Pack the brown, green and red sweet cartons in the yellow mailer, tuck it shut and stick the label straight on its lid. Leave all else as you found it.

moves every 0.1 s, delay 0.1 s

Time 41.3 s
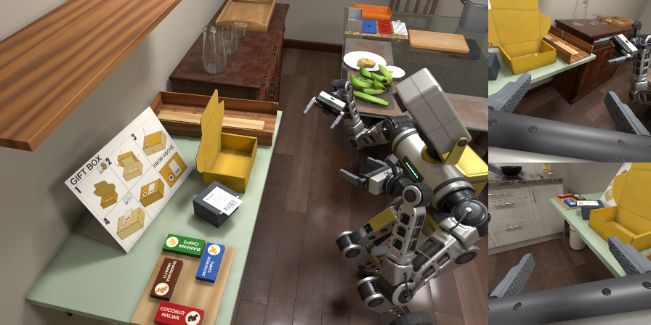C543 R572714536444525421418478552110e635766575 L586697455448528581585507552110e609747380

hold
R500498500 L500498500
R500491500e500491500 L500491500e500491500
R500483500e501483499 L500483500e501483500
R500477500e500478500 L500477500e500477500
R500474500e498475503 L500474500e497474500
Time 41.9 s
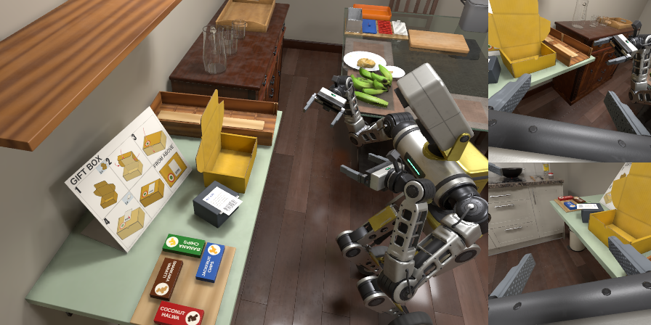C543 R572709536444525421418478552110e634761575 L586692455448528581585507552110e609743380

R500475500e498476503 L500475500e497475500
R500479500e499479501 L500479500e499478500
R500481500e500481500 L500481500e500481500
R500481500e500481500 L500481500e500481500
R500482500e501481499 L500482500e501482500
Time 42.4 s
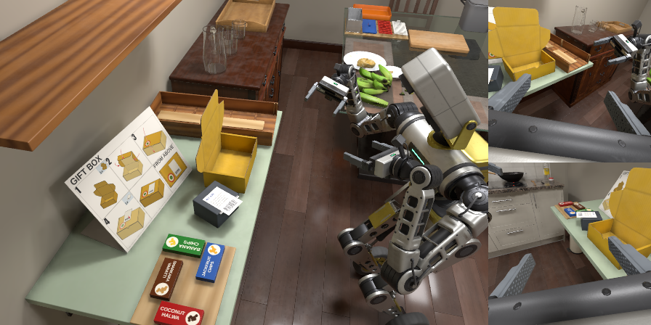C543 R572696536444525421418478552110e634749576 L586679455448528581585506552110e608730380

R500486500e503484496 L500486500e504486500
R500493500e503492495 L500493500e504494500
hold
L500500500
hold
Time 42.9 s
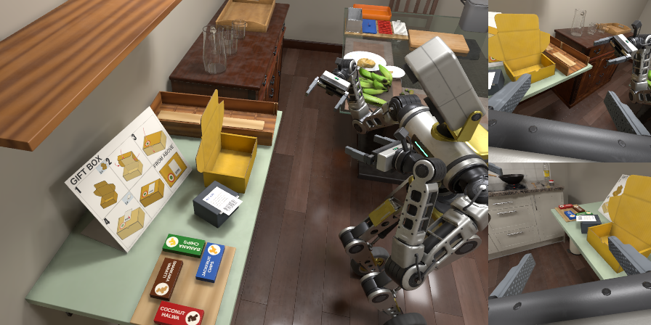C543 R572692536444525421418478552110e635743574 L586674455448528581585506552110e610724380

hold
hold
B505500499
B514500496
B526500492
B537500489
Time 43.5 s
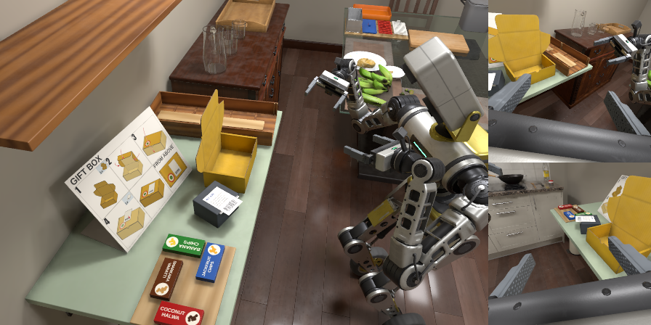C543 R570691536443525422418478553110e632743574 L584674455448528581585507552110e606724380

B546499487
B553499485
B558499483
B562499482
B565499481
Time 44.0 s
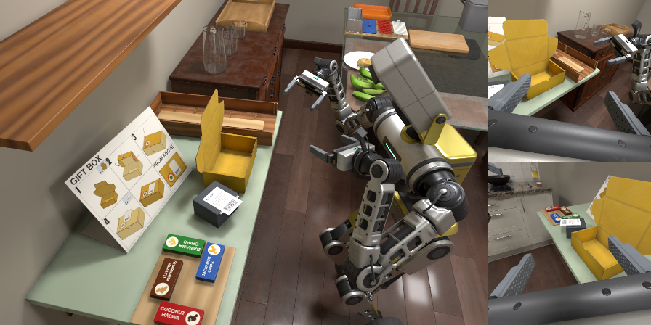C543 R548691537439525425421478557110e612743572 L557674456453528584588507548110e576724379

B566499481
B564499482
B560499483
B554499484
B547499486
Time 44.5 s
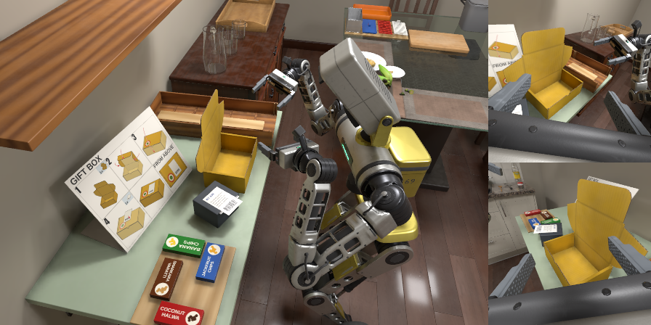C543 R517692540434525429425478562110e585743571 L521674459459528587591506541110e535724381

B539500489
B529500492
B518500494
B508500497
hold
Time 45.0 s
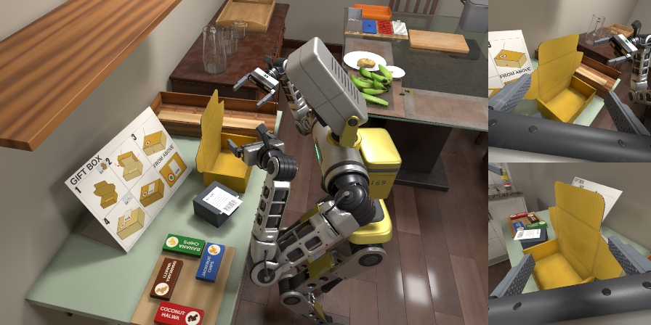C543 R501692543431525432427478565110e569743571 L502674461462528588592506537110e512724383

hold
hold
hold
hold
L499501501499500500500
L496505502495501500500
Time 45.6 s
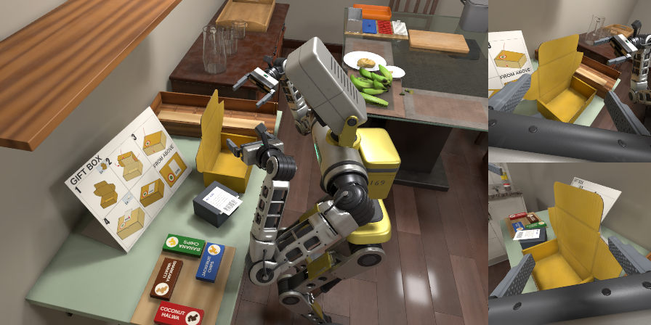C543 R501691543431525432428478565110e569743571 L502674461462528588592507537110e512724383

L492511503491503500500e498491493
L487518503486505501500e498487488
L482524502482505500500e497482487
L477530499479506499500e498477484
L473534492476507498500e499473481
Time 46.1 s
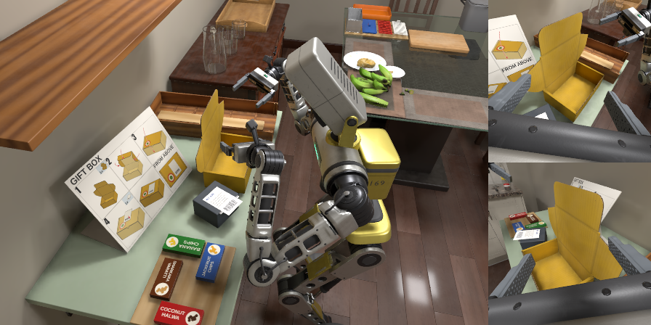C543 R501691543431525432428478565110e569743571 L496682463467545583595514529110e510718379

L469537483475506497500e501471479
L466538474476505496500e504470477
L465537465478504494500e506470478
L465533455480503492500e509470477
L467529447483502492500e510471480
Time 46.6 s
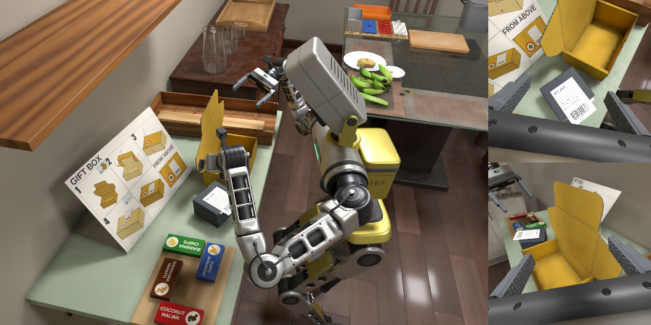C543 R501692543431525432428478565110e569743571 L478702452480579557598517511110e511703368

L471524443487500492500e512474481
L475519441490499493500e513477482
L480514443492498494500e513481483
Re500500501 L486510449495497495500e512484487
L490506458497497496500e512487489
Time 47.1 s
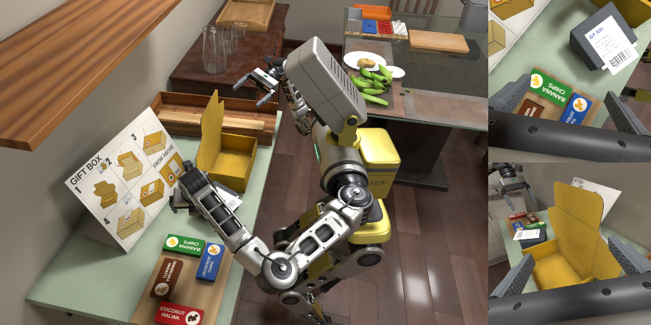C543 R501692543431525432428478565110e569743571 L463715422493593537600504508110e518689358

L494504468498498497500e508491493
L497502480e504495496
L498501491499499500500
hold
hold
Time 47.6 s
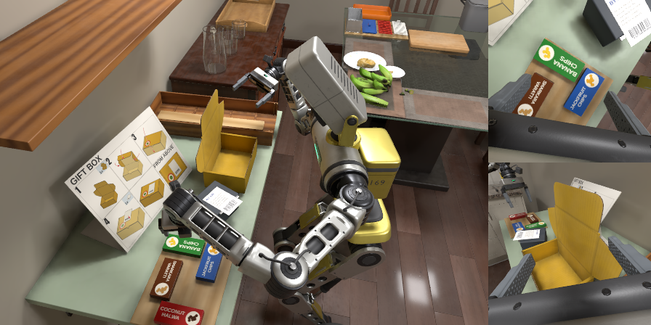C543 R501691543431525432428478565110e569742571 L460717407496594534599500511110e522685354

hold
L493501494501503500500
L484503487502507500497
L477506481503511500500
L474509477503513500484
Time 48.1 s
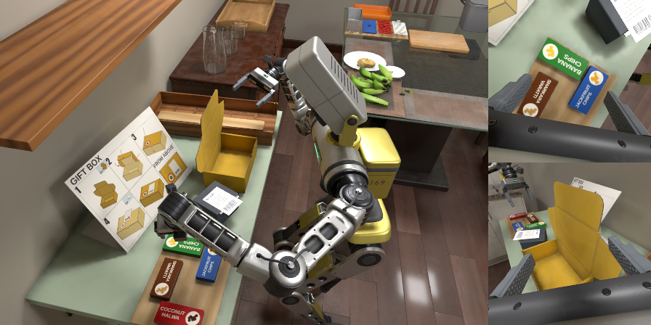C543 R501691543431525432428478565110e569743571 L456717404498594535600500506107e520686355

L476511473503513500500
L479512472502513500497
L484510476501511500500
L488506482501508500500
L494503490
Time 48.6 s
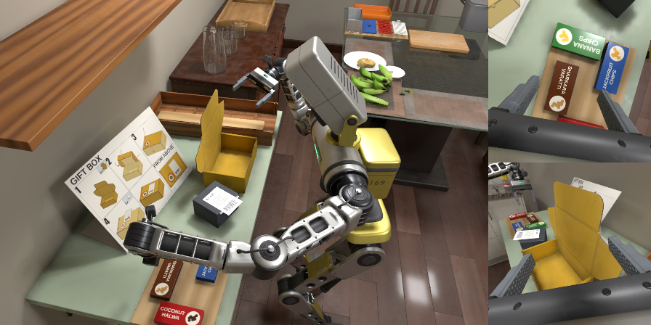C543 R501691543431525432428478565110e569743571 L444723390508591540599499483088e511686367

L498501497500501501500
hold
hold
L500512501
L500524503
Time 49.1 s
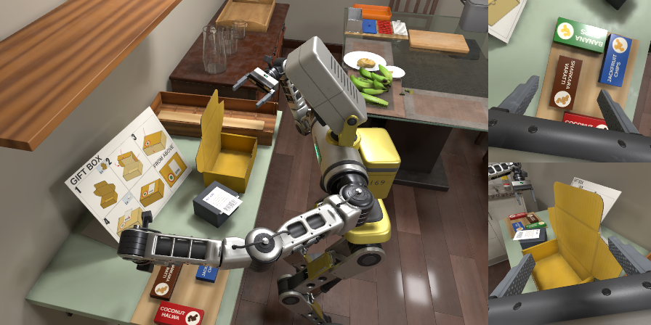C543 R501691543431525432428478565110e569743571 L442723388508591540598500479088e509685370

L500534504
L499537505
L500535504
L500529503500501500500
L500522501
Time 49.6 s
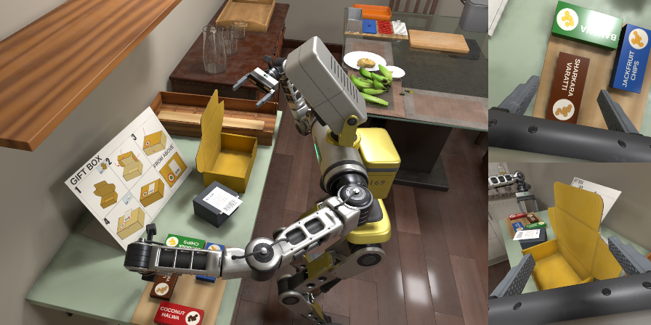C543 R501691543431525432427478565110e569743571 L442741390508591540598500479088e510694368

L500517501
L500515501
L500512501
L500507500
hold
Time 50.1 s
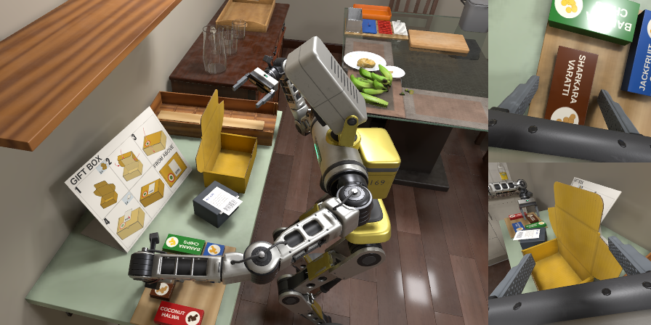C543 R501691543431525432428478565110e569743571 L442750391509591540598500478088e510698369

hold
L500500501500500500463
hold
L500500500
hold
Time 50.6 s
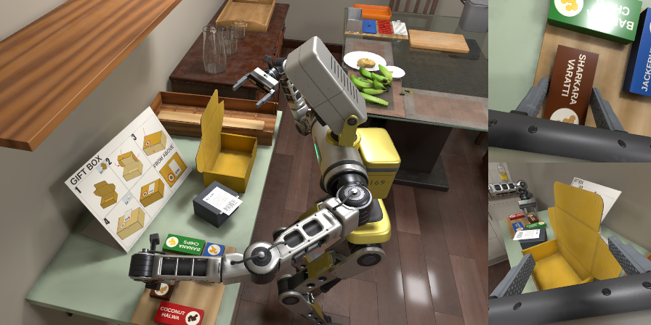C543 R501691543431525432428478565110e569743571 L442751391509591540598500478058e510698370

hold
L500500500500500500493
L500500500500500500504
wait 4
L500489500
L500477501
L502466505
L505462511
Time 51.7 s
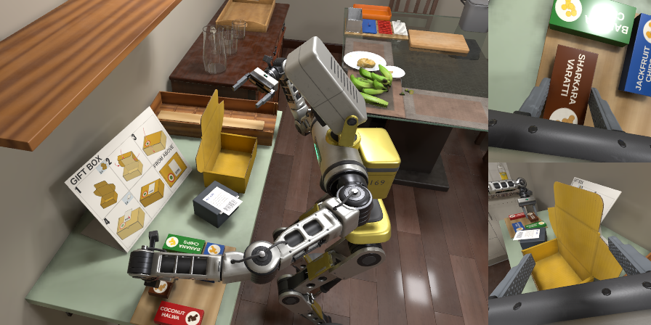C543 R501691543431525432427478565110e569743571 L442746391509591540598500478057e510696369

L512465523
L517472535500499500500
L520479542
L522483544501498499500
L523487545501497499500
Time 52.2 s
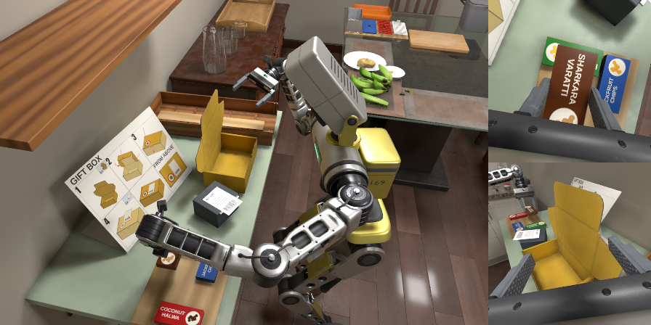C543 R501691543431525432427478565110e569743571 L449729405508592539598500479057e513691363

L524489545501496500500e502495496
L525491545501494500500
L526492544500492500500
L527493544500490499500
L528494543501488499500
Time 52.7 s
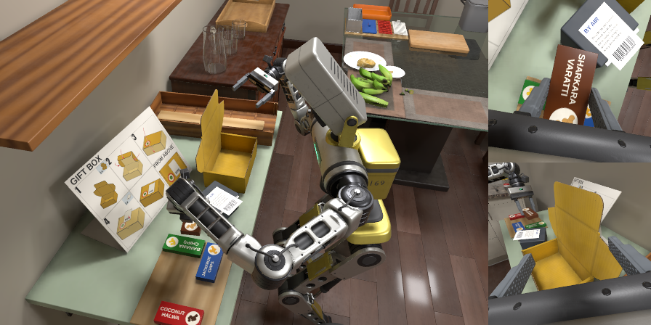C543 R501691543431525432427478565110e569743571 L463723430504591540599500489057e515689362

L528495542501487500500
L528496542501487500500
L526497544501488500500
L523498546500490500500
L520498548
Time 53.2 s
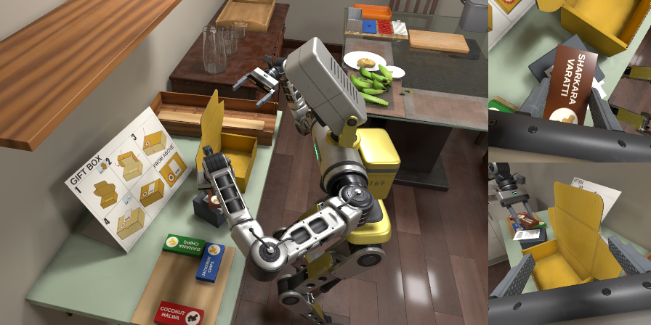C543 R501691543431525432428478565110e569743571 L479721453494591541599500513057e511687366

L516498549
L512498550501503499500
L509499551501507500500
L507500551500510500500e487494547
L505501551500512500500
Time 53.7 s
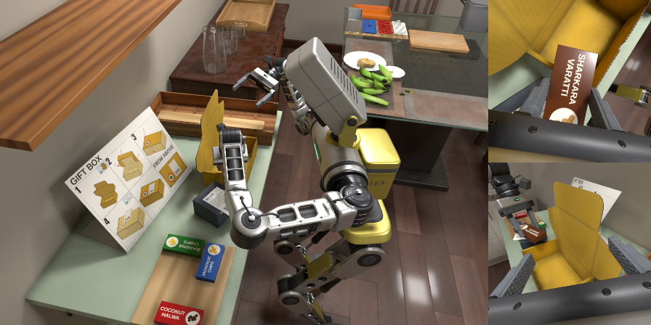C543 R501691543431525432428478565110e569743571 L488720480495591541599500512057e501684388

L503503551500513500500
L502506549500514500500
L501511538500512501500
L500514525501508501500
L499509512
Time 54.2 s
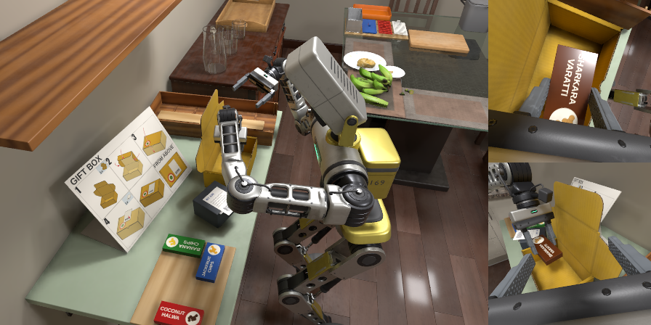C543 R501692544431525432428478565110e569743571 L490723507505592540599500488057e499684414

L500503503500501500500
hold
hold
L500512500
L500525500500501500500
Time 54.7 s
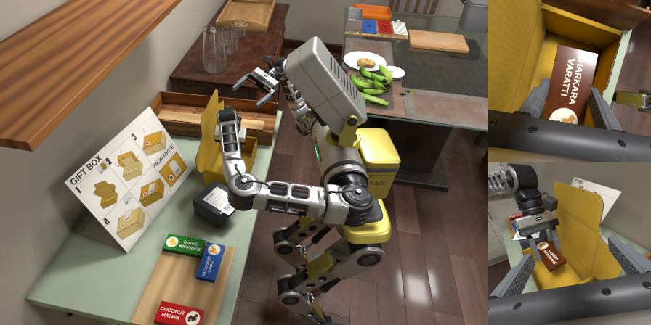C543 R501691543431525432428478565110e569743571 L490726510506591540599500485057e499686417

L500534500
L500537500
L500533500
L500526500
L500519499
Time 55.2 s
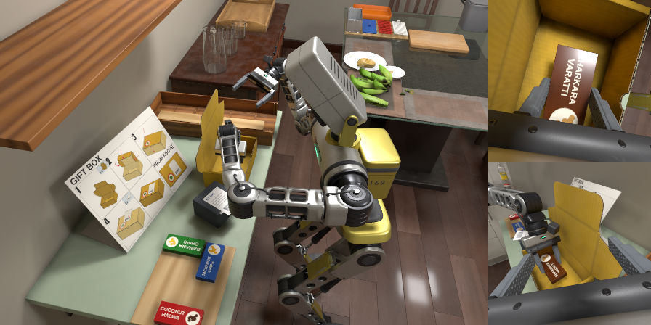C543 R501691543431525432428478565110e569743571 L490743510507591540599500484057e499695417

L500515499
L500512500
L500511500500500500515
L500507500
hold
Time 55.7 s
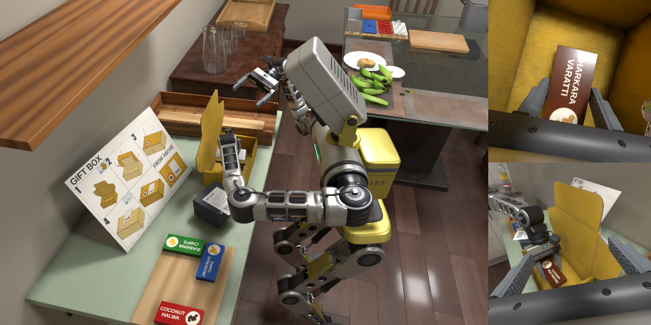C543 R501691543431525432428478565110e569743571 L490751510507591540599500484072e500699417

hold
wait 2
L500487500
L500472500
L500460499
L501454497500499500500
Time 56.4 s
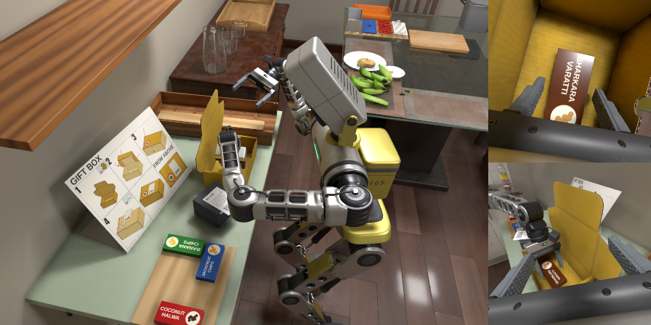C543 R501691543431525432428478565110e569743571 L490746510506591540599500484072e499696417

L503452490500495500500
L505456482501492500500
L508470472501488500500
L510484464500484499500
L509493462500482499500
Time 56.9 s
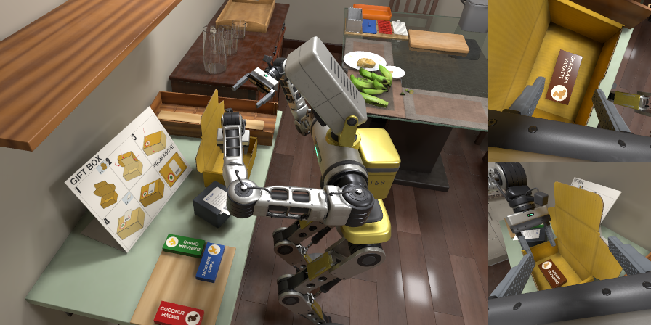C543 R501691543431525432427478565110e569743571 L492723502501591541600501496072e499684408

L508498462500482500504
L507500462500483500500
L505501462500483499500
L502502463500482499500
L500503464500482500504
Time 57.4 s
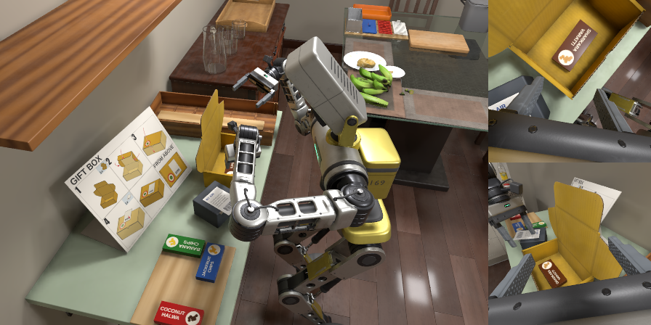C543 R501691543431525432427478565110e569743571 L496721481487591540596500530076e502681387

L495502465500483500500
L489502466500483500503
L480501468500482500500
L472500470500482500500
L464499471499483500500e509497487
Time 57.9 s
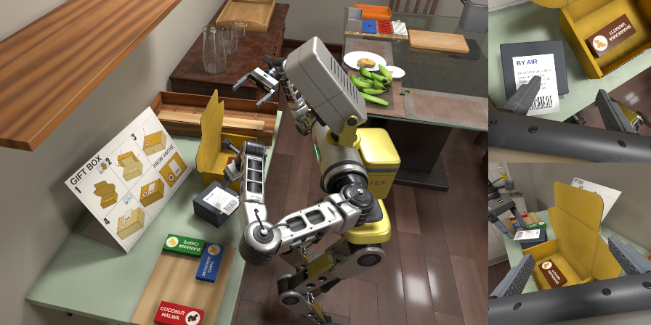C543 R501691543431525432427478565110e569743571 L491722462474590535580500560083e509681371

L460499470499483500504e508497489
L460499468500483500500
L463500464500482500500
L468501460500482500500
L473502458500482500500
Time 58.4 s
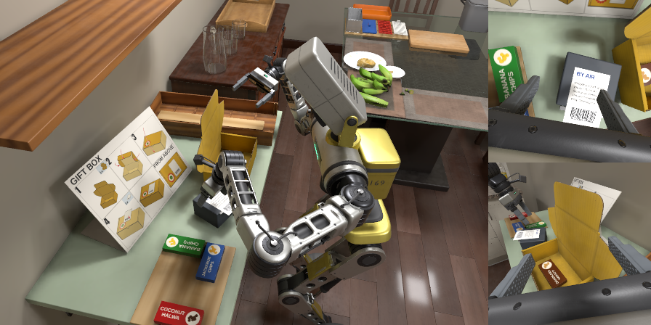C543 R501691543431525432428478565110e569743571 L470722444465591524556500583087e513681364

L477503456499483500500
L480502456499483500500
L485502462500485500500
L489502470500489500500
L494501483500494500500
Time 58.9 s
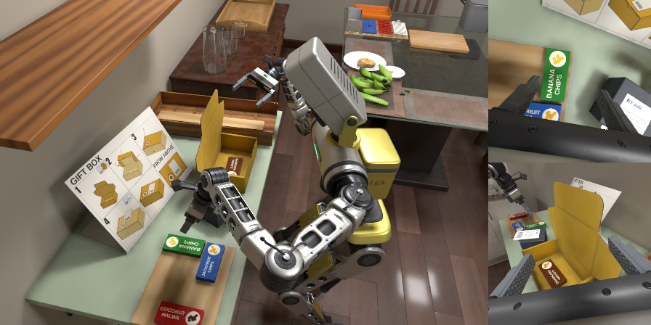C543 R501691543431525432428478565110e569743571 L458723422460591512527500596087e520683356

hold
hold
hold
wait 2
L501500501
hold
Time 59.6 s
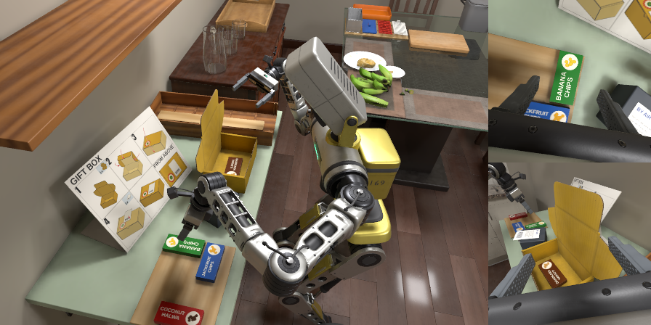C543 R501691543431525432428478565110e569743571 L456723417459591510522500598087e521683355

hold
hold
L498512500e500501500
L495524500
L494533500
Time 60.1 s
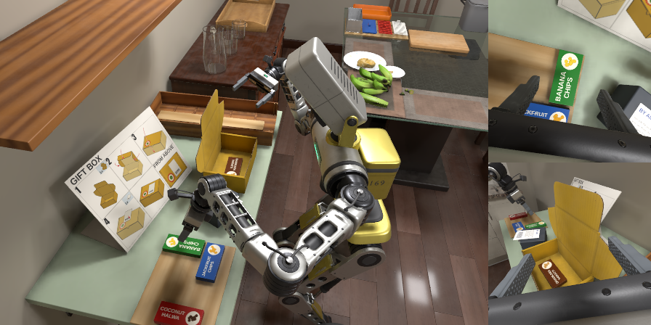C543 R501692543431525432428478565110e569743571 L456727417459591510522500598087e521684355

L494538501
L495535501
L497529500
L498522500
L499517500
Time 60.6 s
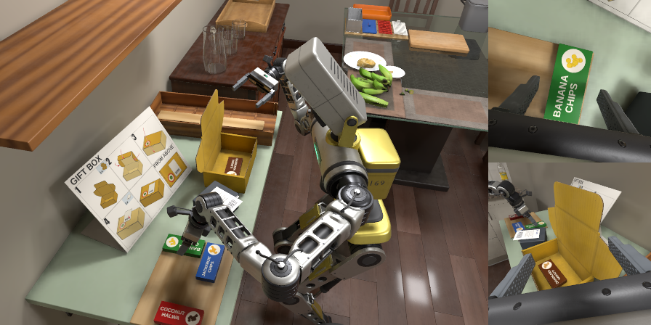C543 R501691543431525432428478565110e569743571 L453745418459591510522500598087e520691356

L499515500
L500513500
L500507500
hold
L500500500
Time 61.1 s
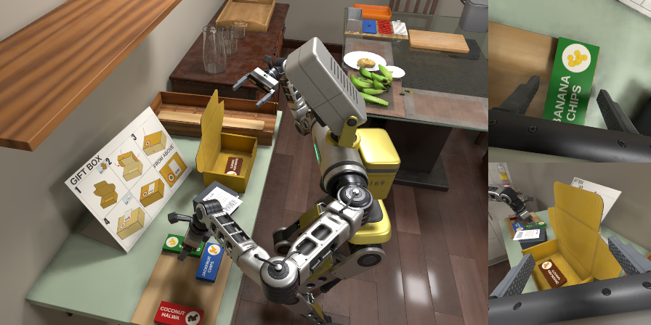C543 R501691543431525432428478565110e569743571 L453751418459591510522500598087e520694356

L500500500500500500464
hold
hold
hold
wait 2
L500488500
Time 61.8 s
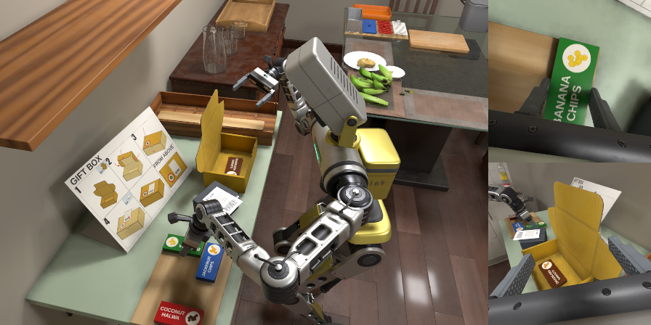C543 R501691543431525432428478565110e569743571 L453751418459591510522500598056e520694356

L500476501
L502465504500503500500e499483500
L503460509500507500500e499481501
L506463517500512501500e497483504
L510473523500516500500e496488505
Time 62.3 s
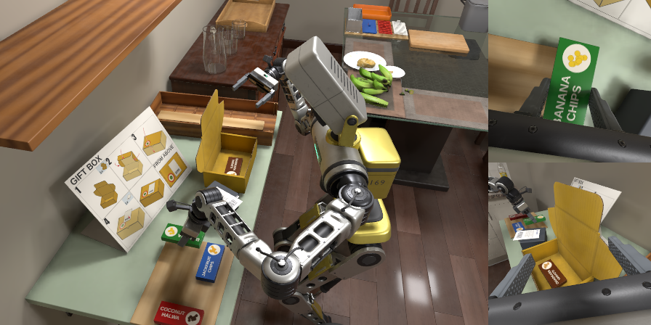C543 R501691543431525432427478565110e569742571 L453737420459591512527500596056e519688356

L511480525500518500500e495493506
L512484525500518500500
L514489525500518500500
L516490525500518500500
L520491523500518500500
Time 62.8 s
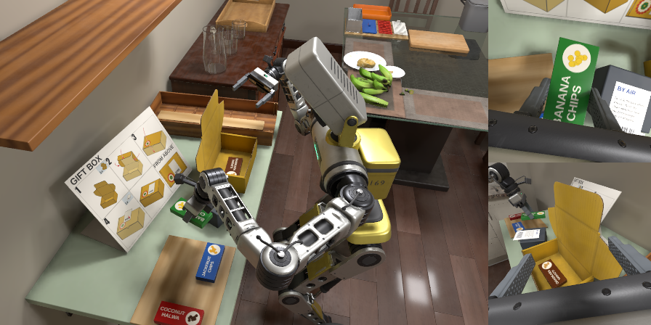C543 R501691543431525432428478565110e569743571 L460726433465591524556500583056e517684359

L525492522501518500500
L532493525501518500500
L536494529500518500500
L532495536500518500500
L526498542500518500500
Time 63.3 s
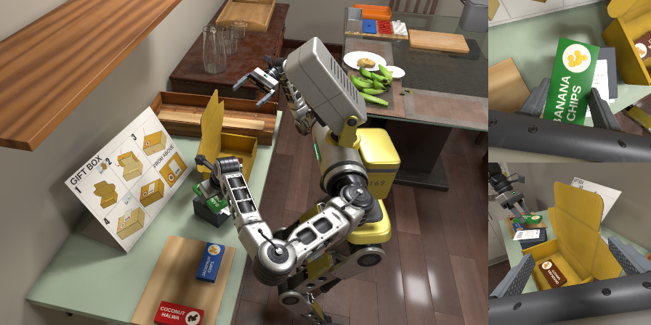C543 R501691543431525432427478565110e569743571 L475722447475590535581500558056e515683361

L519499547500518500500
L514498549500518500500e479495536
L510498550500518499500
L507499550500518500500
L506500551501518500500
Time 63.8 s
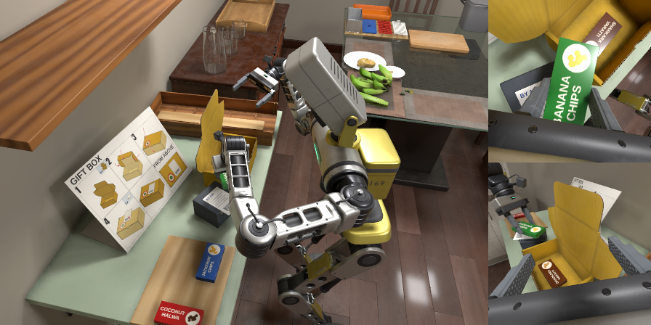C543 R501691543431525432428478565110e569743571 L486721472489591540596500527056e505681379

L506501551501518500500
L505503551500518500500
L504506549500517501500
L502510539501513501500
L501512527501509500500
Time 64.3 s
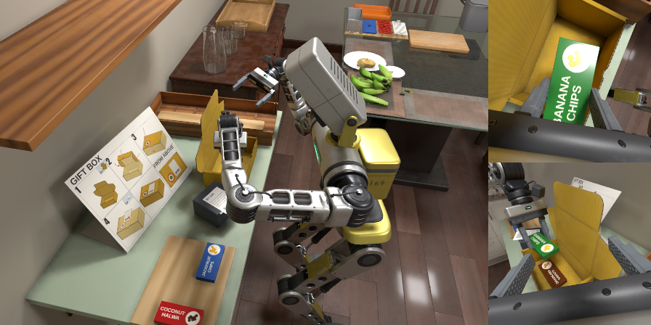C543 R501691543431525432428478565110e569743571 L489722500503591542600500493056e499683407

L500509514500505500500
hold
hold
hold
hold
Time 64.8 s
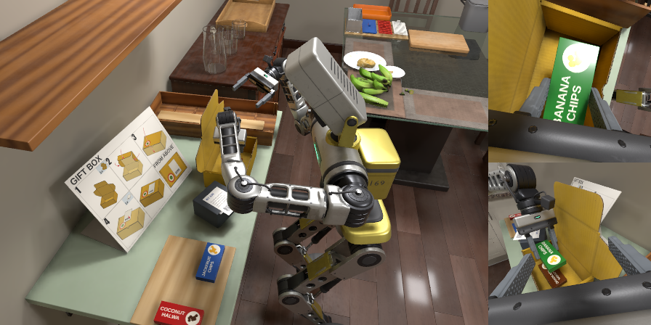C543 R501691543431525432428478565110e569743571 L490726508507591541599500484056e499685414

hold
L499500499
hold
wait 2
L500514500
L500529500
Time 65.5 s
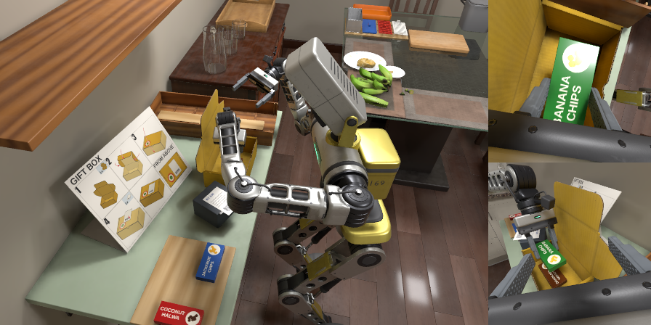C543 R501691543431525432428478565110e569743571 L490726507507591541599500484056e499685414

L500535500
L500532500
L501526500
L500520500
L500516500
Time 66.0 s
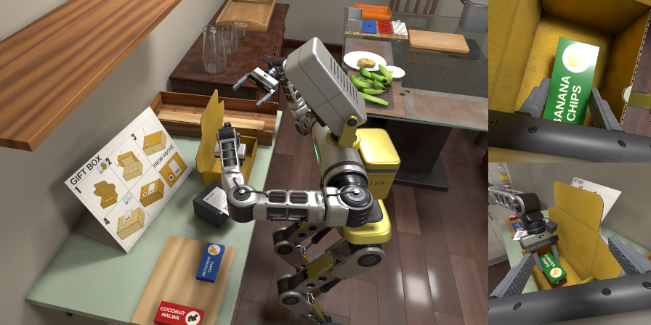C543 R501691543431525432428478565110e569743571 L490743507507591541599500484056e499694414

L500513500500500500516
L500507500
L500502500
hold
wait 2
L500485500
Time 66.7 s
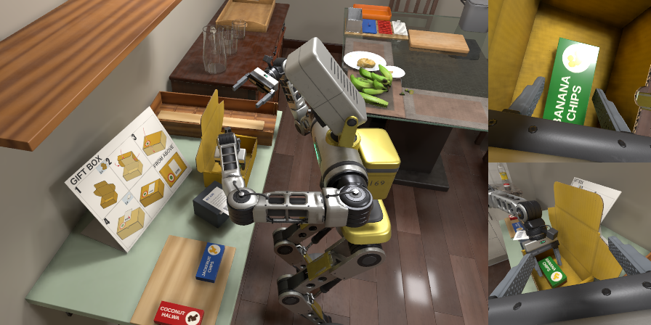C543 R501691543431525432428478565110e569743571 L490747507507591541599500484072e499697414

L500469499
L501457496500499500500
L502453490500497500500
L503459476500494500500
L506470462499490500500
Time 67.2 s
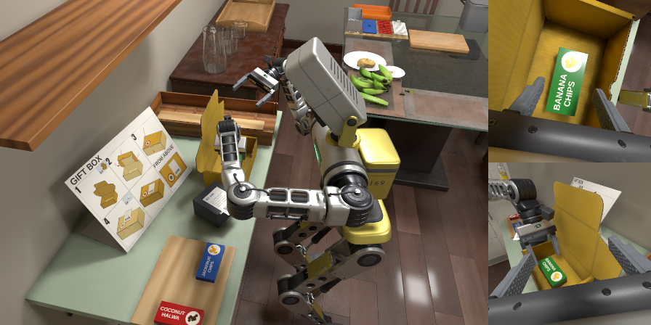C543 R501691543431525432427478565110e569743571 L490730505506591542599500486072e499688411

L507483452499487500500
L507493448499486500503
L506499446499486499500
L505501445499485499500e517497450
L502503444498485499500e522496449
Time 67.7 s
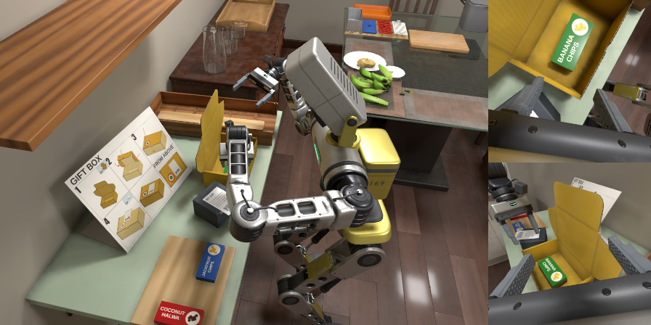C543 R501691543431525432427478565110e569743571 L493721480496591541600500510075e502682386

L499504444498485499504
L496503445499484499500
L492502445499483500503
L487501446499484499500
L481500447499484499500
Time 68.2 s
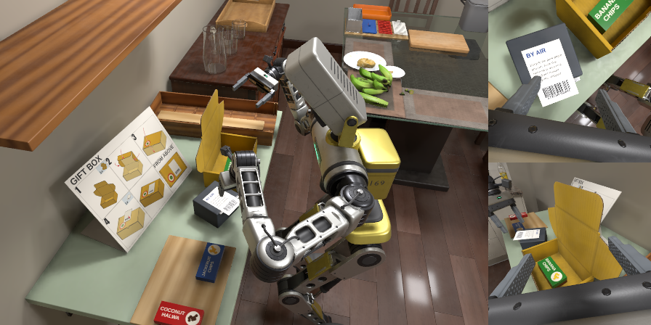C543 R501691543431525432427478565110e569743571 L491722449484592536592500539082e516682360

L477499449499483499500
L476499450499484500504
L475499450499484500500
L475499449500484500500e523501485
L476500449500484500500e522499487
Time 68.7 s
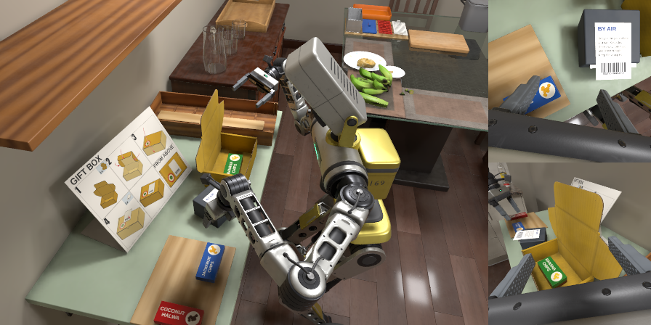C543 R501691543431525432427478565110e569743571 L479722421475592529576500565086e532685346

L478500448500484501500
L479500448500484501500
L481501448500484501503
L483502447500485500500
L483502446499485501500
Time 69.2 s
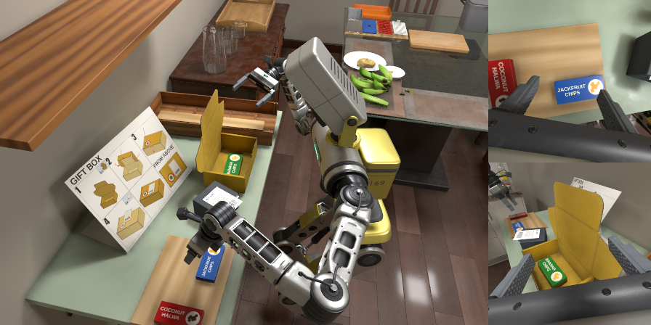C543 R501691543431525432428478565110e569743571 L466722393467592521553499585089e542686340

L484502446499484501500
L486502449500485501500
L489502456500487501500
L492502466500490501500
L495501481
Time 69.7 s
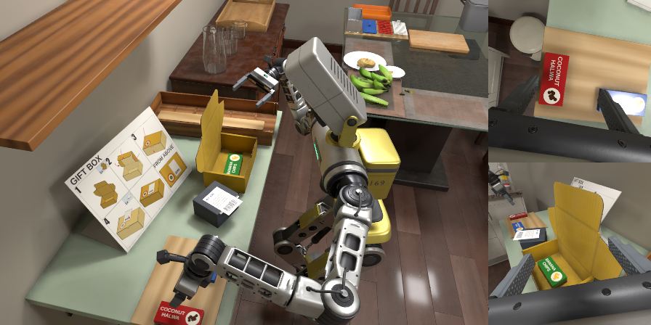C543 R501691543431525432428478565110e569743571 L458723365461591511527500596089e547687338

L498500493499498500500
hold
L500500501500500500500
hold
L500502500
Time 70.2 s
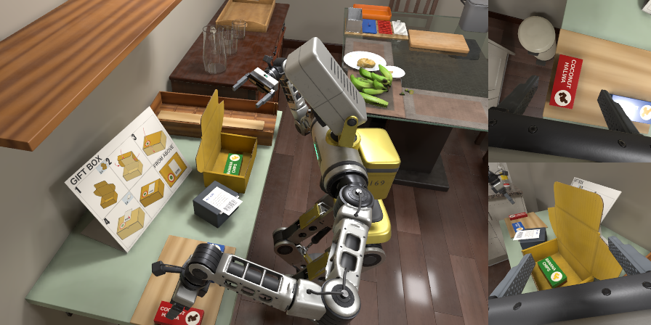C543 R501691543431525432428478565110e569743571 L457723360460591509523500597089e547687338

L498512500
L497524501
L495533501e499504499
L495537501e498505500
L496534501e497506501
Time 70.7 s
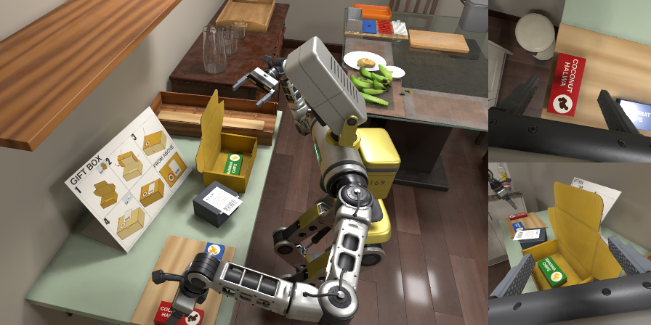C543 R501691543431525432428478565110e569743571 L455735360460591509523500597089e547689338

L497529501e497506501
L498522501
L499518500
L499514500
L499512500
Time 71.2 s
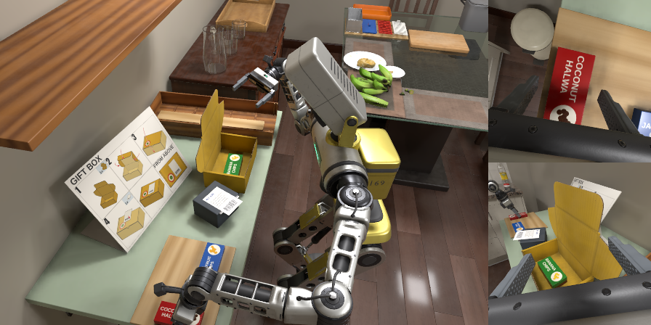C543 R501691543431525432428478565110e569743571 L454748361460591509523500597089e546692339

L500507500
L500502500
hold
L500500500500500500462
hold
hold
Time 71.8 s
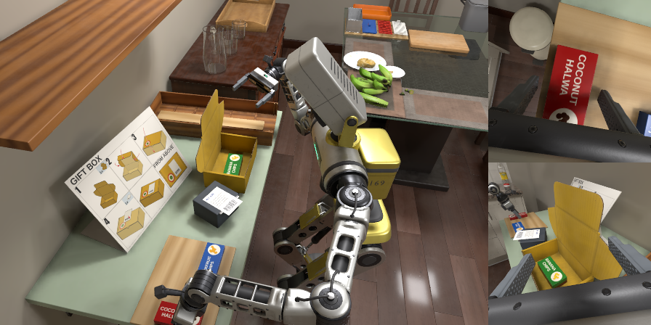C543 R501691543431525432428478565110e569743571 L454751361460591509523500597078e545693339

hold
hold
L500500500500500500493
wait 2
L500489500
L501476501
L502466508500502500500
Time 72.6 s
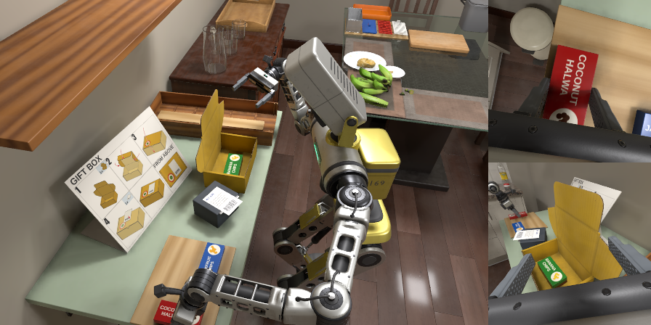C543 R501691543431525432427478565110e569743571 L454748361460591509523500597058e545692339

L505463519500505500500
L509468534500508500500
L512476545500511501500
L513484550500513501500
L514488552501513500500
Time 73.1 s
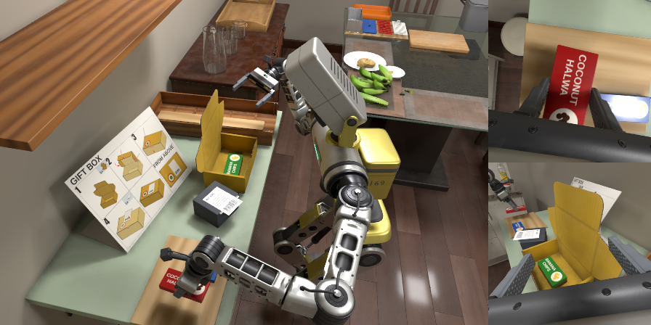C543 R501691543431525432428478565110e569743571 L458731377461591514536501593058e545689339

L514490553501513500500e489494505
L515491553500513500500
L515492553500513500500
L515493553501514500500
L516493552501514500500
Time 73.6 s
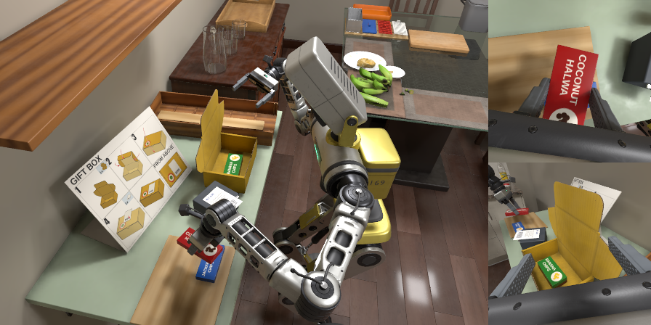C543 R501691543431525432428478565110e569743571 L467727406466591524558501581058e538687342

L517493552501514501500
L519493552501514501500e477495516
L520492551501514500500e477492517
L519492551501516500500e474494522
L518493552501517500500e472494527
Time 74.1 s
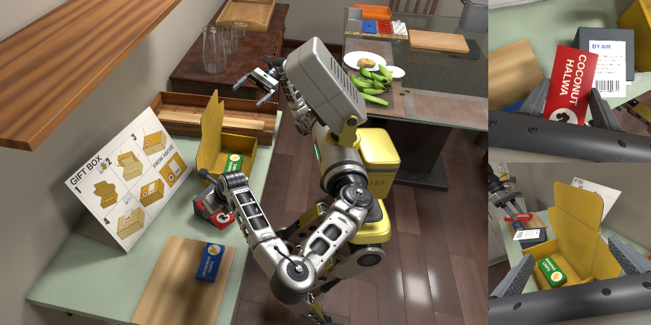C543 R501691543431525432428478565110e569743571 L477723434473590533578500563058e525684351

L515494553500517500500
L512495553500518500500
L509497554500518500500
L507498554500517500500
L506498554500517500500
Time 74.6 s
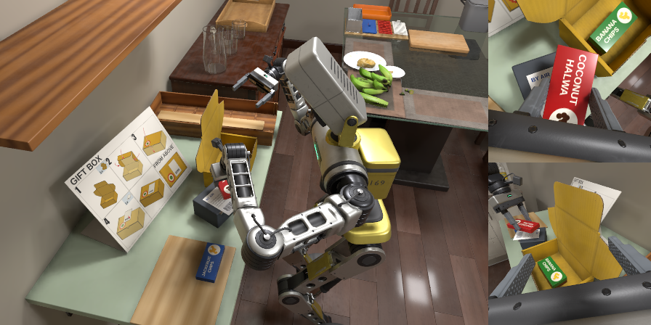C543 R501691543431525432428478565110e569743571 L485720464486590540594500533058e509682370

L506499554500517500500
L506501553500517500500
L505502553500517500500
L504504553500516500500
L504506551499515500500
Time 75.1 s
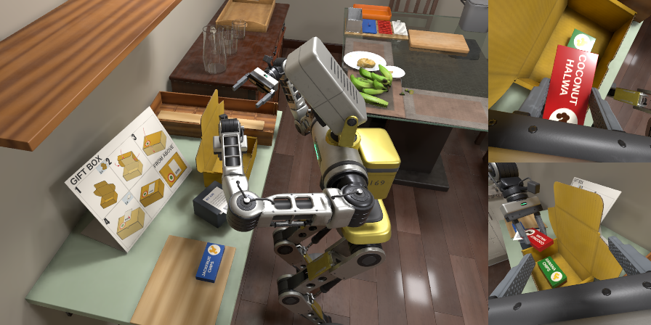C543 R501691543431525432428478565110e569743571 L488721494500591541600500501058e500682397

L503510540499512501500
L502513528500509501500
L500509514
hold
hold
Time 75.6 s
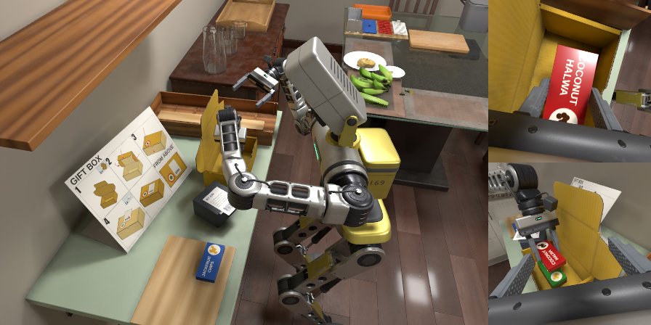C543 R501692543431525432428478565110e569743571 L490726510507591540599500484058e499685417

hold
L500511500
L500523500
L500527499
L500524499
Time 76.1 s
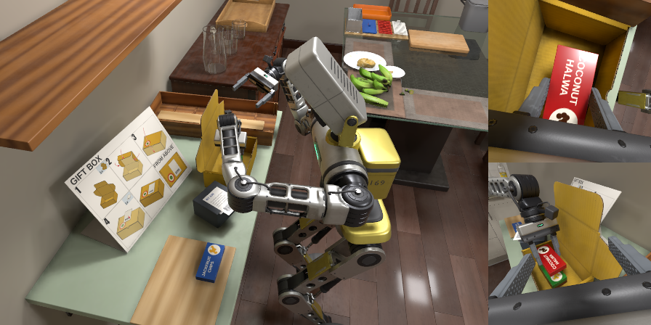C543 R501691543431525432428478565110e569743571 L490732510506591540599500484058e499688417

L500520500
L500515500
L501513500
L500511500500500500515
L500507500
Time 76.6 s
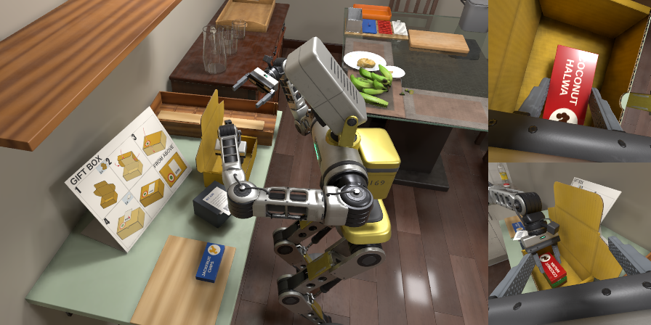C543 R501691543431525432428478565110e569743571 L490742510506591540599500484058e499693416

hold
hold
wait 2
L500487500
L500472500
L501461500
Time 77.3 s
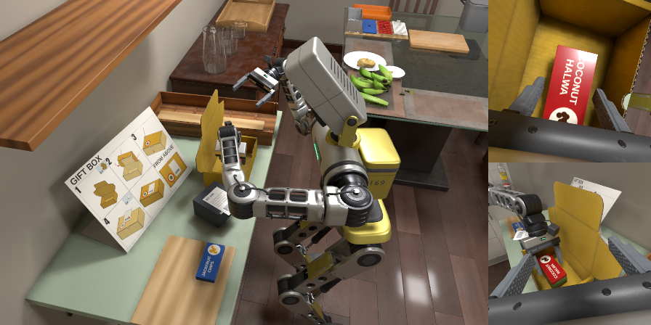C543 R501691543431525432427478565110e569743571 L490741510506591540599500484073e499693416

L502456499501500500500
L508456498503499500500
L513460495504497499500e501478488
L513471494505497499500e501484485
L510482494505498499500e500495486
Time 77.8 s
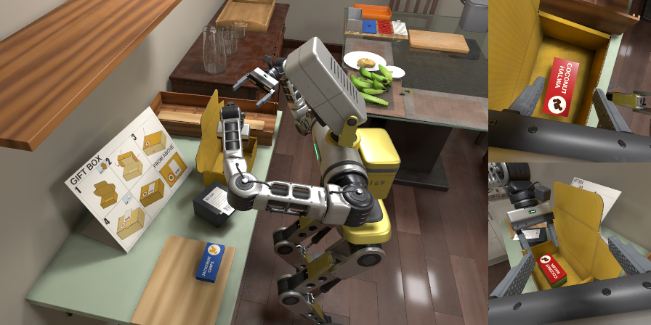C543 R501692543431525432427478565110e569743571 L493718508506590544599500487073e499681414

L505492496
L501498499
hold
hold
B498500499
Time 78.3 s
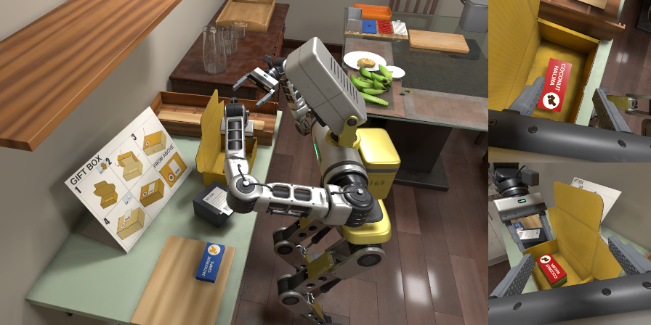C543 R501691543431525432428478565110e569743571 L496714507506588548599500488073e499680410

B491500495
B478500486
B463501477
R503499501 B451501470
B445502466
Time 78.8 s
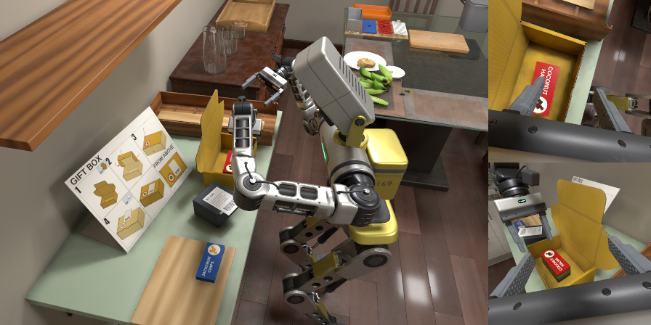C543 R513692547429525435430478568110e582743572 L506714510508588547599499484073e506680414

B444502465
L500500500 B449502468
B459501474
B473500483
B489500492
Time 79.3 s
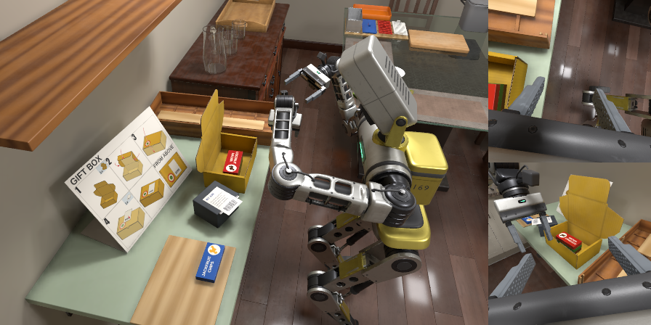C543 R553691553421524444439478576110e624743570 L542714518513588546596500472073e529680422

hold
hold
hold
hold
hold
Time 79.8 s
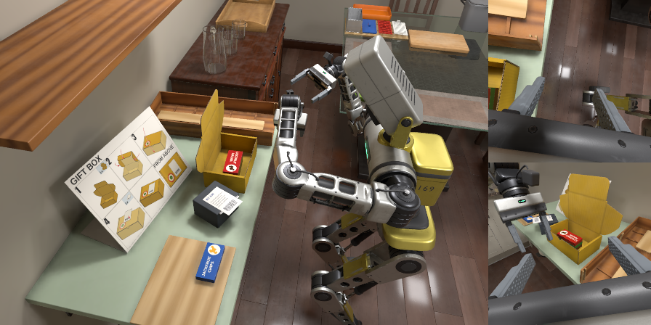C543 R556692554420525445440478577110e628743569 L544714519514588546596500471073e531680423

hold
R500504500e500504500 L500504500e500504500
R500511500e500511500 L500511500e500510500
R500518500e500518500 L500518500e500518500
R500523500e501522498 L500523500e500522500
R500526500e501524496 L500526500e500524500
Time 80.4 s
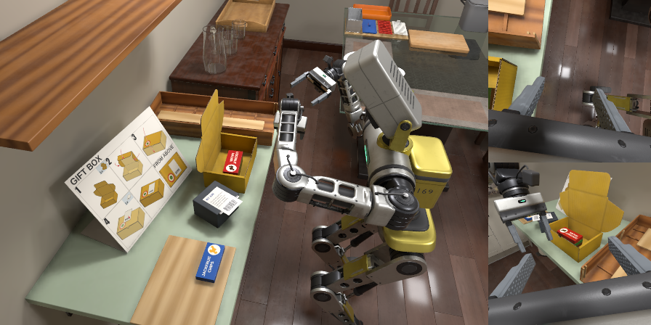C543 R556696554420525445440478577110e628747569 L545718519514588546596500471073e531684423

R500524500e501523497 L500524500e500523500
R500521500e500520500 L500521500e500520500
R500519500e500520501 L500519500e500519500
R500519500e499519501 L500519500e500520500
R500519500e500520500 L500520500e500520500
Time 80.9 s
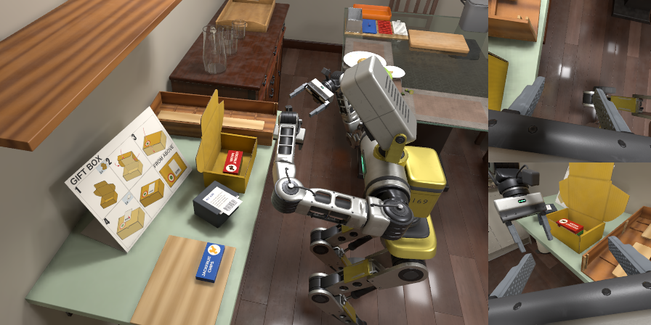C543 R556709554420525445440478577110e628760568 L545731519514588546596500471073e531697423

R500519500e500519501 L500519500e500519500
R500514500e499516505 L500514500e501517501
R500506500e498508505 L500506500
hold
hold
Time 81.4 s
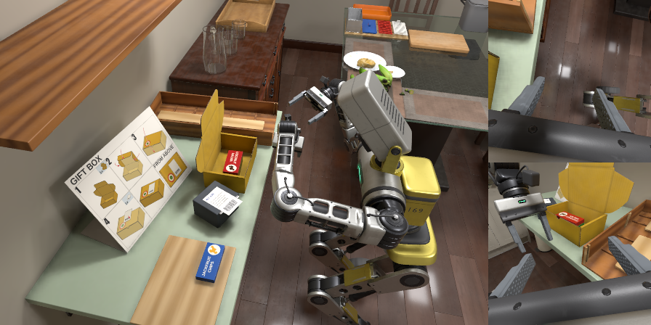C543 R556717554420525445440478577110e628768569 L545739519514588546596500471073e531706423

hold
hold
hold
hold
R498500499500499500500
R496499498499498500500
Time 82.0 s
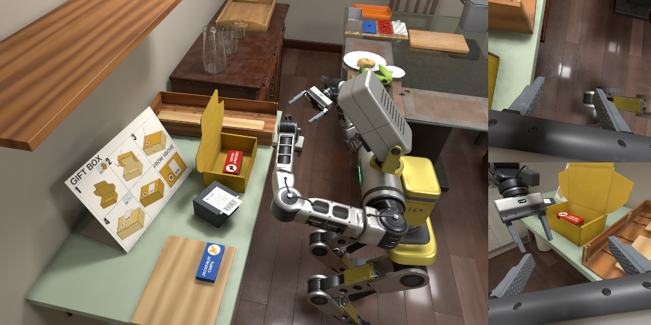C543 R556717554420525445440478577110e628768569 L545739519514588546596500471073e531705423

R494498497499496500500e492499502
R493497495499495501500e488498502
R491497494499494501500e487497503
R488496493499494500500e486496505
R486496491499493500500e483494505
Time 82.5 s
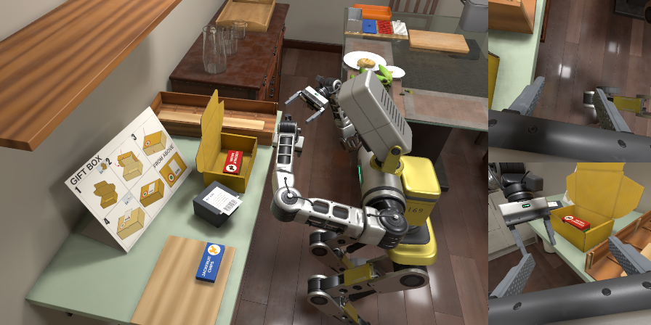C543 R552716551426523437433479571110e623767571 L545739519514588546596500471073e531705423

R486495490499492500500e481493505
R485495489500491500500e480492505
R483494488500490499500e479489506
R482494486500490499500e478487507
R481495485501490498500e478487506
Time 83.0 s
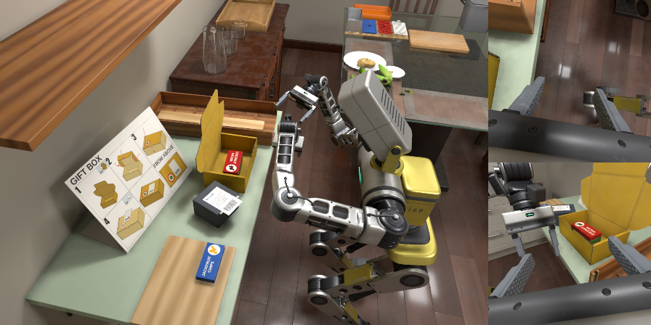C543 R543712545438523425422481559110e613763574 L545739519514588546596500471073e531705423

R481495485501490498500
R481495486502491498500
R480497486503491497500
R480497486504492496500e480478507
R480498487505493496500e482475508
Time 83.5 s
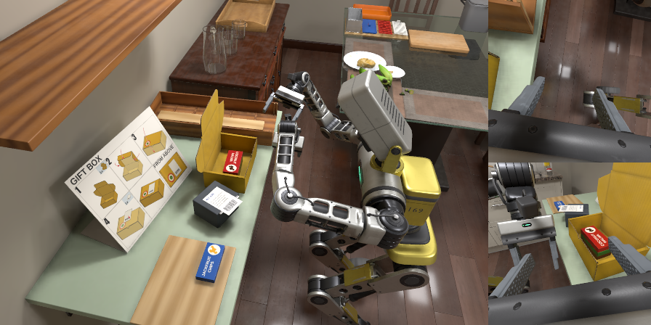C543 R532710537454530416411483542110e600754577 L545739519514588546596500471073e531705423

R480499490505494495500e484474507
R480501493506496495500e486474506
R481502496507497495500e488473506
R481503500507499495500e489473505
R482503504507500494500e493473505
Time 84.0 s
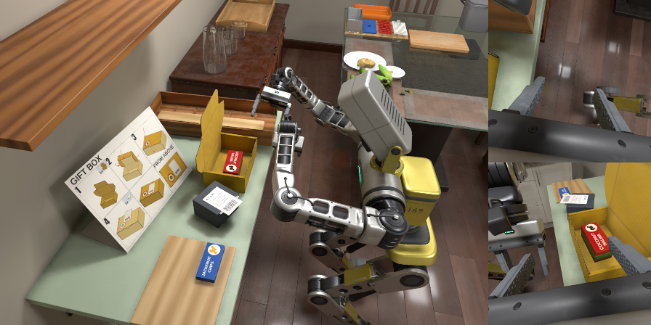C543 R521711533466543417406488532110e591739581 L545739519514588546596500471073e531706423

R483504507507501494500e496473505
R484504512507503495500e498473505
R485504517507505495500e501474505
R486503521506506496500e503475505
R488503523506506496500e504477504
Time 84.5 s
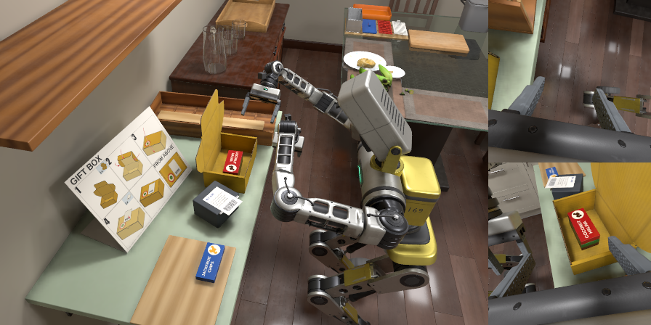C543 R512713540468557425407494536110e589724584 L545739519514588546596500471073e531705423

R490502526506507496500e504477504
R492501529505507496500e506479503 Le500500501
R494501531505508497500e507481503 Le500500501
R496501531505508497500e508484502
R498499531504508498500e507485502
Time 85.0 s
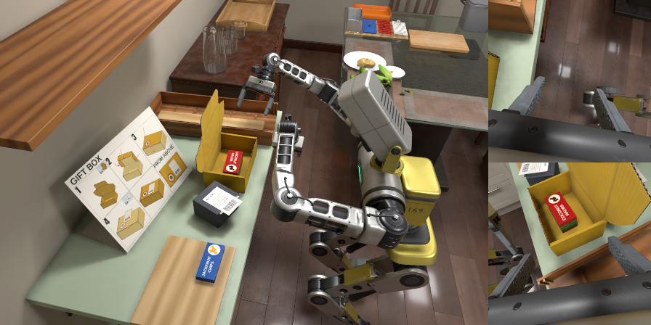C543 R508714555463566435412497547110e591712585 L545739519514588546596500471073e531706423

R500498531503508498500e508487502
R501498529503508498500e509487502
R501499526503507499500e508489502
R502499524502506499500e508491501
R503499522501506499500e507493501
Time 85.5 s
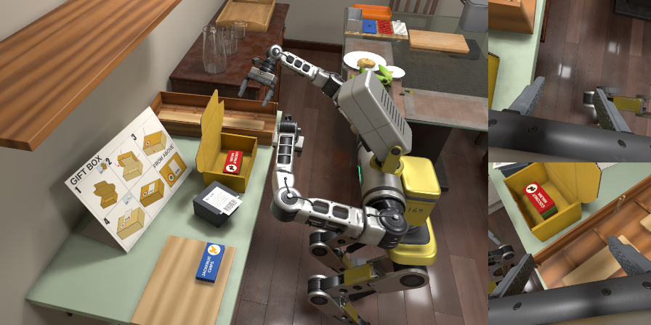C543 R508713571457571445419497559110e595705586 L545739519514588546596500471073e531706423

R503499518501505499500e505495501
R503499514501504500500e504496502
R502499511501503500500e503496501
R501499507
R500500503
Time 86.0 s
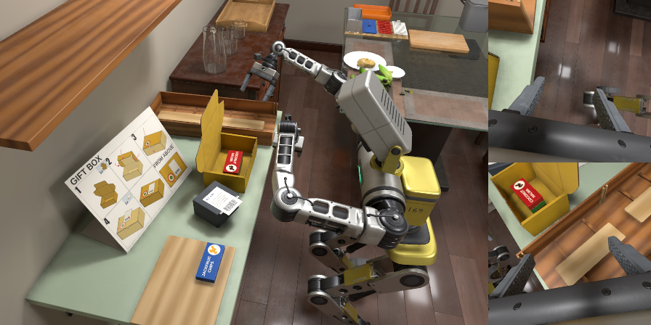C543 R510712580453572449424497565110e598702587 L545739519514588546596500471073e531706423

hold
hold
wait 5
R497499497501501499500 L491489493500496500500
R493498493501502499493 L481479484500491500500
R490497490500503500500 L473473475500487500500
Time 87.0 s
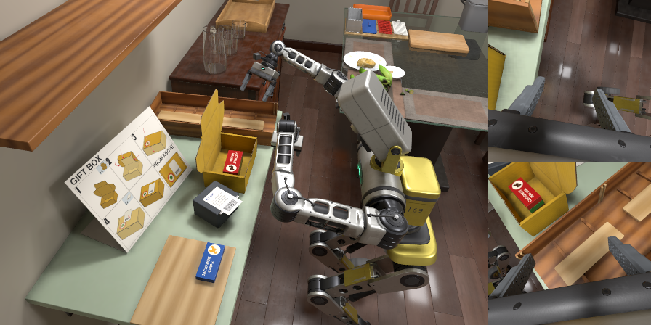C543 R509712579453573450425497566110e598701587 L542736517512588546597500475073e531705422

R489496489500504499494 L469473469500485500500
R488496487500504499500 L466475465500484500500
R486495485500504499492 L465478463500484500500
R484495485501505499500 L464481463500484500500
R484495485501505499493 L462483464501484500500
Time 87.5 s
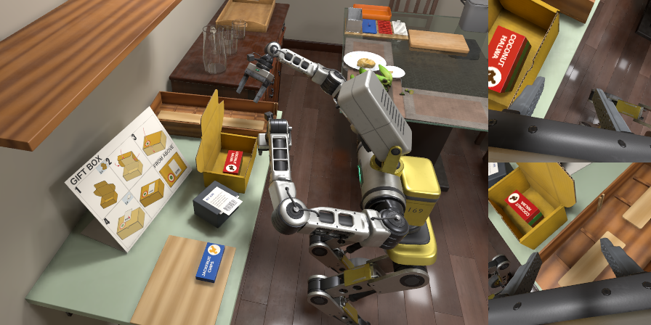C543 R502710572451574454430498571089e594700585 L524722499498588548600500504073e531698406

R484495484500505499500 L459485466501485500500
R484495485500505499493 L457486468501486501497
R485495485500505499500 L454486472502486501500
R485495484500505499495 L452486475502487501500
R485495485500504499500 L451486479502489501500
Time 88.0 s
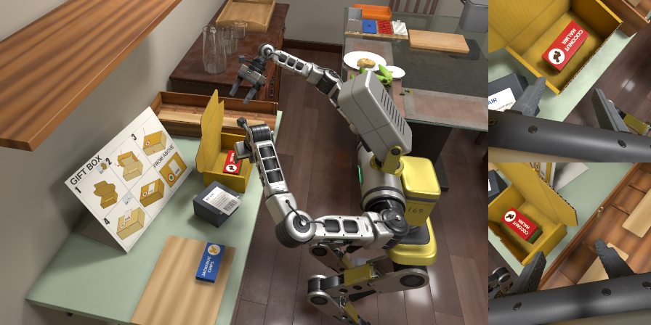C543 R493707564449575459437499577070e587696581 L500714482484586549595500532070e533696394

R486495486500504499500 L450485483502490501500
R488496488500504499500 L449484487502491502500
R489497490500503499500 L450484491502492502500
R491497492500503500500 L456487495502493502500
R494498494501502500500 L466490497501495502500
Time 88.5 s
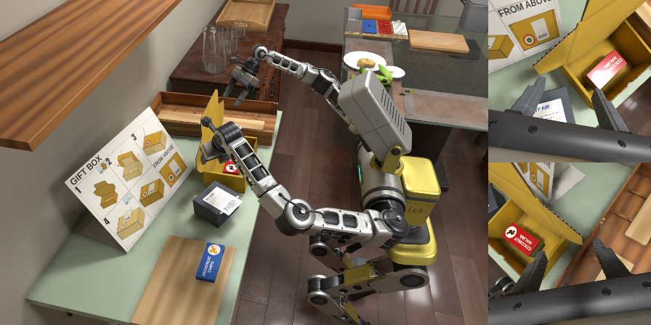C543 R486705557447576463442500582070e581693576 L472706474475584548588499548070e533693401

R497499497 L482493499
R499500499 L494497501500499501500
hold
hold
hold
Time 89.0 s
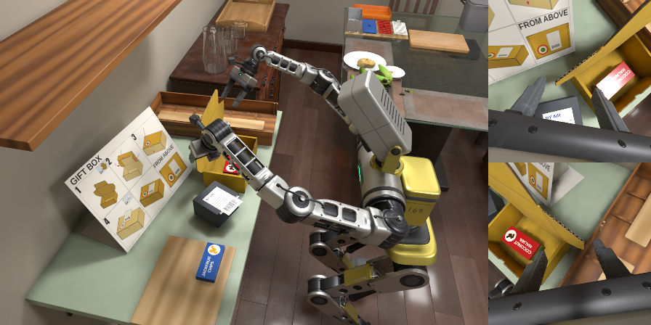C543 R485705556447577464443500582070e579692574 L465704474472583548586500551070e533690409

hold
hold
L499500500
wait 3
R496506496500500500503 L499507505500500500503
R491513492 L497515510
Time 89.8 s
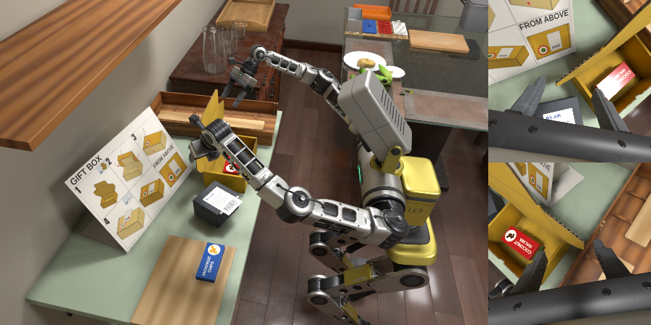C543 R485705556447577464443500582070e579692574 L465704474471583548586500551070e533690409

R486521488 L494523515
R484524485 L493526517
R485523486 L494524517
R488518490500500500465 L495520513500499500465
R494509500 L495511501
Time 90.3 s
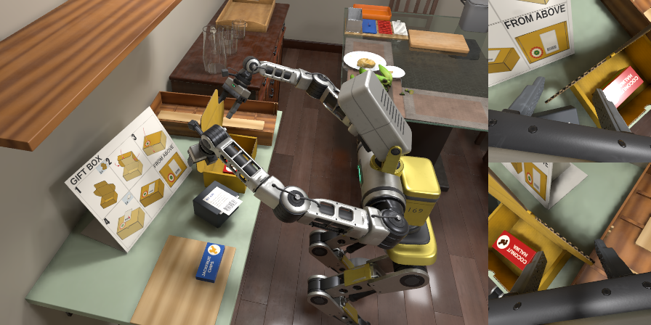C543 R478715550447577464443500582073e575696572 L463715481472583548586500551073e532695414

R500503509499500500461 L496503491500500500460
R506501507e505497505 L502500491501501500484
R510500507500500500490e512498509 L507501491500499500490
R513499502501501500490 L512500493500498500490
R514499499501503500492 L514500497500497500490
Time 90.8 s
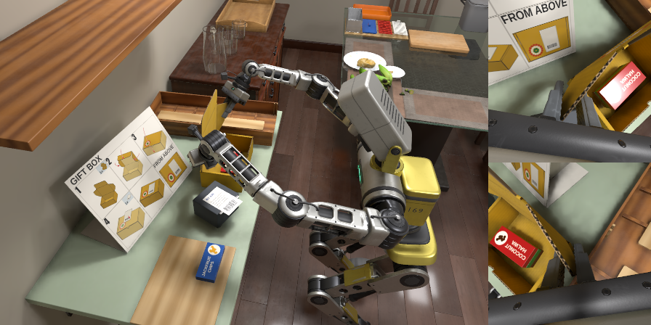C543 R479718551448577463442501582015e576697574 L463718480472583548586500551020e531697410

R513499496500504500500 L513500499499496500492
R511498496500506500500 L511500500499495500495
R509499495500506500500 L509499502500495500500
R506499494500505501500 L508499502500495500500
L505499503
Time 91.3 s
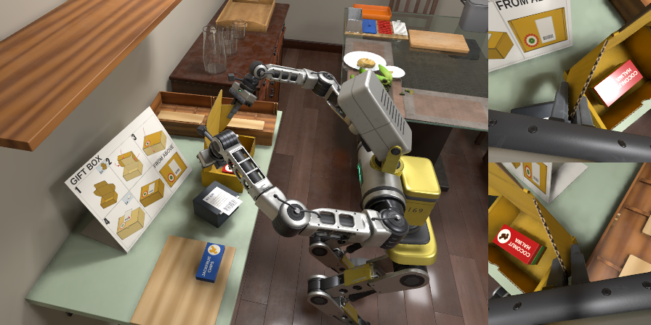C543 R485718548445577467448500585006e582697578 L469718480468583546583500556006e531697403

R501499498500501500495 L502499502
R500500499
hold
hold
hold
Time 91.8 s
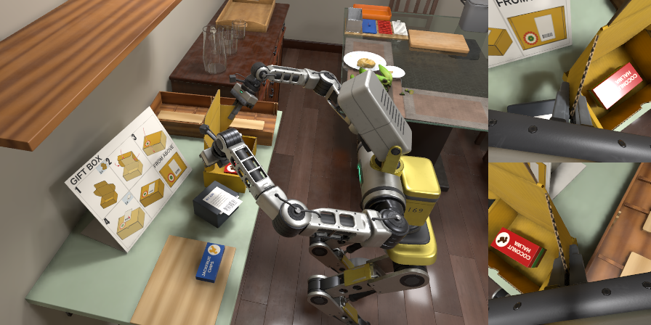C543 R485718547445577469450499587003e583696578 L471718480468583545581501558004e531697403

hold
L500500500501499500500
R501499500498502501500 L500500500501497500500
R501499499498506501500 L501500501501494500500
R502499497497510501500 L503500502501490500500
R502499495497514501500 L504500503501486500500
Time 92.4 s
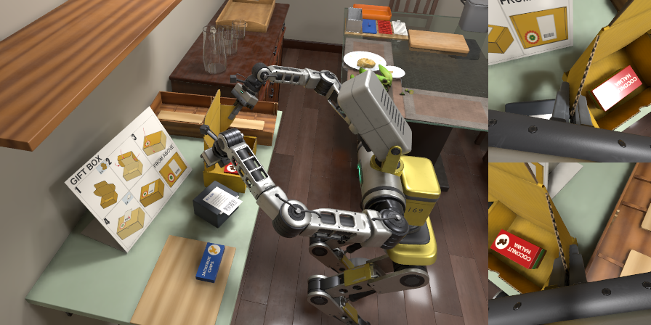C543 R486718547443577472455499589002e584696579 L471718481465583544578500563004e531697403

R503499494498516501500 L504500503500484500500
R502499493498516501500 L504500504500483500500
R502499493498516501500 L503500504500483500500
R502499493498516500500 L503500505501483499500
R501499493498516500500 L503500505501483499500e503489511
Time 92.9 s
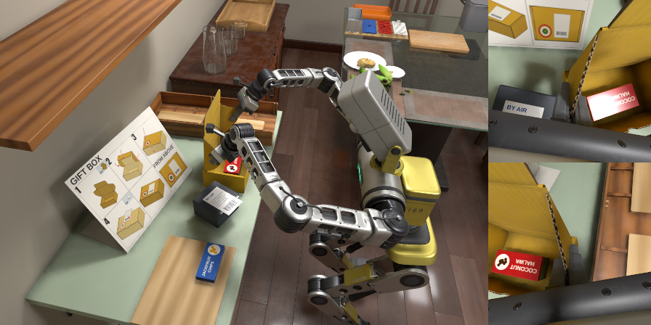C543 R487718543436577490483499599002e585693579 L473718483453582532555500583004e532693404

R501500493498516501500 L503500505500483500500
R501500493498516502500e497489493 L503500506501483501500
R501500493498516502500 L503501505501483501500
R502501493499515504500 L504501504502485503500
R503503494500512508500 L505503504503488507500
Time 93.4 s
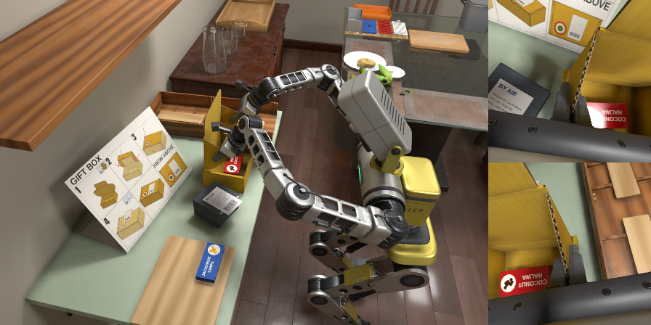C543 R487718540435575509514500599002e583687575 L475718486444581516527499596004e534689411

R505505496500508512500 L506505502503492511500
R507507497501503515500 L508506500503496514500
R508509498502501516500 L508508498503499515500
R508510498502500516500 L507509499503500516500
R506510499502500515500 L506509499503500515504
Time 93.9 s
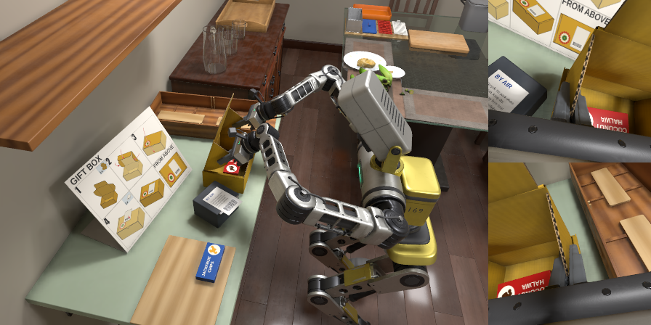C543 R490721538419555519523501597002e586690578 L478721486425564515517498598003e534688408

R505509499501500513500 L505508499503500512500
R504506499500499508500 L504505500502500508521
R502502499500499503500 L502502500
R501501500499500501500 L501501500500500501500
hold
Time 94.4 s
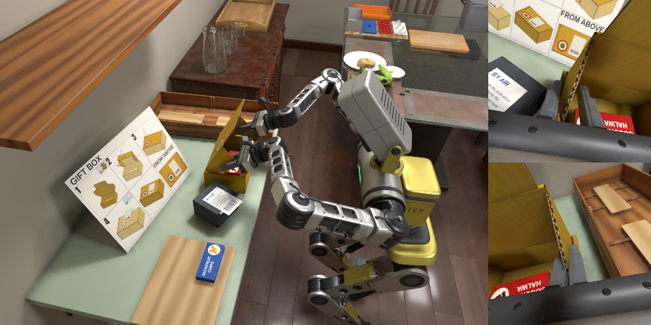C543 R493725537411541520522502597002e588695581 L480724486415550517518497598026e533690405

L506499499
L515497497
L526493495
R500500500500500502500 L536489493500501500500e506486491
R501501500500500504500 L537480493500504500492
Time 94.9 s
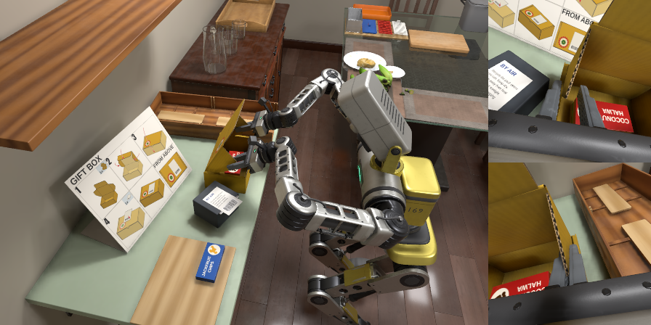C543 R492725537411541520523502597002e588696581 L489722484415550518518497598026e534689403

R501502500500500506500 L530470494500509501500
R501504500500500506500 L520462497499513502492
R501504500500500506500 L511457502499515502500
R502503500500500505500 L506455508500517502491
R501502500500500504500e501501501 L502456512501517502500e509491486
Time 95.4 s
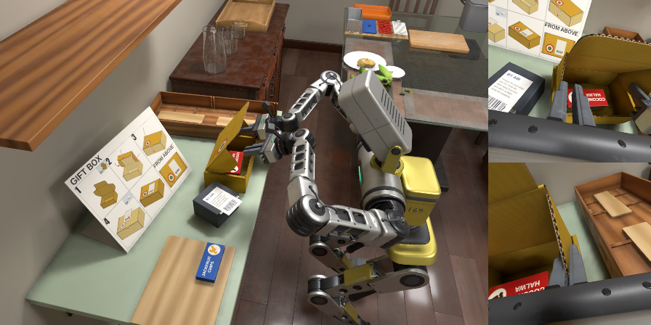C543 R493726537408532520522503597002e588698582 L501703483419547535539498592000e539681392

L500458515501517503500
L499460519501517503500
L496467524501517502500
R501500500 L493474530501518502500
L488485535501517503500
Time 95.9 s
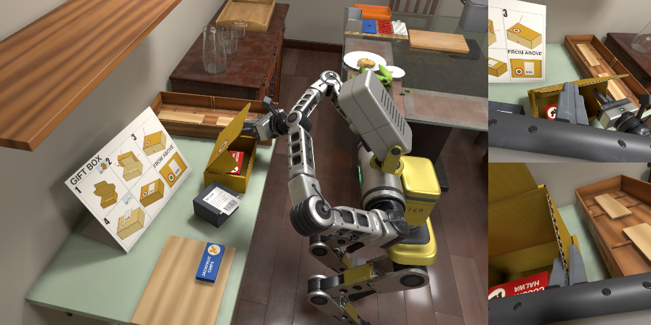C543 R493727537407530521523503597002e588698582 L501682493433544560567499575000e541678390

L483497538501514503500
L483508535501511502500
L487515525501506501500
L493513514501503501500
L497506505
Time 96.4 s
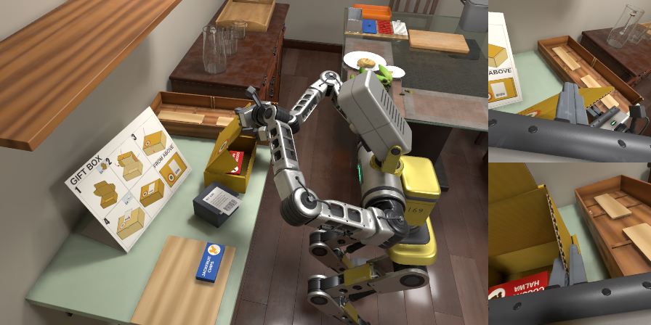C543 R493727537407530521522503597002e588699582 L493684510446541573580500560000e536684402

L500502501500500500500
hold
hold
L502508499
L505514499
L509516498e500502493
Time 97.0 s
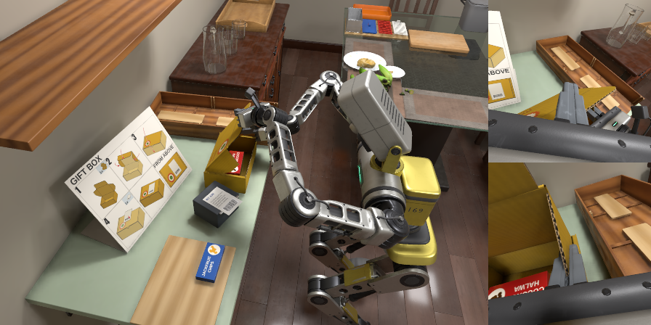C543 R493727537407530521522503597002e588699582 L494686511446541574581500559000e535685402

L513514498
L514516498
L513518498
L512519498
L510520498
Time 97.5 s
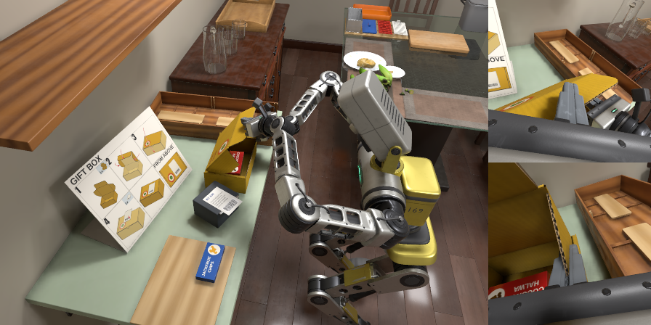C543 R494727537407530521523503597002e588699582 L500694510446540574581500559000e535687399

L508521499
L505523499
R499499500499500500500 L501524500
L498523500e497509500
L494522501e498507500
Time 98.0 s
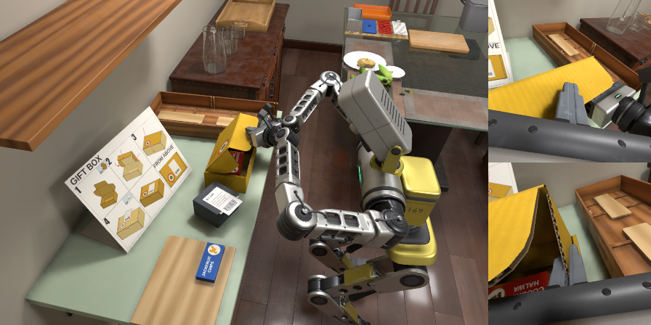C543 R494727537407530521523503597002e588699582 L503704509446540574581500559000e533692397

L491520501
L491517501
R501498498 L490516501
L496513500
R502498497496498499510 L502509499
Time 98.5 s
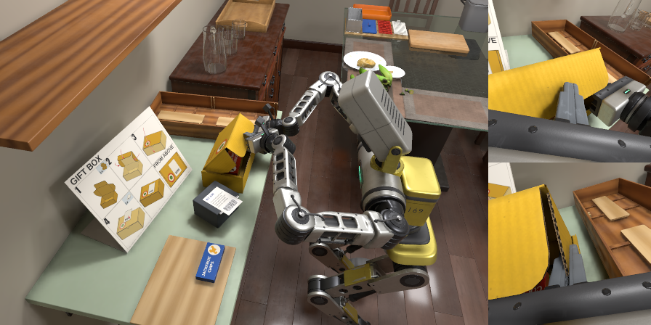C543 R493727538407528523524500597002e588699582 L501710509446538575581501559000e532695396

R501498500498499500505 L510495499
R500499500499499500513 L512489498
R500502500 L507492499
hold
hold
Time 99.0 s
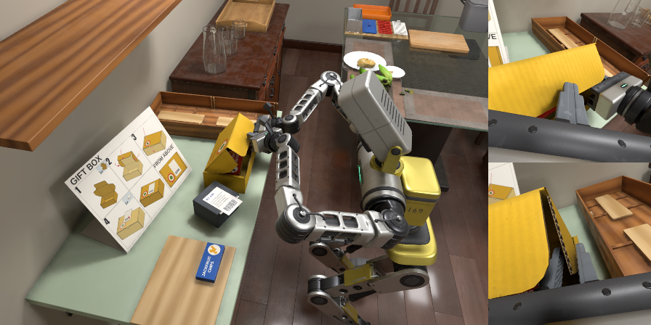C543 R494726537406529520522503598020e589699582 L505709509446540574581500559000e533694396

R502501499
R511500498
R522498497 L500501500
R534495500499499499500
R538494506497497497500e538504517
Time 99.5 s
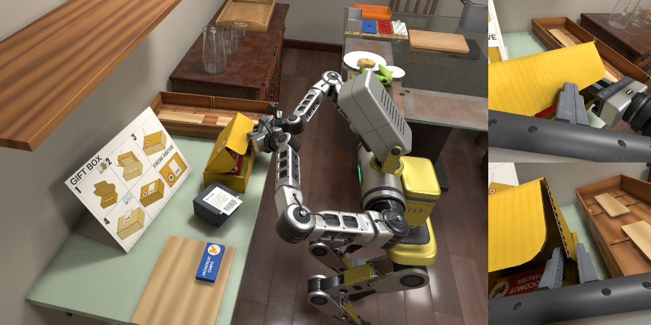C543 R499726536407530520522503598020e591700584 L505708509446540574581500559000e533694396

R526491519494494493500e549506517
R511489529492491489500
R499485529491489487500
R492481524491489487490
R488478518492490487500
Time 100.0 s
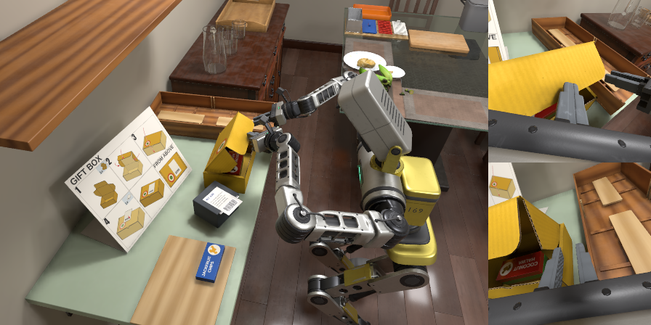C543 R510721546411545504510513599020e614703590 L505709509446540574581500559000e533694396

R486477512493490486490
R483479506494490485500
R480481501495490484500
R477484495497490484500
R475487490498490484500
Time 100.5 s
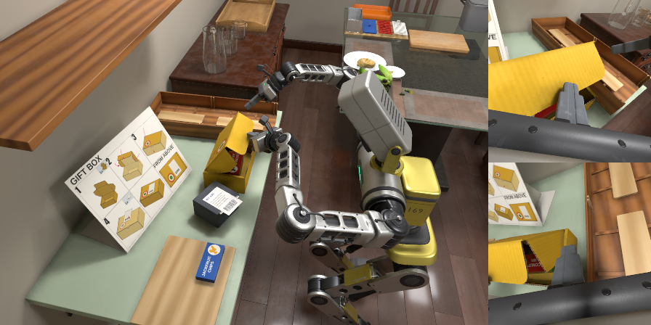C543 R501709553427566481497525597000e605695587 L505709509446540574581500559000e533694396

R472492484499491484500
R471495479501492484500
R471499473502493485500
R473502468503493486500
R477507462505494487500
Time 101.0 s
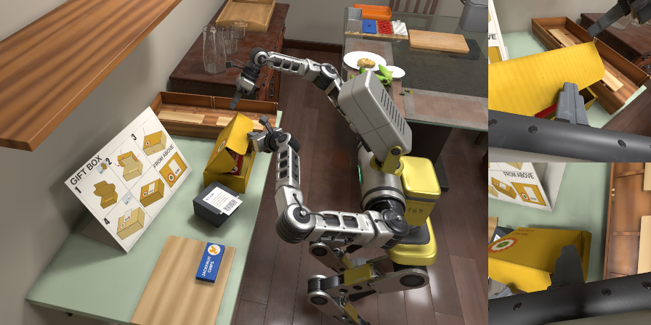C543 R486704543455584469488529595000e578684569 L505709509446540574581500559000e533694396

R482509458506495488500
R490512456505495490500
R497514456505496493500
R503513464504498496500
R507511474502499498500
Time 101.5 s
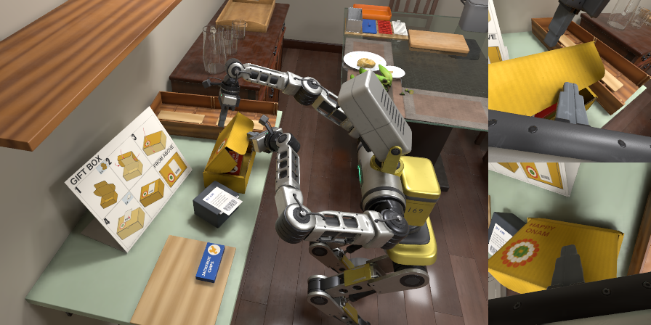C543 R478710520477594473483523596000e558683541 L505709509446540574581500559000e533694396

R506507487
hold
hold
R500501499e501497499 L496502501
R500502500 L493504501
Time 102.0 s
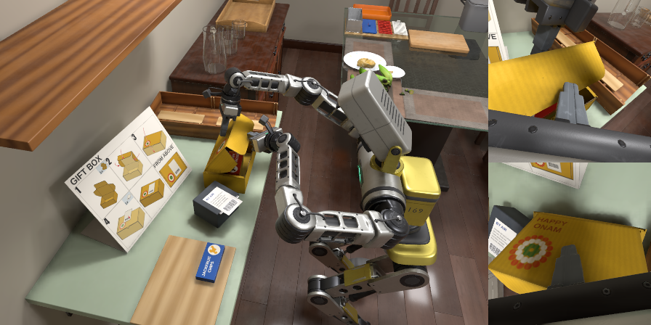C543 R480713513479594475483522596000e559683542 L505709509446541574581500559000e533694396

R502504500 L493510501
R505506499500500499500 L495516501
R507506498 L496518500
R508507499 L497517500
R508509499 L497517500
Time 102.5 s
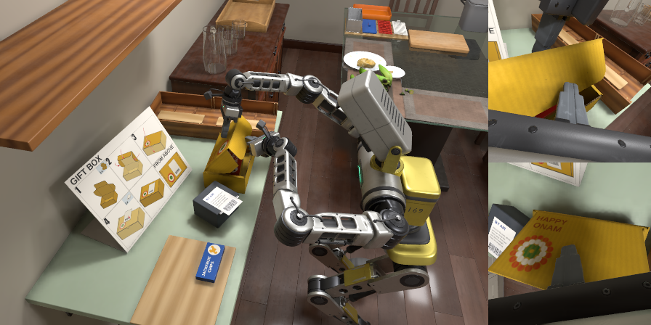C543 R482714512479594475483522596000e560682544 L503715509446541574581500559000e532698396

R508510499 L497516500e498508500
R508510499 L498514500e499505500
R507509499 L500510500
R506509499 L500508500
R505508500 L499506500
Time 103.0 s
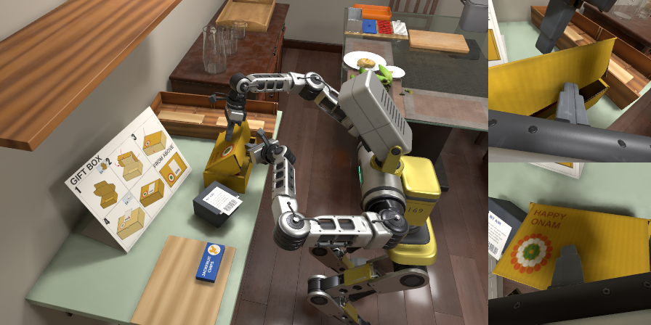C543 R485718511478594475483522596000e563682550 L503723509446541574581500559000e531702396

hold
hold
hold
R502506499 L498501500
R504508499 L499504500500499500500
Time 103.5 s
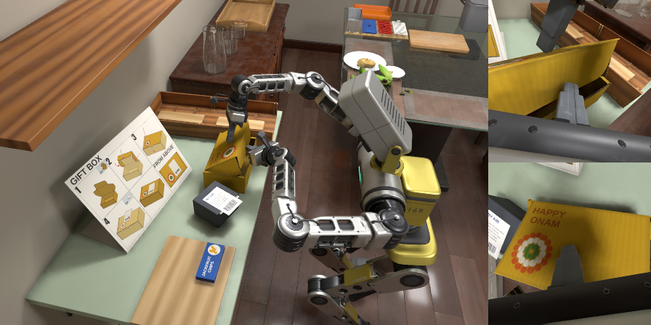C543 R486719511478594475483522596000e564683551 L503725509446541574581500559000e531703396

R505510500 L500507500
R505511500501499499500 L501508500
R505511499 L503508500
R505511499 L504507499
R504510500 L507502496
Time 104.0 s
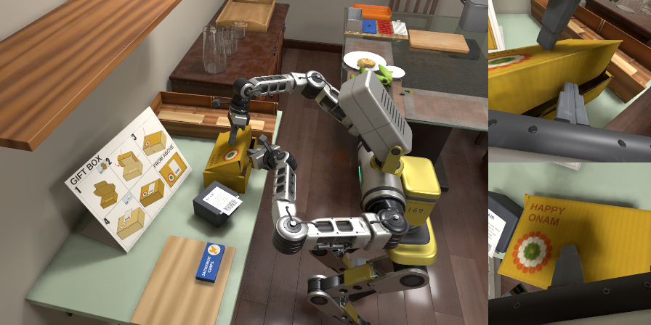C543 R488722511478594475482521596000e565683553 L505730509446542573580500560000e530706396

R503509500 L510496492
R503509500500500499500 L512493488
R503509500 L514494486501500500500e504494487
R503510500 L509495483503499498500
R504512500 L501496478505498494500
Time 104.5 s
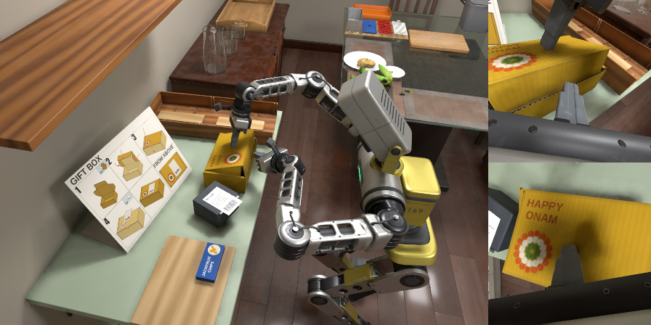C543 R490726511479594475483522596000e565684555 L511728503446540574580499560000e531706392

R504513500 L495496470508497490500
R503513500 L494495464510496488512
R502512500 L494495461511496488500e520506458
R502510500 L495496462511496487523
R501508500 L495496464510496487500
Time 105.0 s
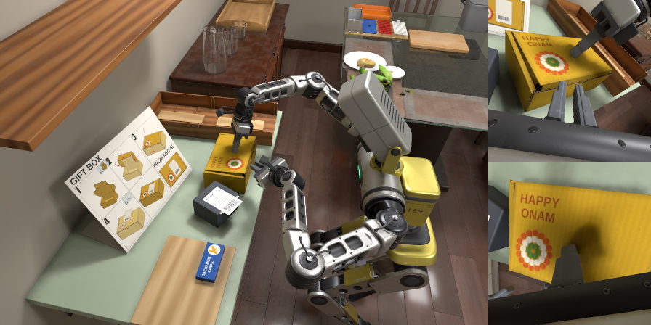C543 R491732510479595475482522596000e566686558 L509725484448538577573473563023e538710373

R501506500 L495496466510497487512
R500505500 L496496467510497487500
R500504500 L496497468510496487500e526499473
L496497470510496486500
R500501501 L496498471510497486500
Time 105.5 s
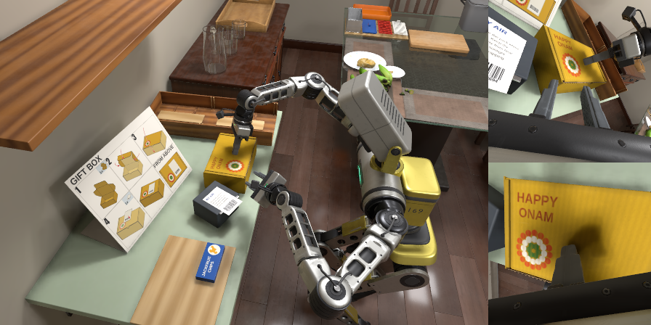C543 R491733510479595475483522596000e566687558 L506723466452536580558444559035e551712354

R501493504500499500500 L496499472509497486500
R500484509500498501500 L496499473509497486500
R497474516501495503500 L496499475509497486500
R495471521502491505500 L496499476509497486500
R493476523502489507500 L496499478509497486500
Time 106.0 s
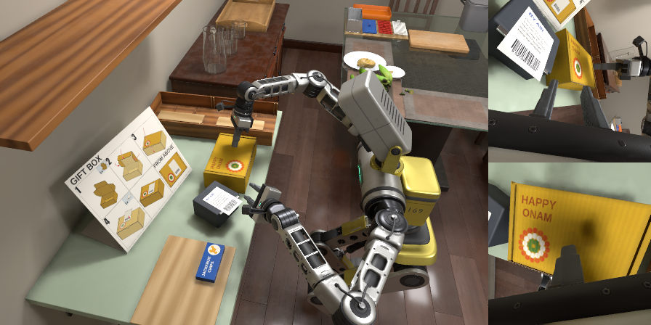C543 R491725515478594475476520595000e567686559 L504722451457534584536421550035e564713344

R491484523503488507500 L496500479509498486500
R491490523503487507500 L495501480509498485500
R491494522504487508500 L495501482509497485500
R491497523504488508500 L494501484508497485500
R491499522504488508500 L494501484508498485500
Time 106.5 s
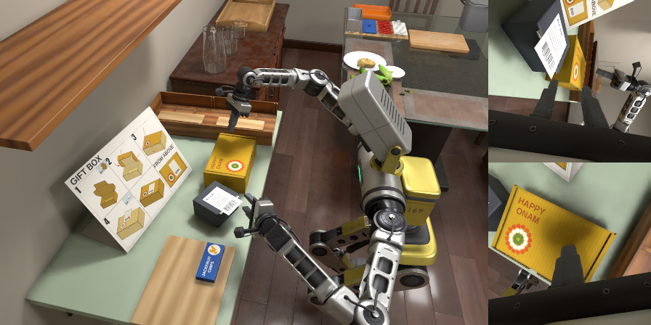C543 R486718528471592474452509587000e569686561 L501722440461531587510408537035e571715340

R492502519504490506500 L493502485508498485500
R495502515503493505500 L492502487508498486500
R497501508502496503500 L493503490506498488500
L495502493504499491500
L497501496502500495500
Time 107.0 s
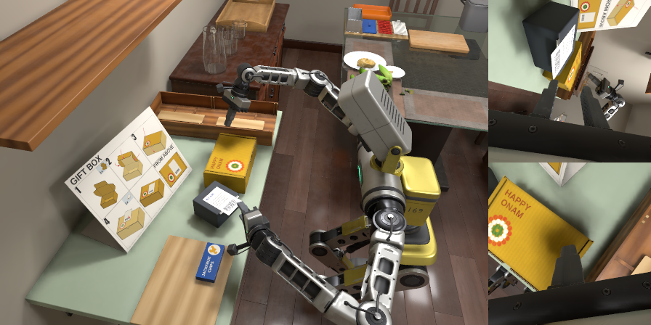C543 R484719536466591475440500580000e570688564 L497723433466528590484404524035e573716340

hold
L500500501
hold
L500502501501500500500
L497510505505500502500
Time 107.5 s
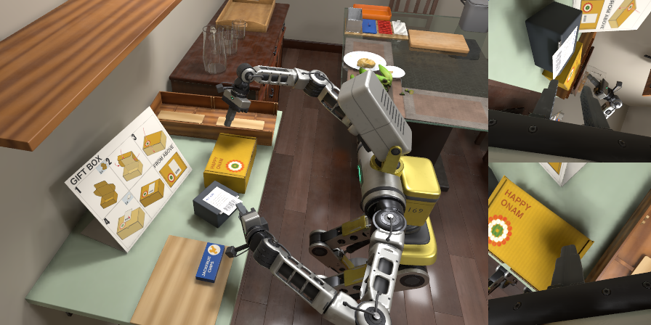C543 R484719536466591475440500580000e570688564 L497724433467528590481405523035e572716340

L494519510509500504500
L492522516508499503500
L491519520506499502500
L492513520
L493508517501500501500
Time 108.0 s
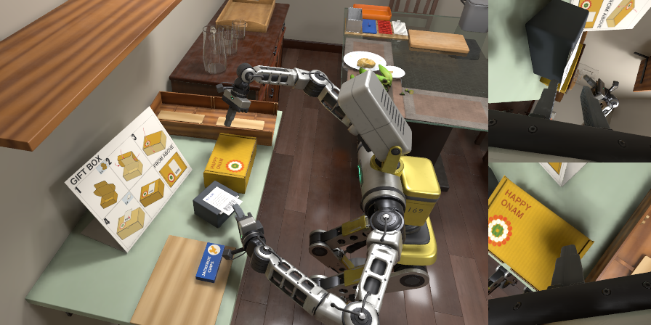C543 R484719536466591475440500580000e570688564 L493733440465515593486402511035e568722342

L494504514
L496502511
L498500507e495498503
L499500502e498497501
Le500499500
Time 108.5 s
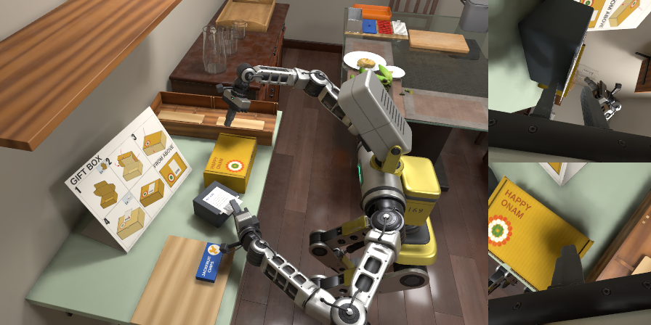C543 R484719536466591475440500580000e570688564 L491734447465515593486401511035e562724346

L500500500501500500465
L500500500
hold
hold
hold
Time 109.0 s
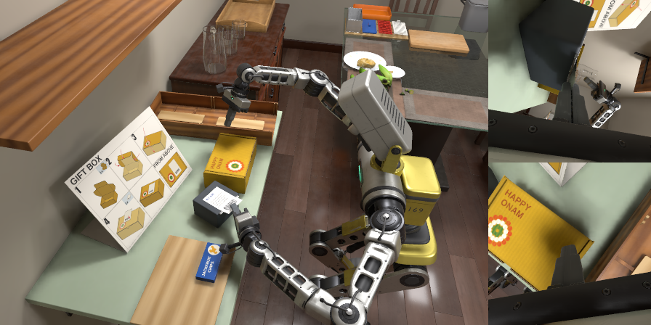C543 R484719536466591475440500580000e570688564 L491735446465514593486401510000e563724346

hold
L500492500
L500484500
L500477502
L500472506500499499500
L499471519500497500500
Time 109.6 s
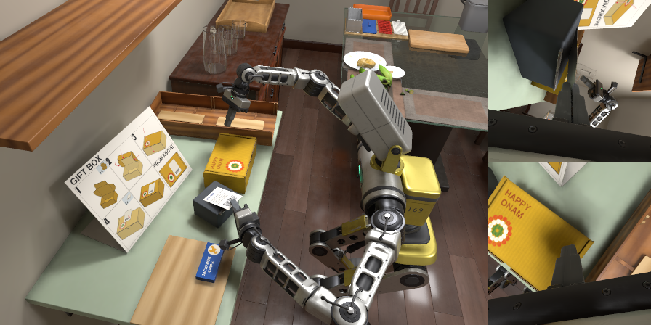C543 R484719536466591475440500580000e570688564 L491728447465514593486401510000e562721346

L499474532500496500500
L499483539500495500500
L499492541500494500500
L500497541500494500500
L501498541500494500500e482437540
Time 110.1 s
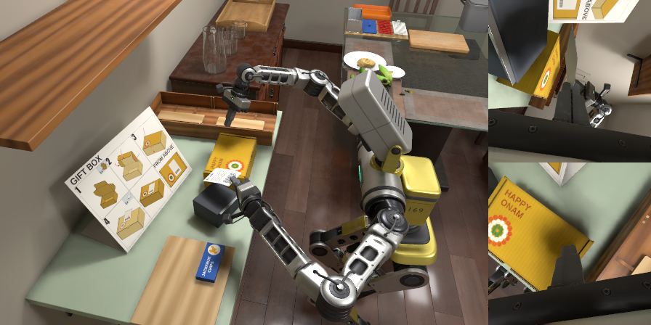C543 R484719536466591475440500580000e570688564 L490717464458514590485401509000e552706354

L500500540500492499500e485440549
L500501543500491499500e488446558
L503499546499491500500e491454564
L506497547499490501500e493467563
L508497547500489500500e495479560
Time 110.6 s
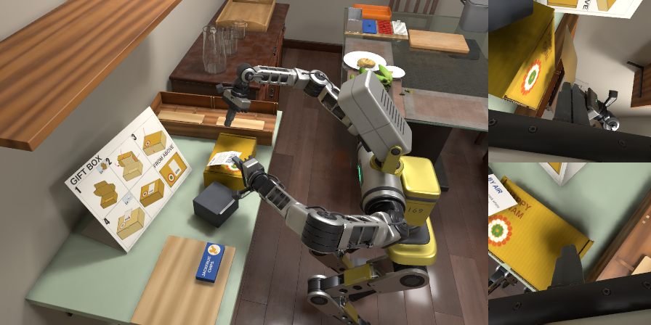C543 R484719536466591475440500580000e570688564 L492717488447514583484402507000e545676382

L510498547500489500500
L512500544500490500500
L511504534500492500500
L507510521500495499500
L503507510500498499500
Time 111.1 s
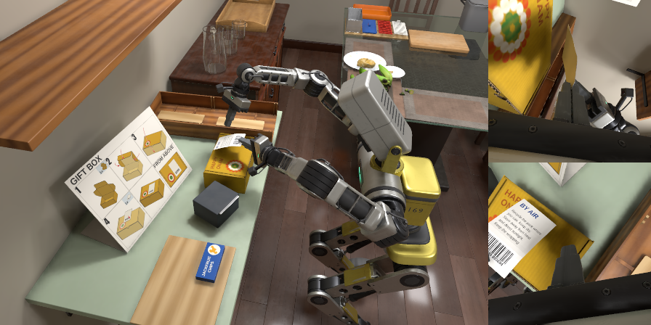C543 R484719536466591475440500580000e570688564 L497716511432514572484401504000e546668413

L501502503500499500500
hold
hold
R499502492 L501504500
R497504484 L502509500
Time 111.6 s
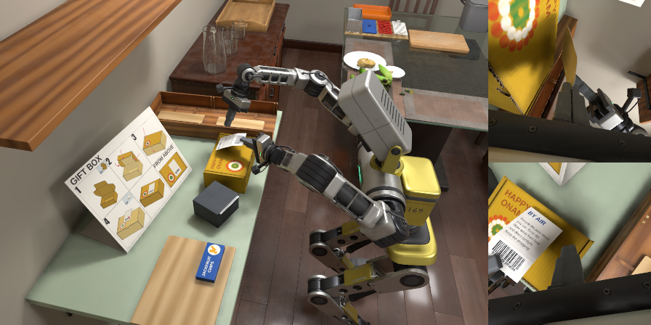C543 R484719536466591475440500580000e570688564 L498718514430515570483401504000e546668417

R495508476500501500500e494497492 L502514500e496506504
R495511471e493497490 L502517499e495508505
R495515470 L503518499e493510504
R495518473 L503518499e493511503
R497518482 L503516500e493511501
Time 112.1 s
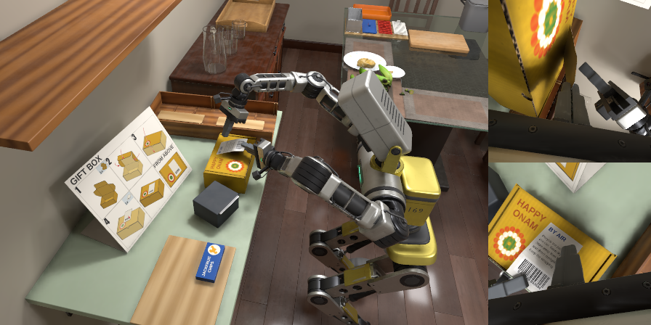C543 R481724523466591475441500581000e567687560 L499726513430514570483401503000e543672419

R498517490 L502511500e493511499
R499515496 L501505500
R500513498
R500508500
R500505501 L500500500500500500513
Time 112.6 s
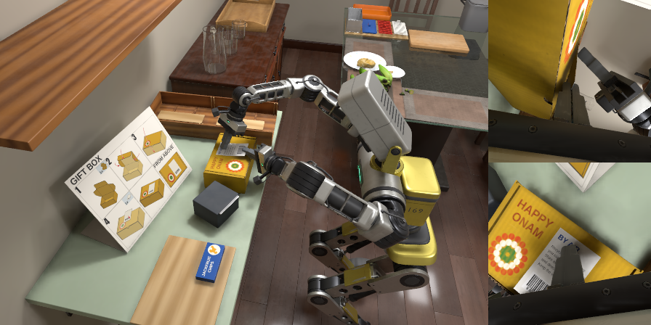C543 R480733517466591475441500581000e565690559 L500731513430514570483401504000e540677419

R500503501500501500500 L500498500
L500497500
L500497500
L502497498
L508497492
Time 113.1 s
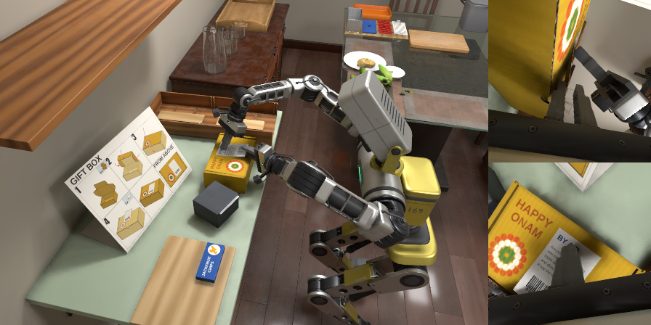C543 R480733517465590475442500581000e565691559 L500730513430514570483401504013e541676419

L514495484
R500497500 L519487476e509483478
R503492500 L520478470e515476471
R518490497 L516470470e521474466
R531494494 L510464472500500500533e525475463
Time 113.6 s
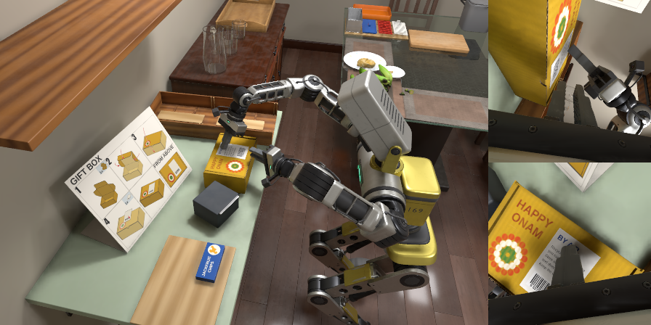C543 R480732517466591475442500581000e565690559 L508724503430514570483401504013e545669409

R523504496 L507461474e529477462
R508512498 L504461475500500500540e527484460
R500512500 L502468479500500500534e519494463
R499506500 L502476485e512500472
L501487492e506501485
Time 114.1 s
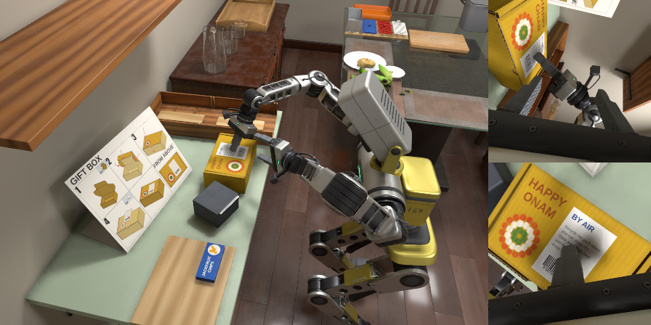C543 R489734515465591475442500581000e570689565 L512704489430514570483401504080e558659389

R500502501
R500497501
R503491500
R517490496
R530495494
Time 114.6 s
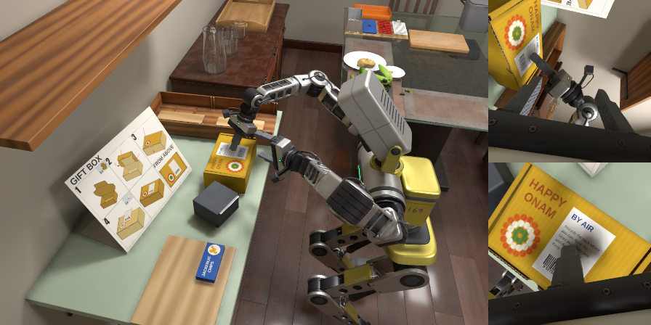C543 R490732515466591475442500581000e571688565 L512701487430514570483401504080e559660385

R523504496
R508512498
R500511500
R499505500
R500503500
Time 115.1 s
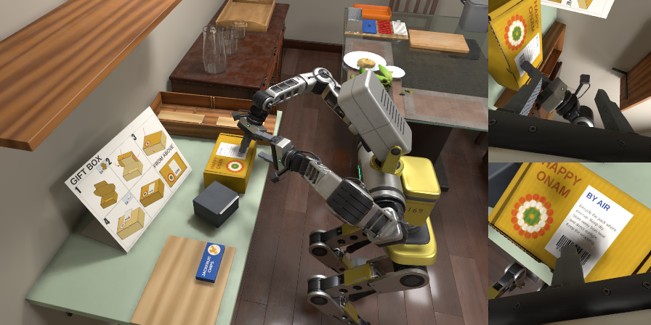C543 R498734513465591476442500581000e575688569 L512701487430514570483401504080e559660385

hold
hold
hold
R501493502
R503481506500500499527
R506469512
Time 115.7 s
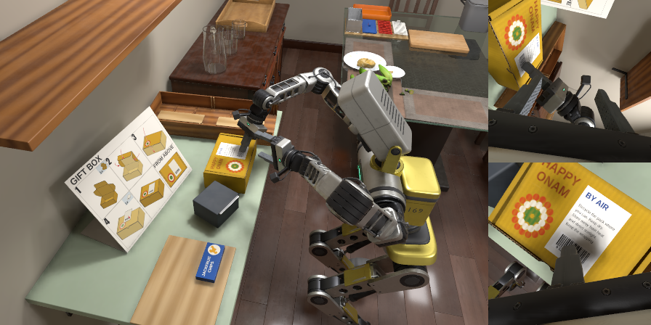C543 R499732514466591475442500581000e576688569 L512701487430514570483401504080e559660385

R510464517500500500540
R513463522500500500526e517488507
R514465525500499500531
R515466526
R515468526
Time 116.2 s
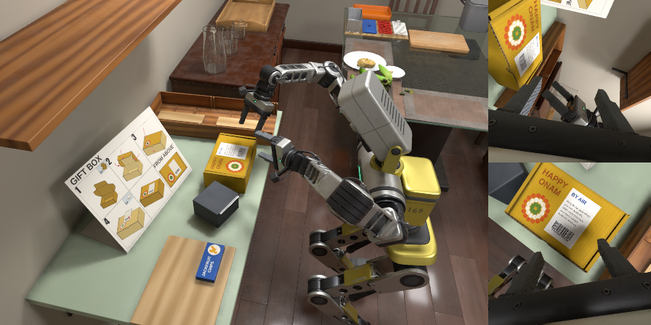C543 R505712525466590475441500581080e583683572 L512701487430514570483401504080e559660385

R513474522
R510482516
R505491508
R501497503
hold
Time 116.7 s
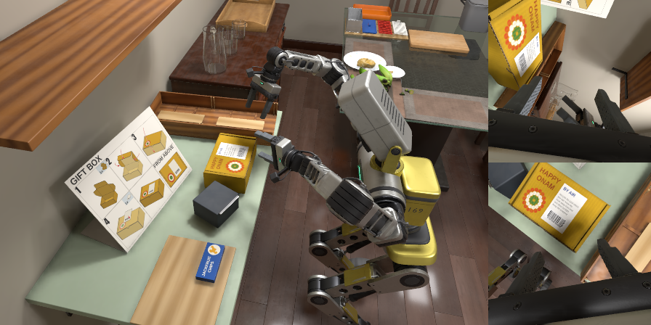C543 R510702534466590475441500581080e589681575 L512701487430514570483401504080e559660385

hold
hold
hold
hold
R500500500
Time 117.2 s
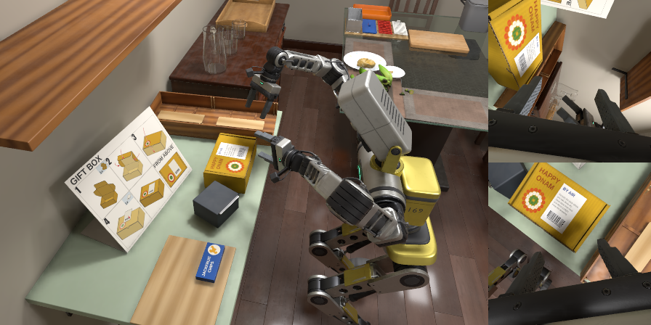C543 R510702534466591475441500581080e589681575 L512701487430514570483401504080e559660385

hold
hold
hold
hold
hold
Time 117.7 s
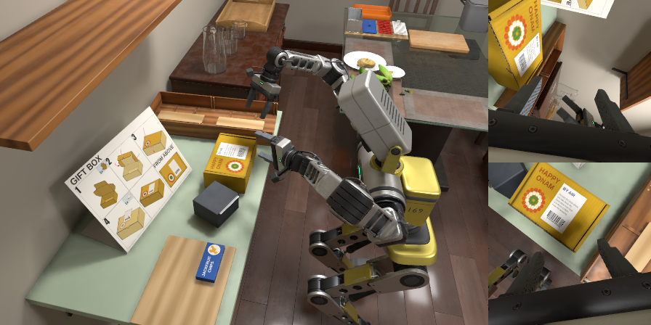C543 R510702534466591475441500581080e589681575 L512701487430514570483401504080e559659385

done
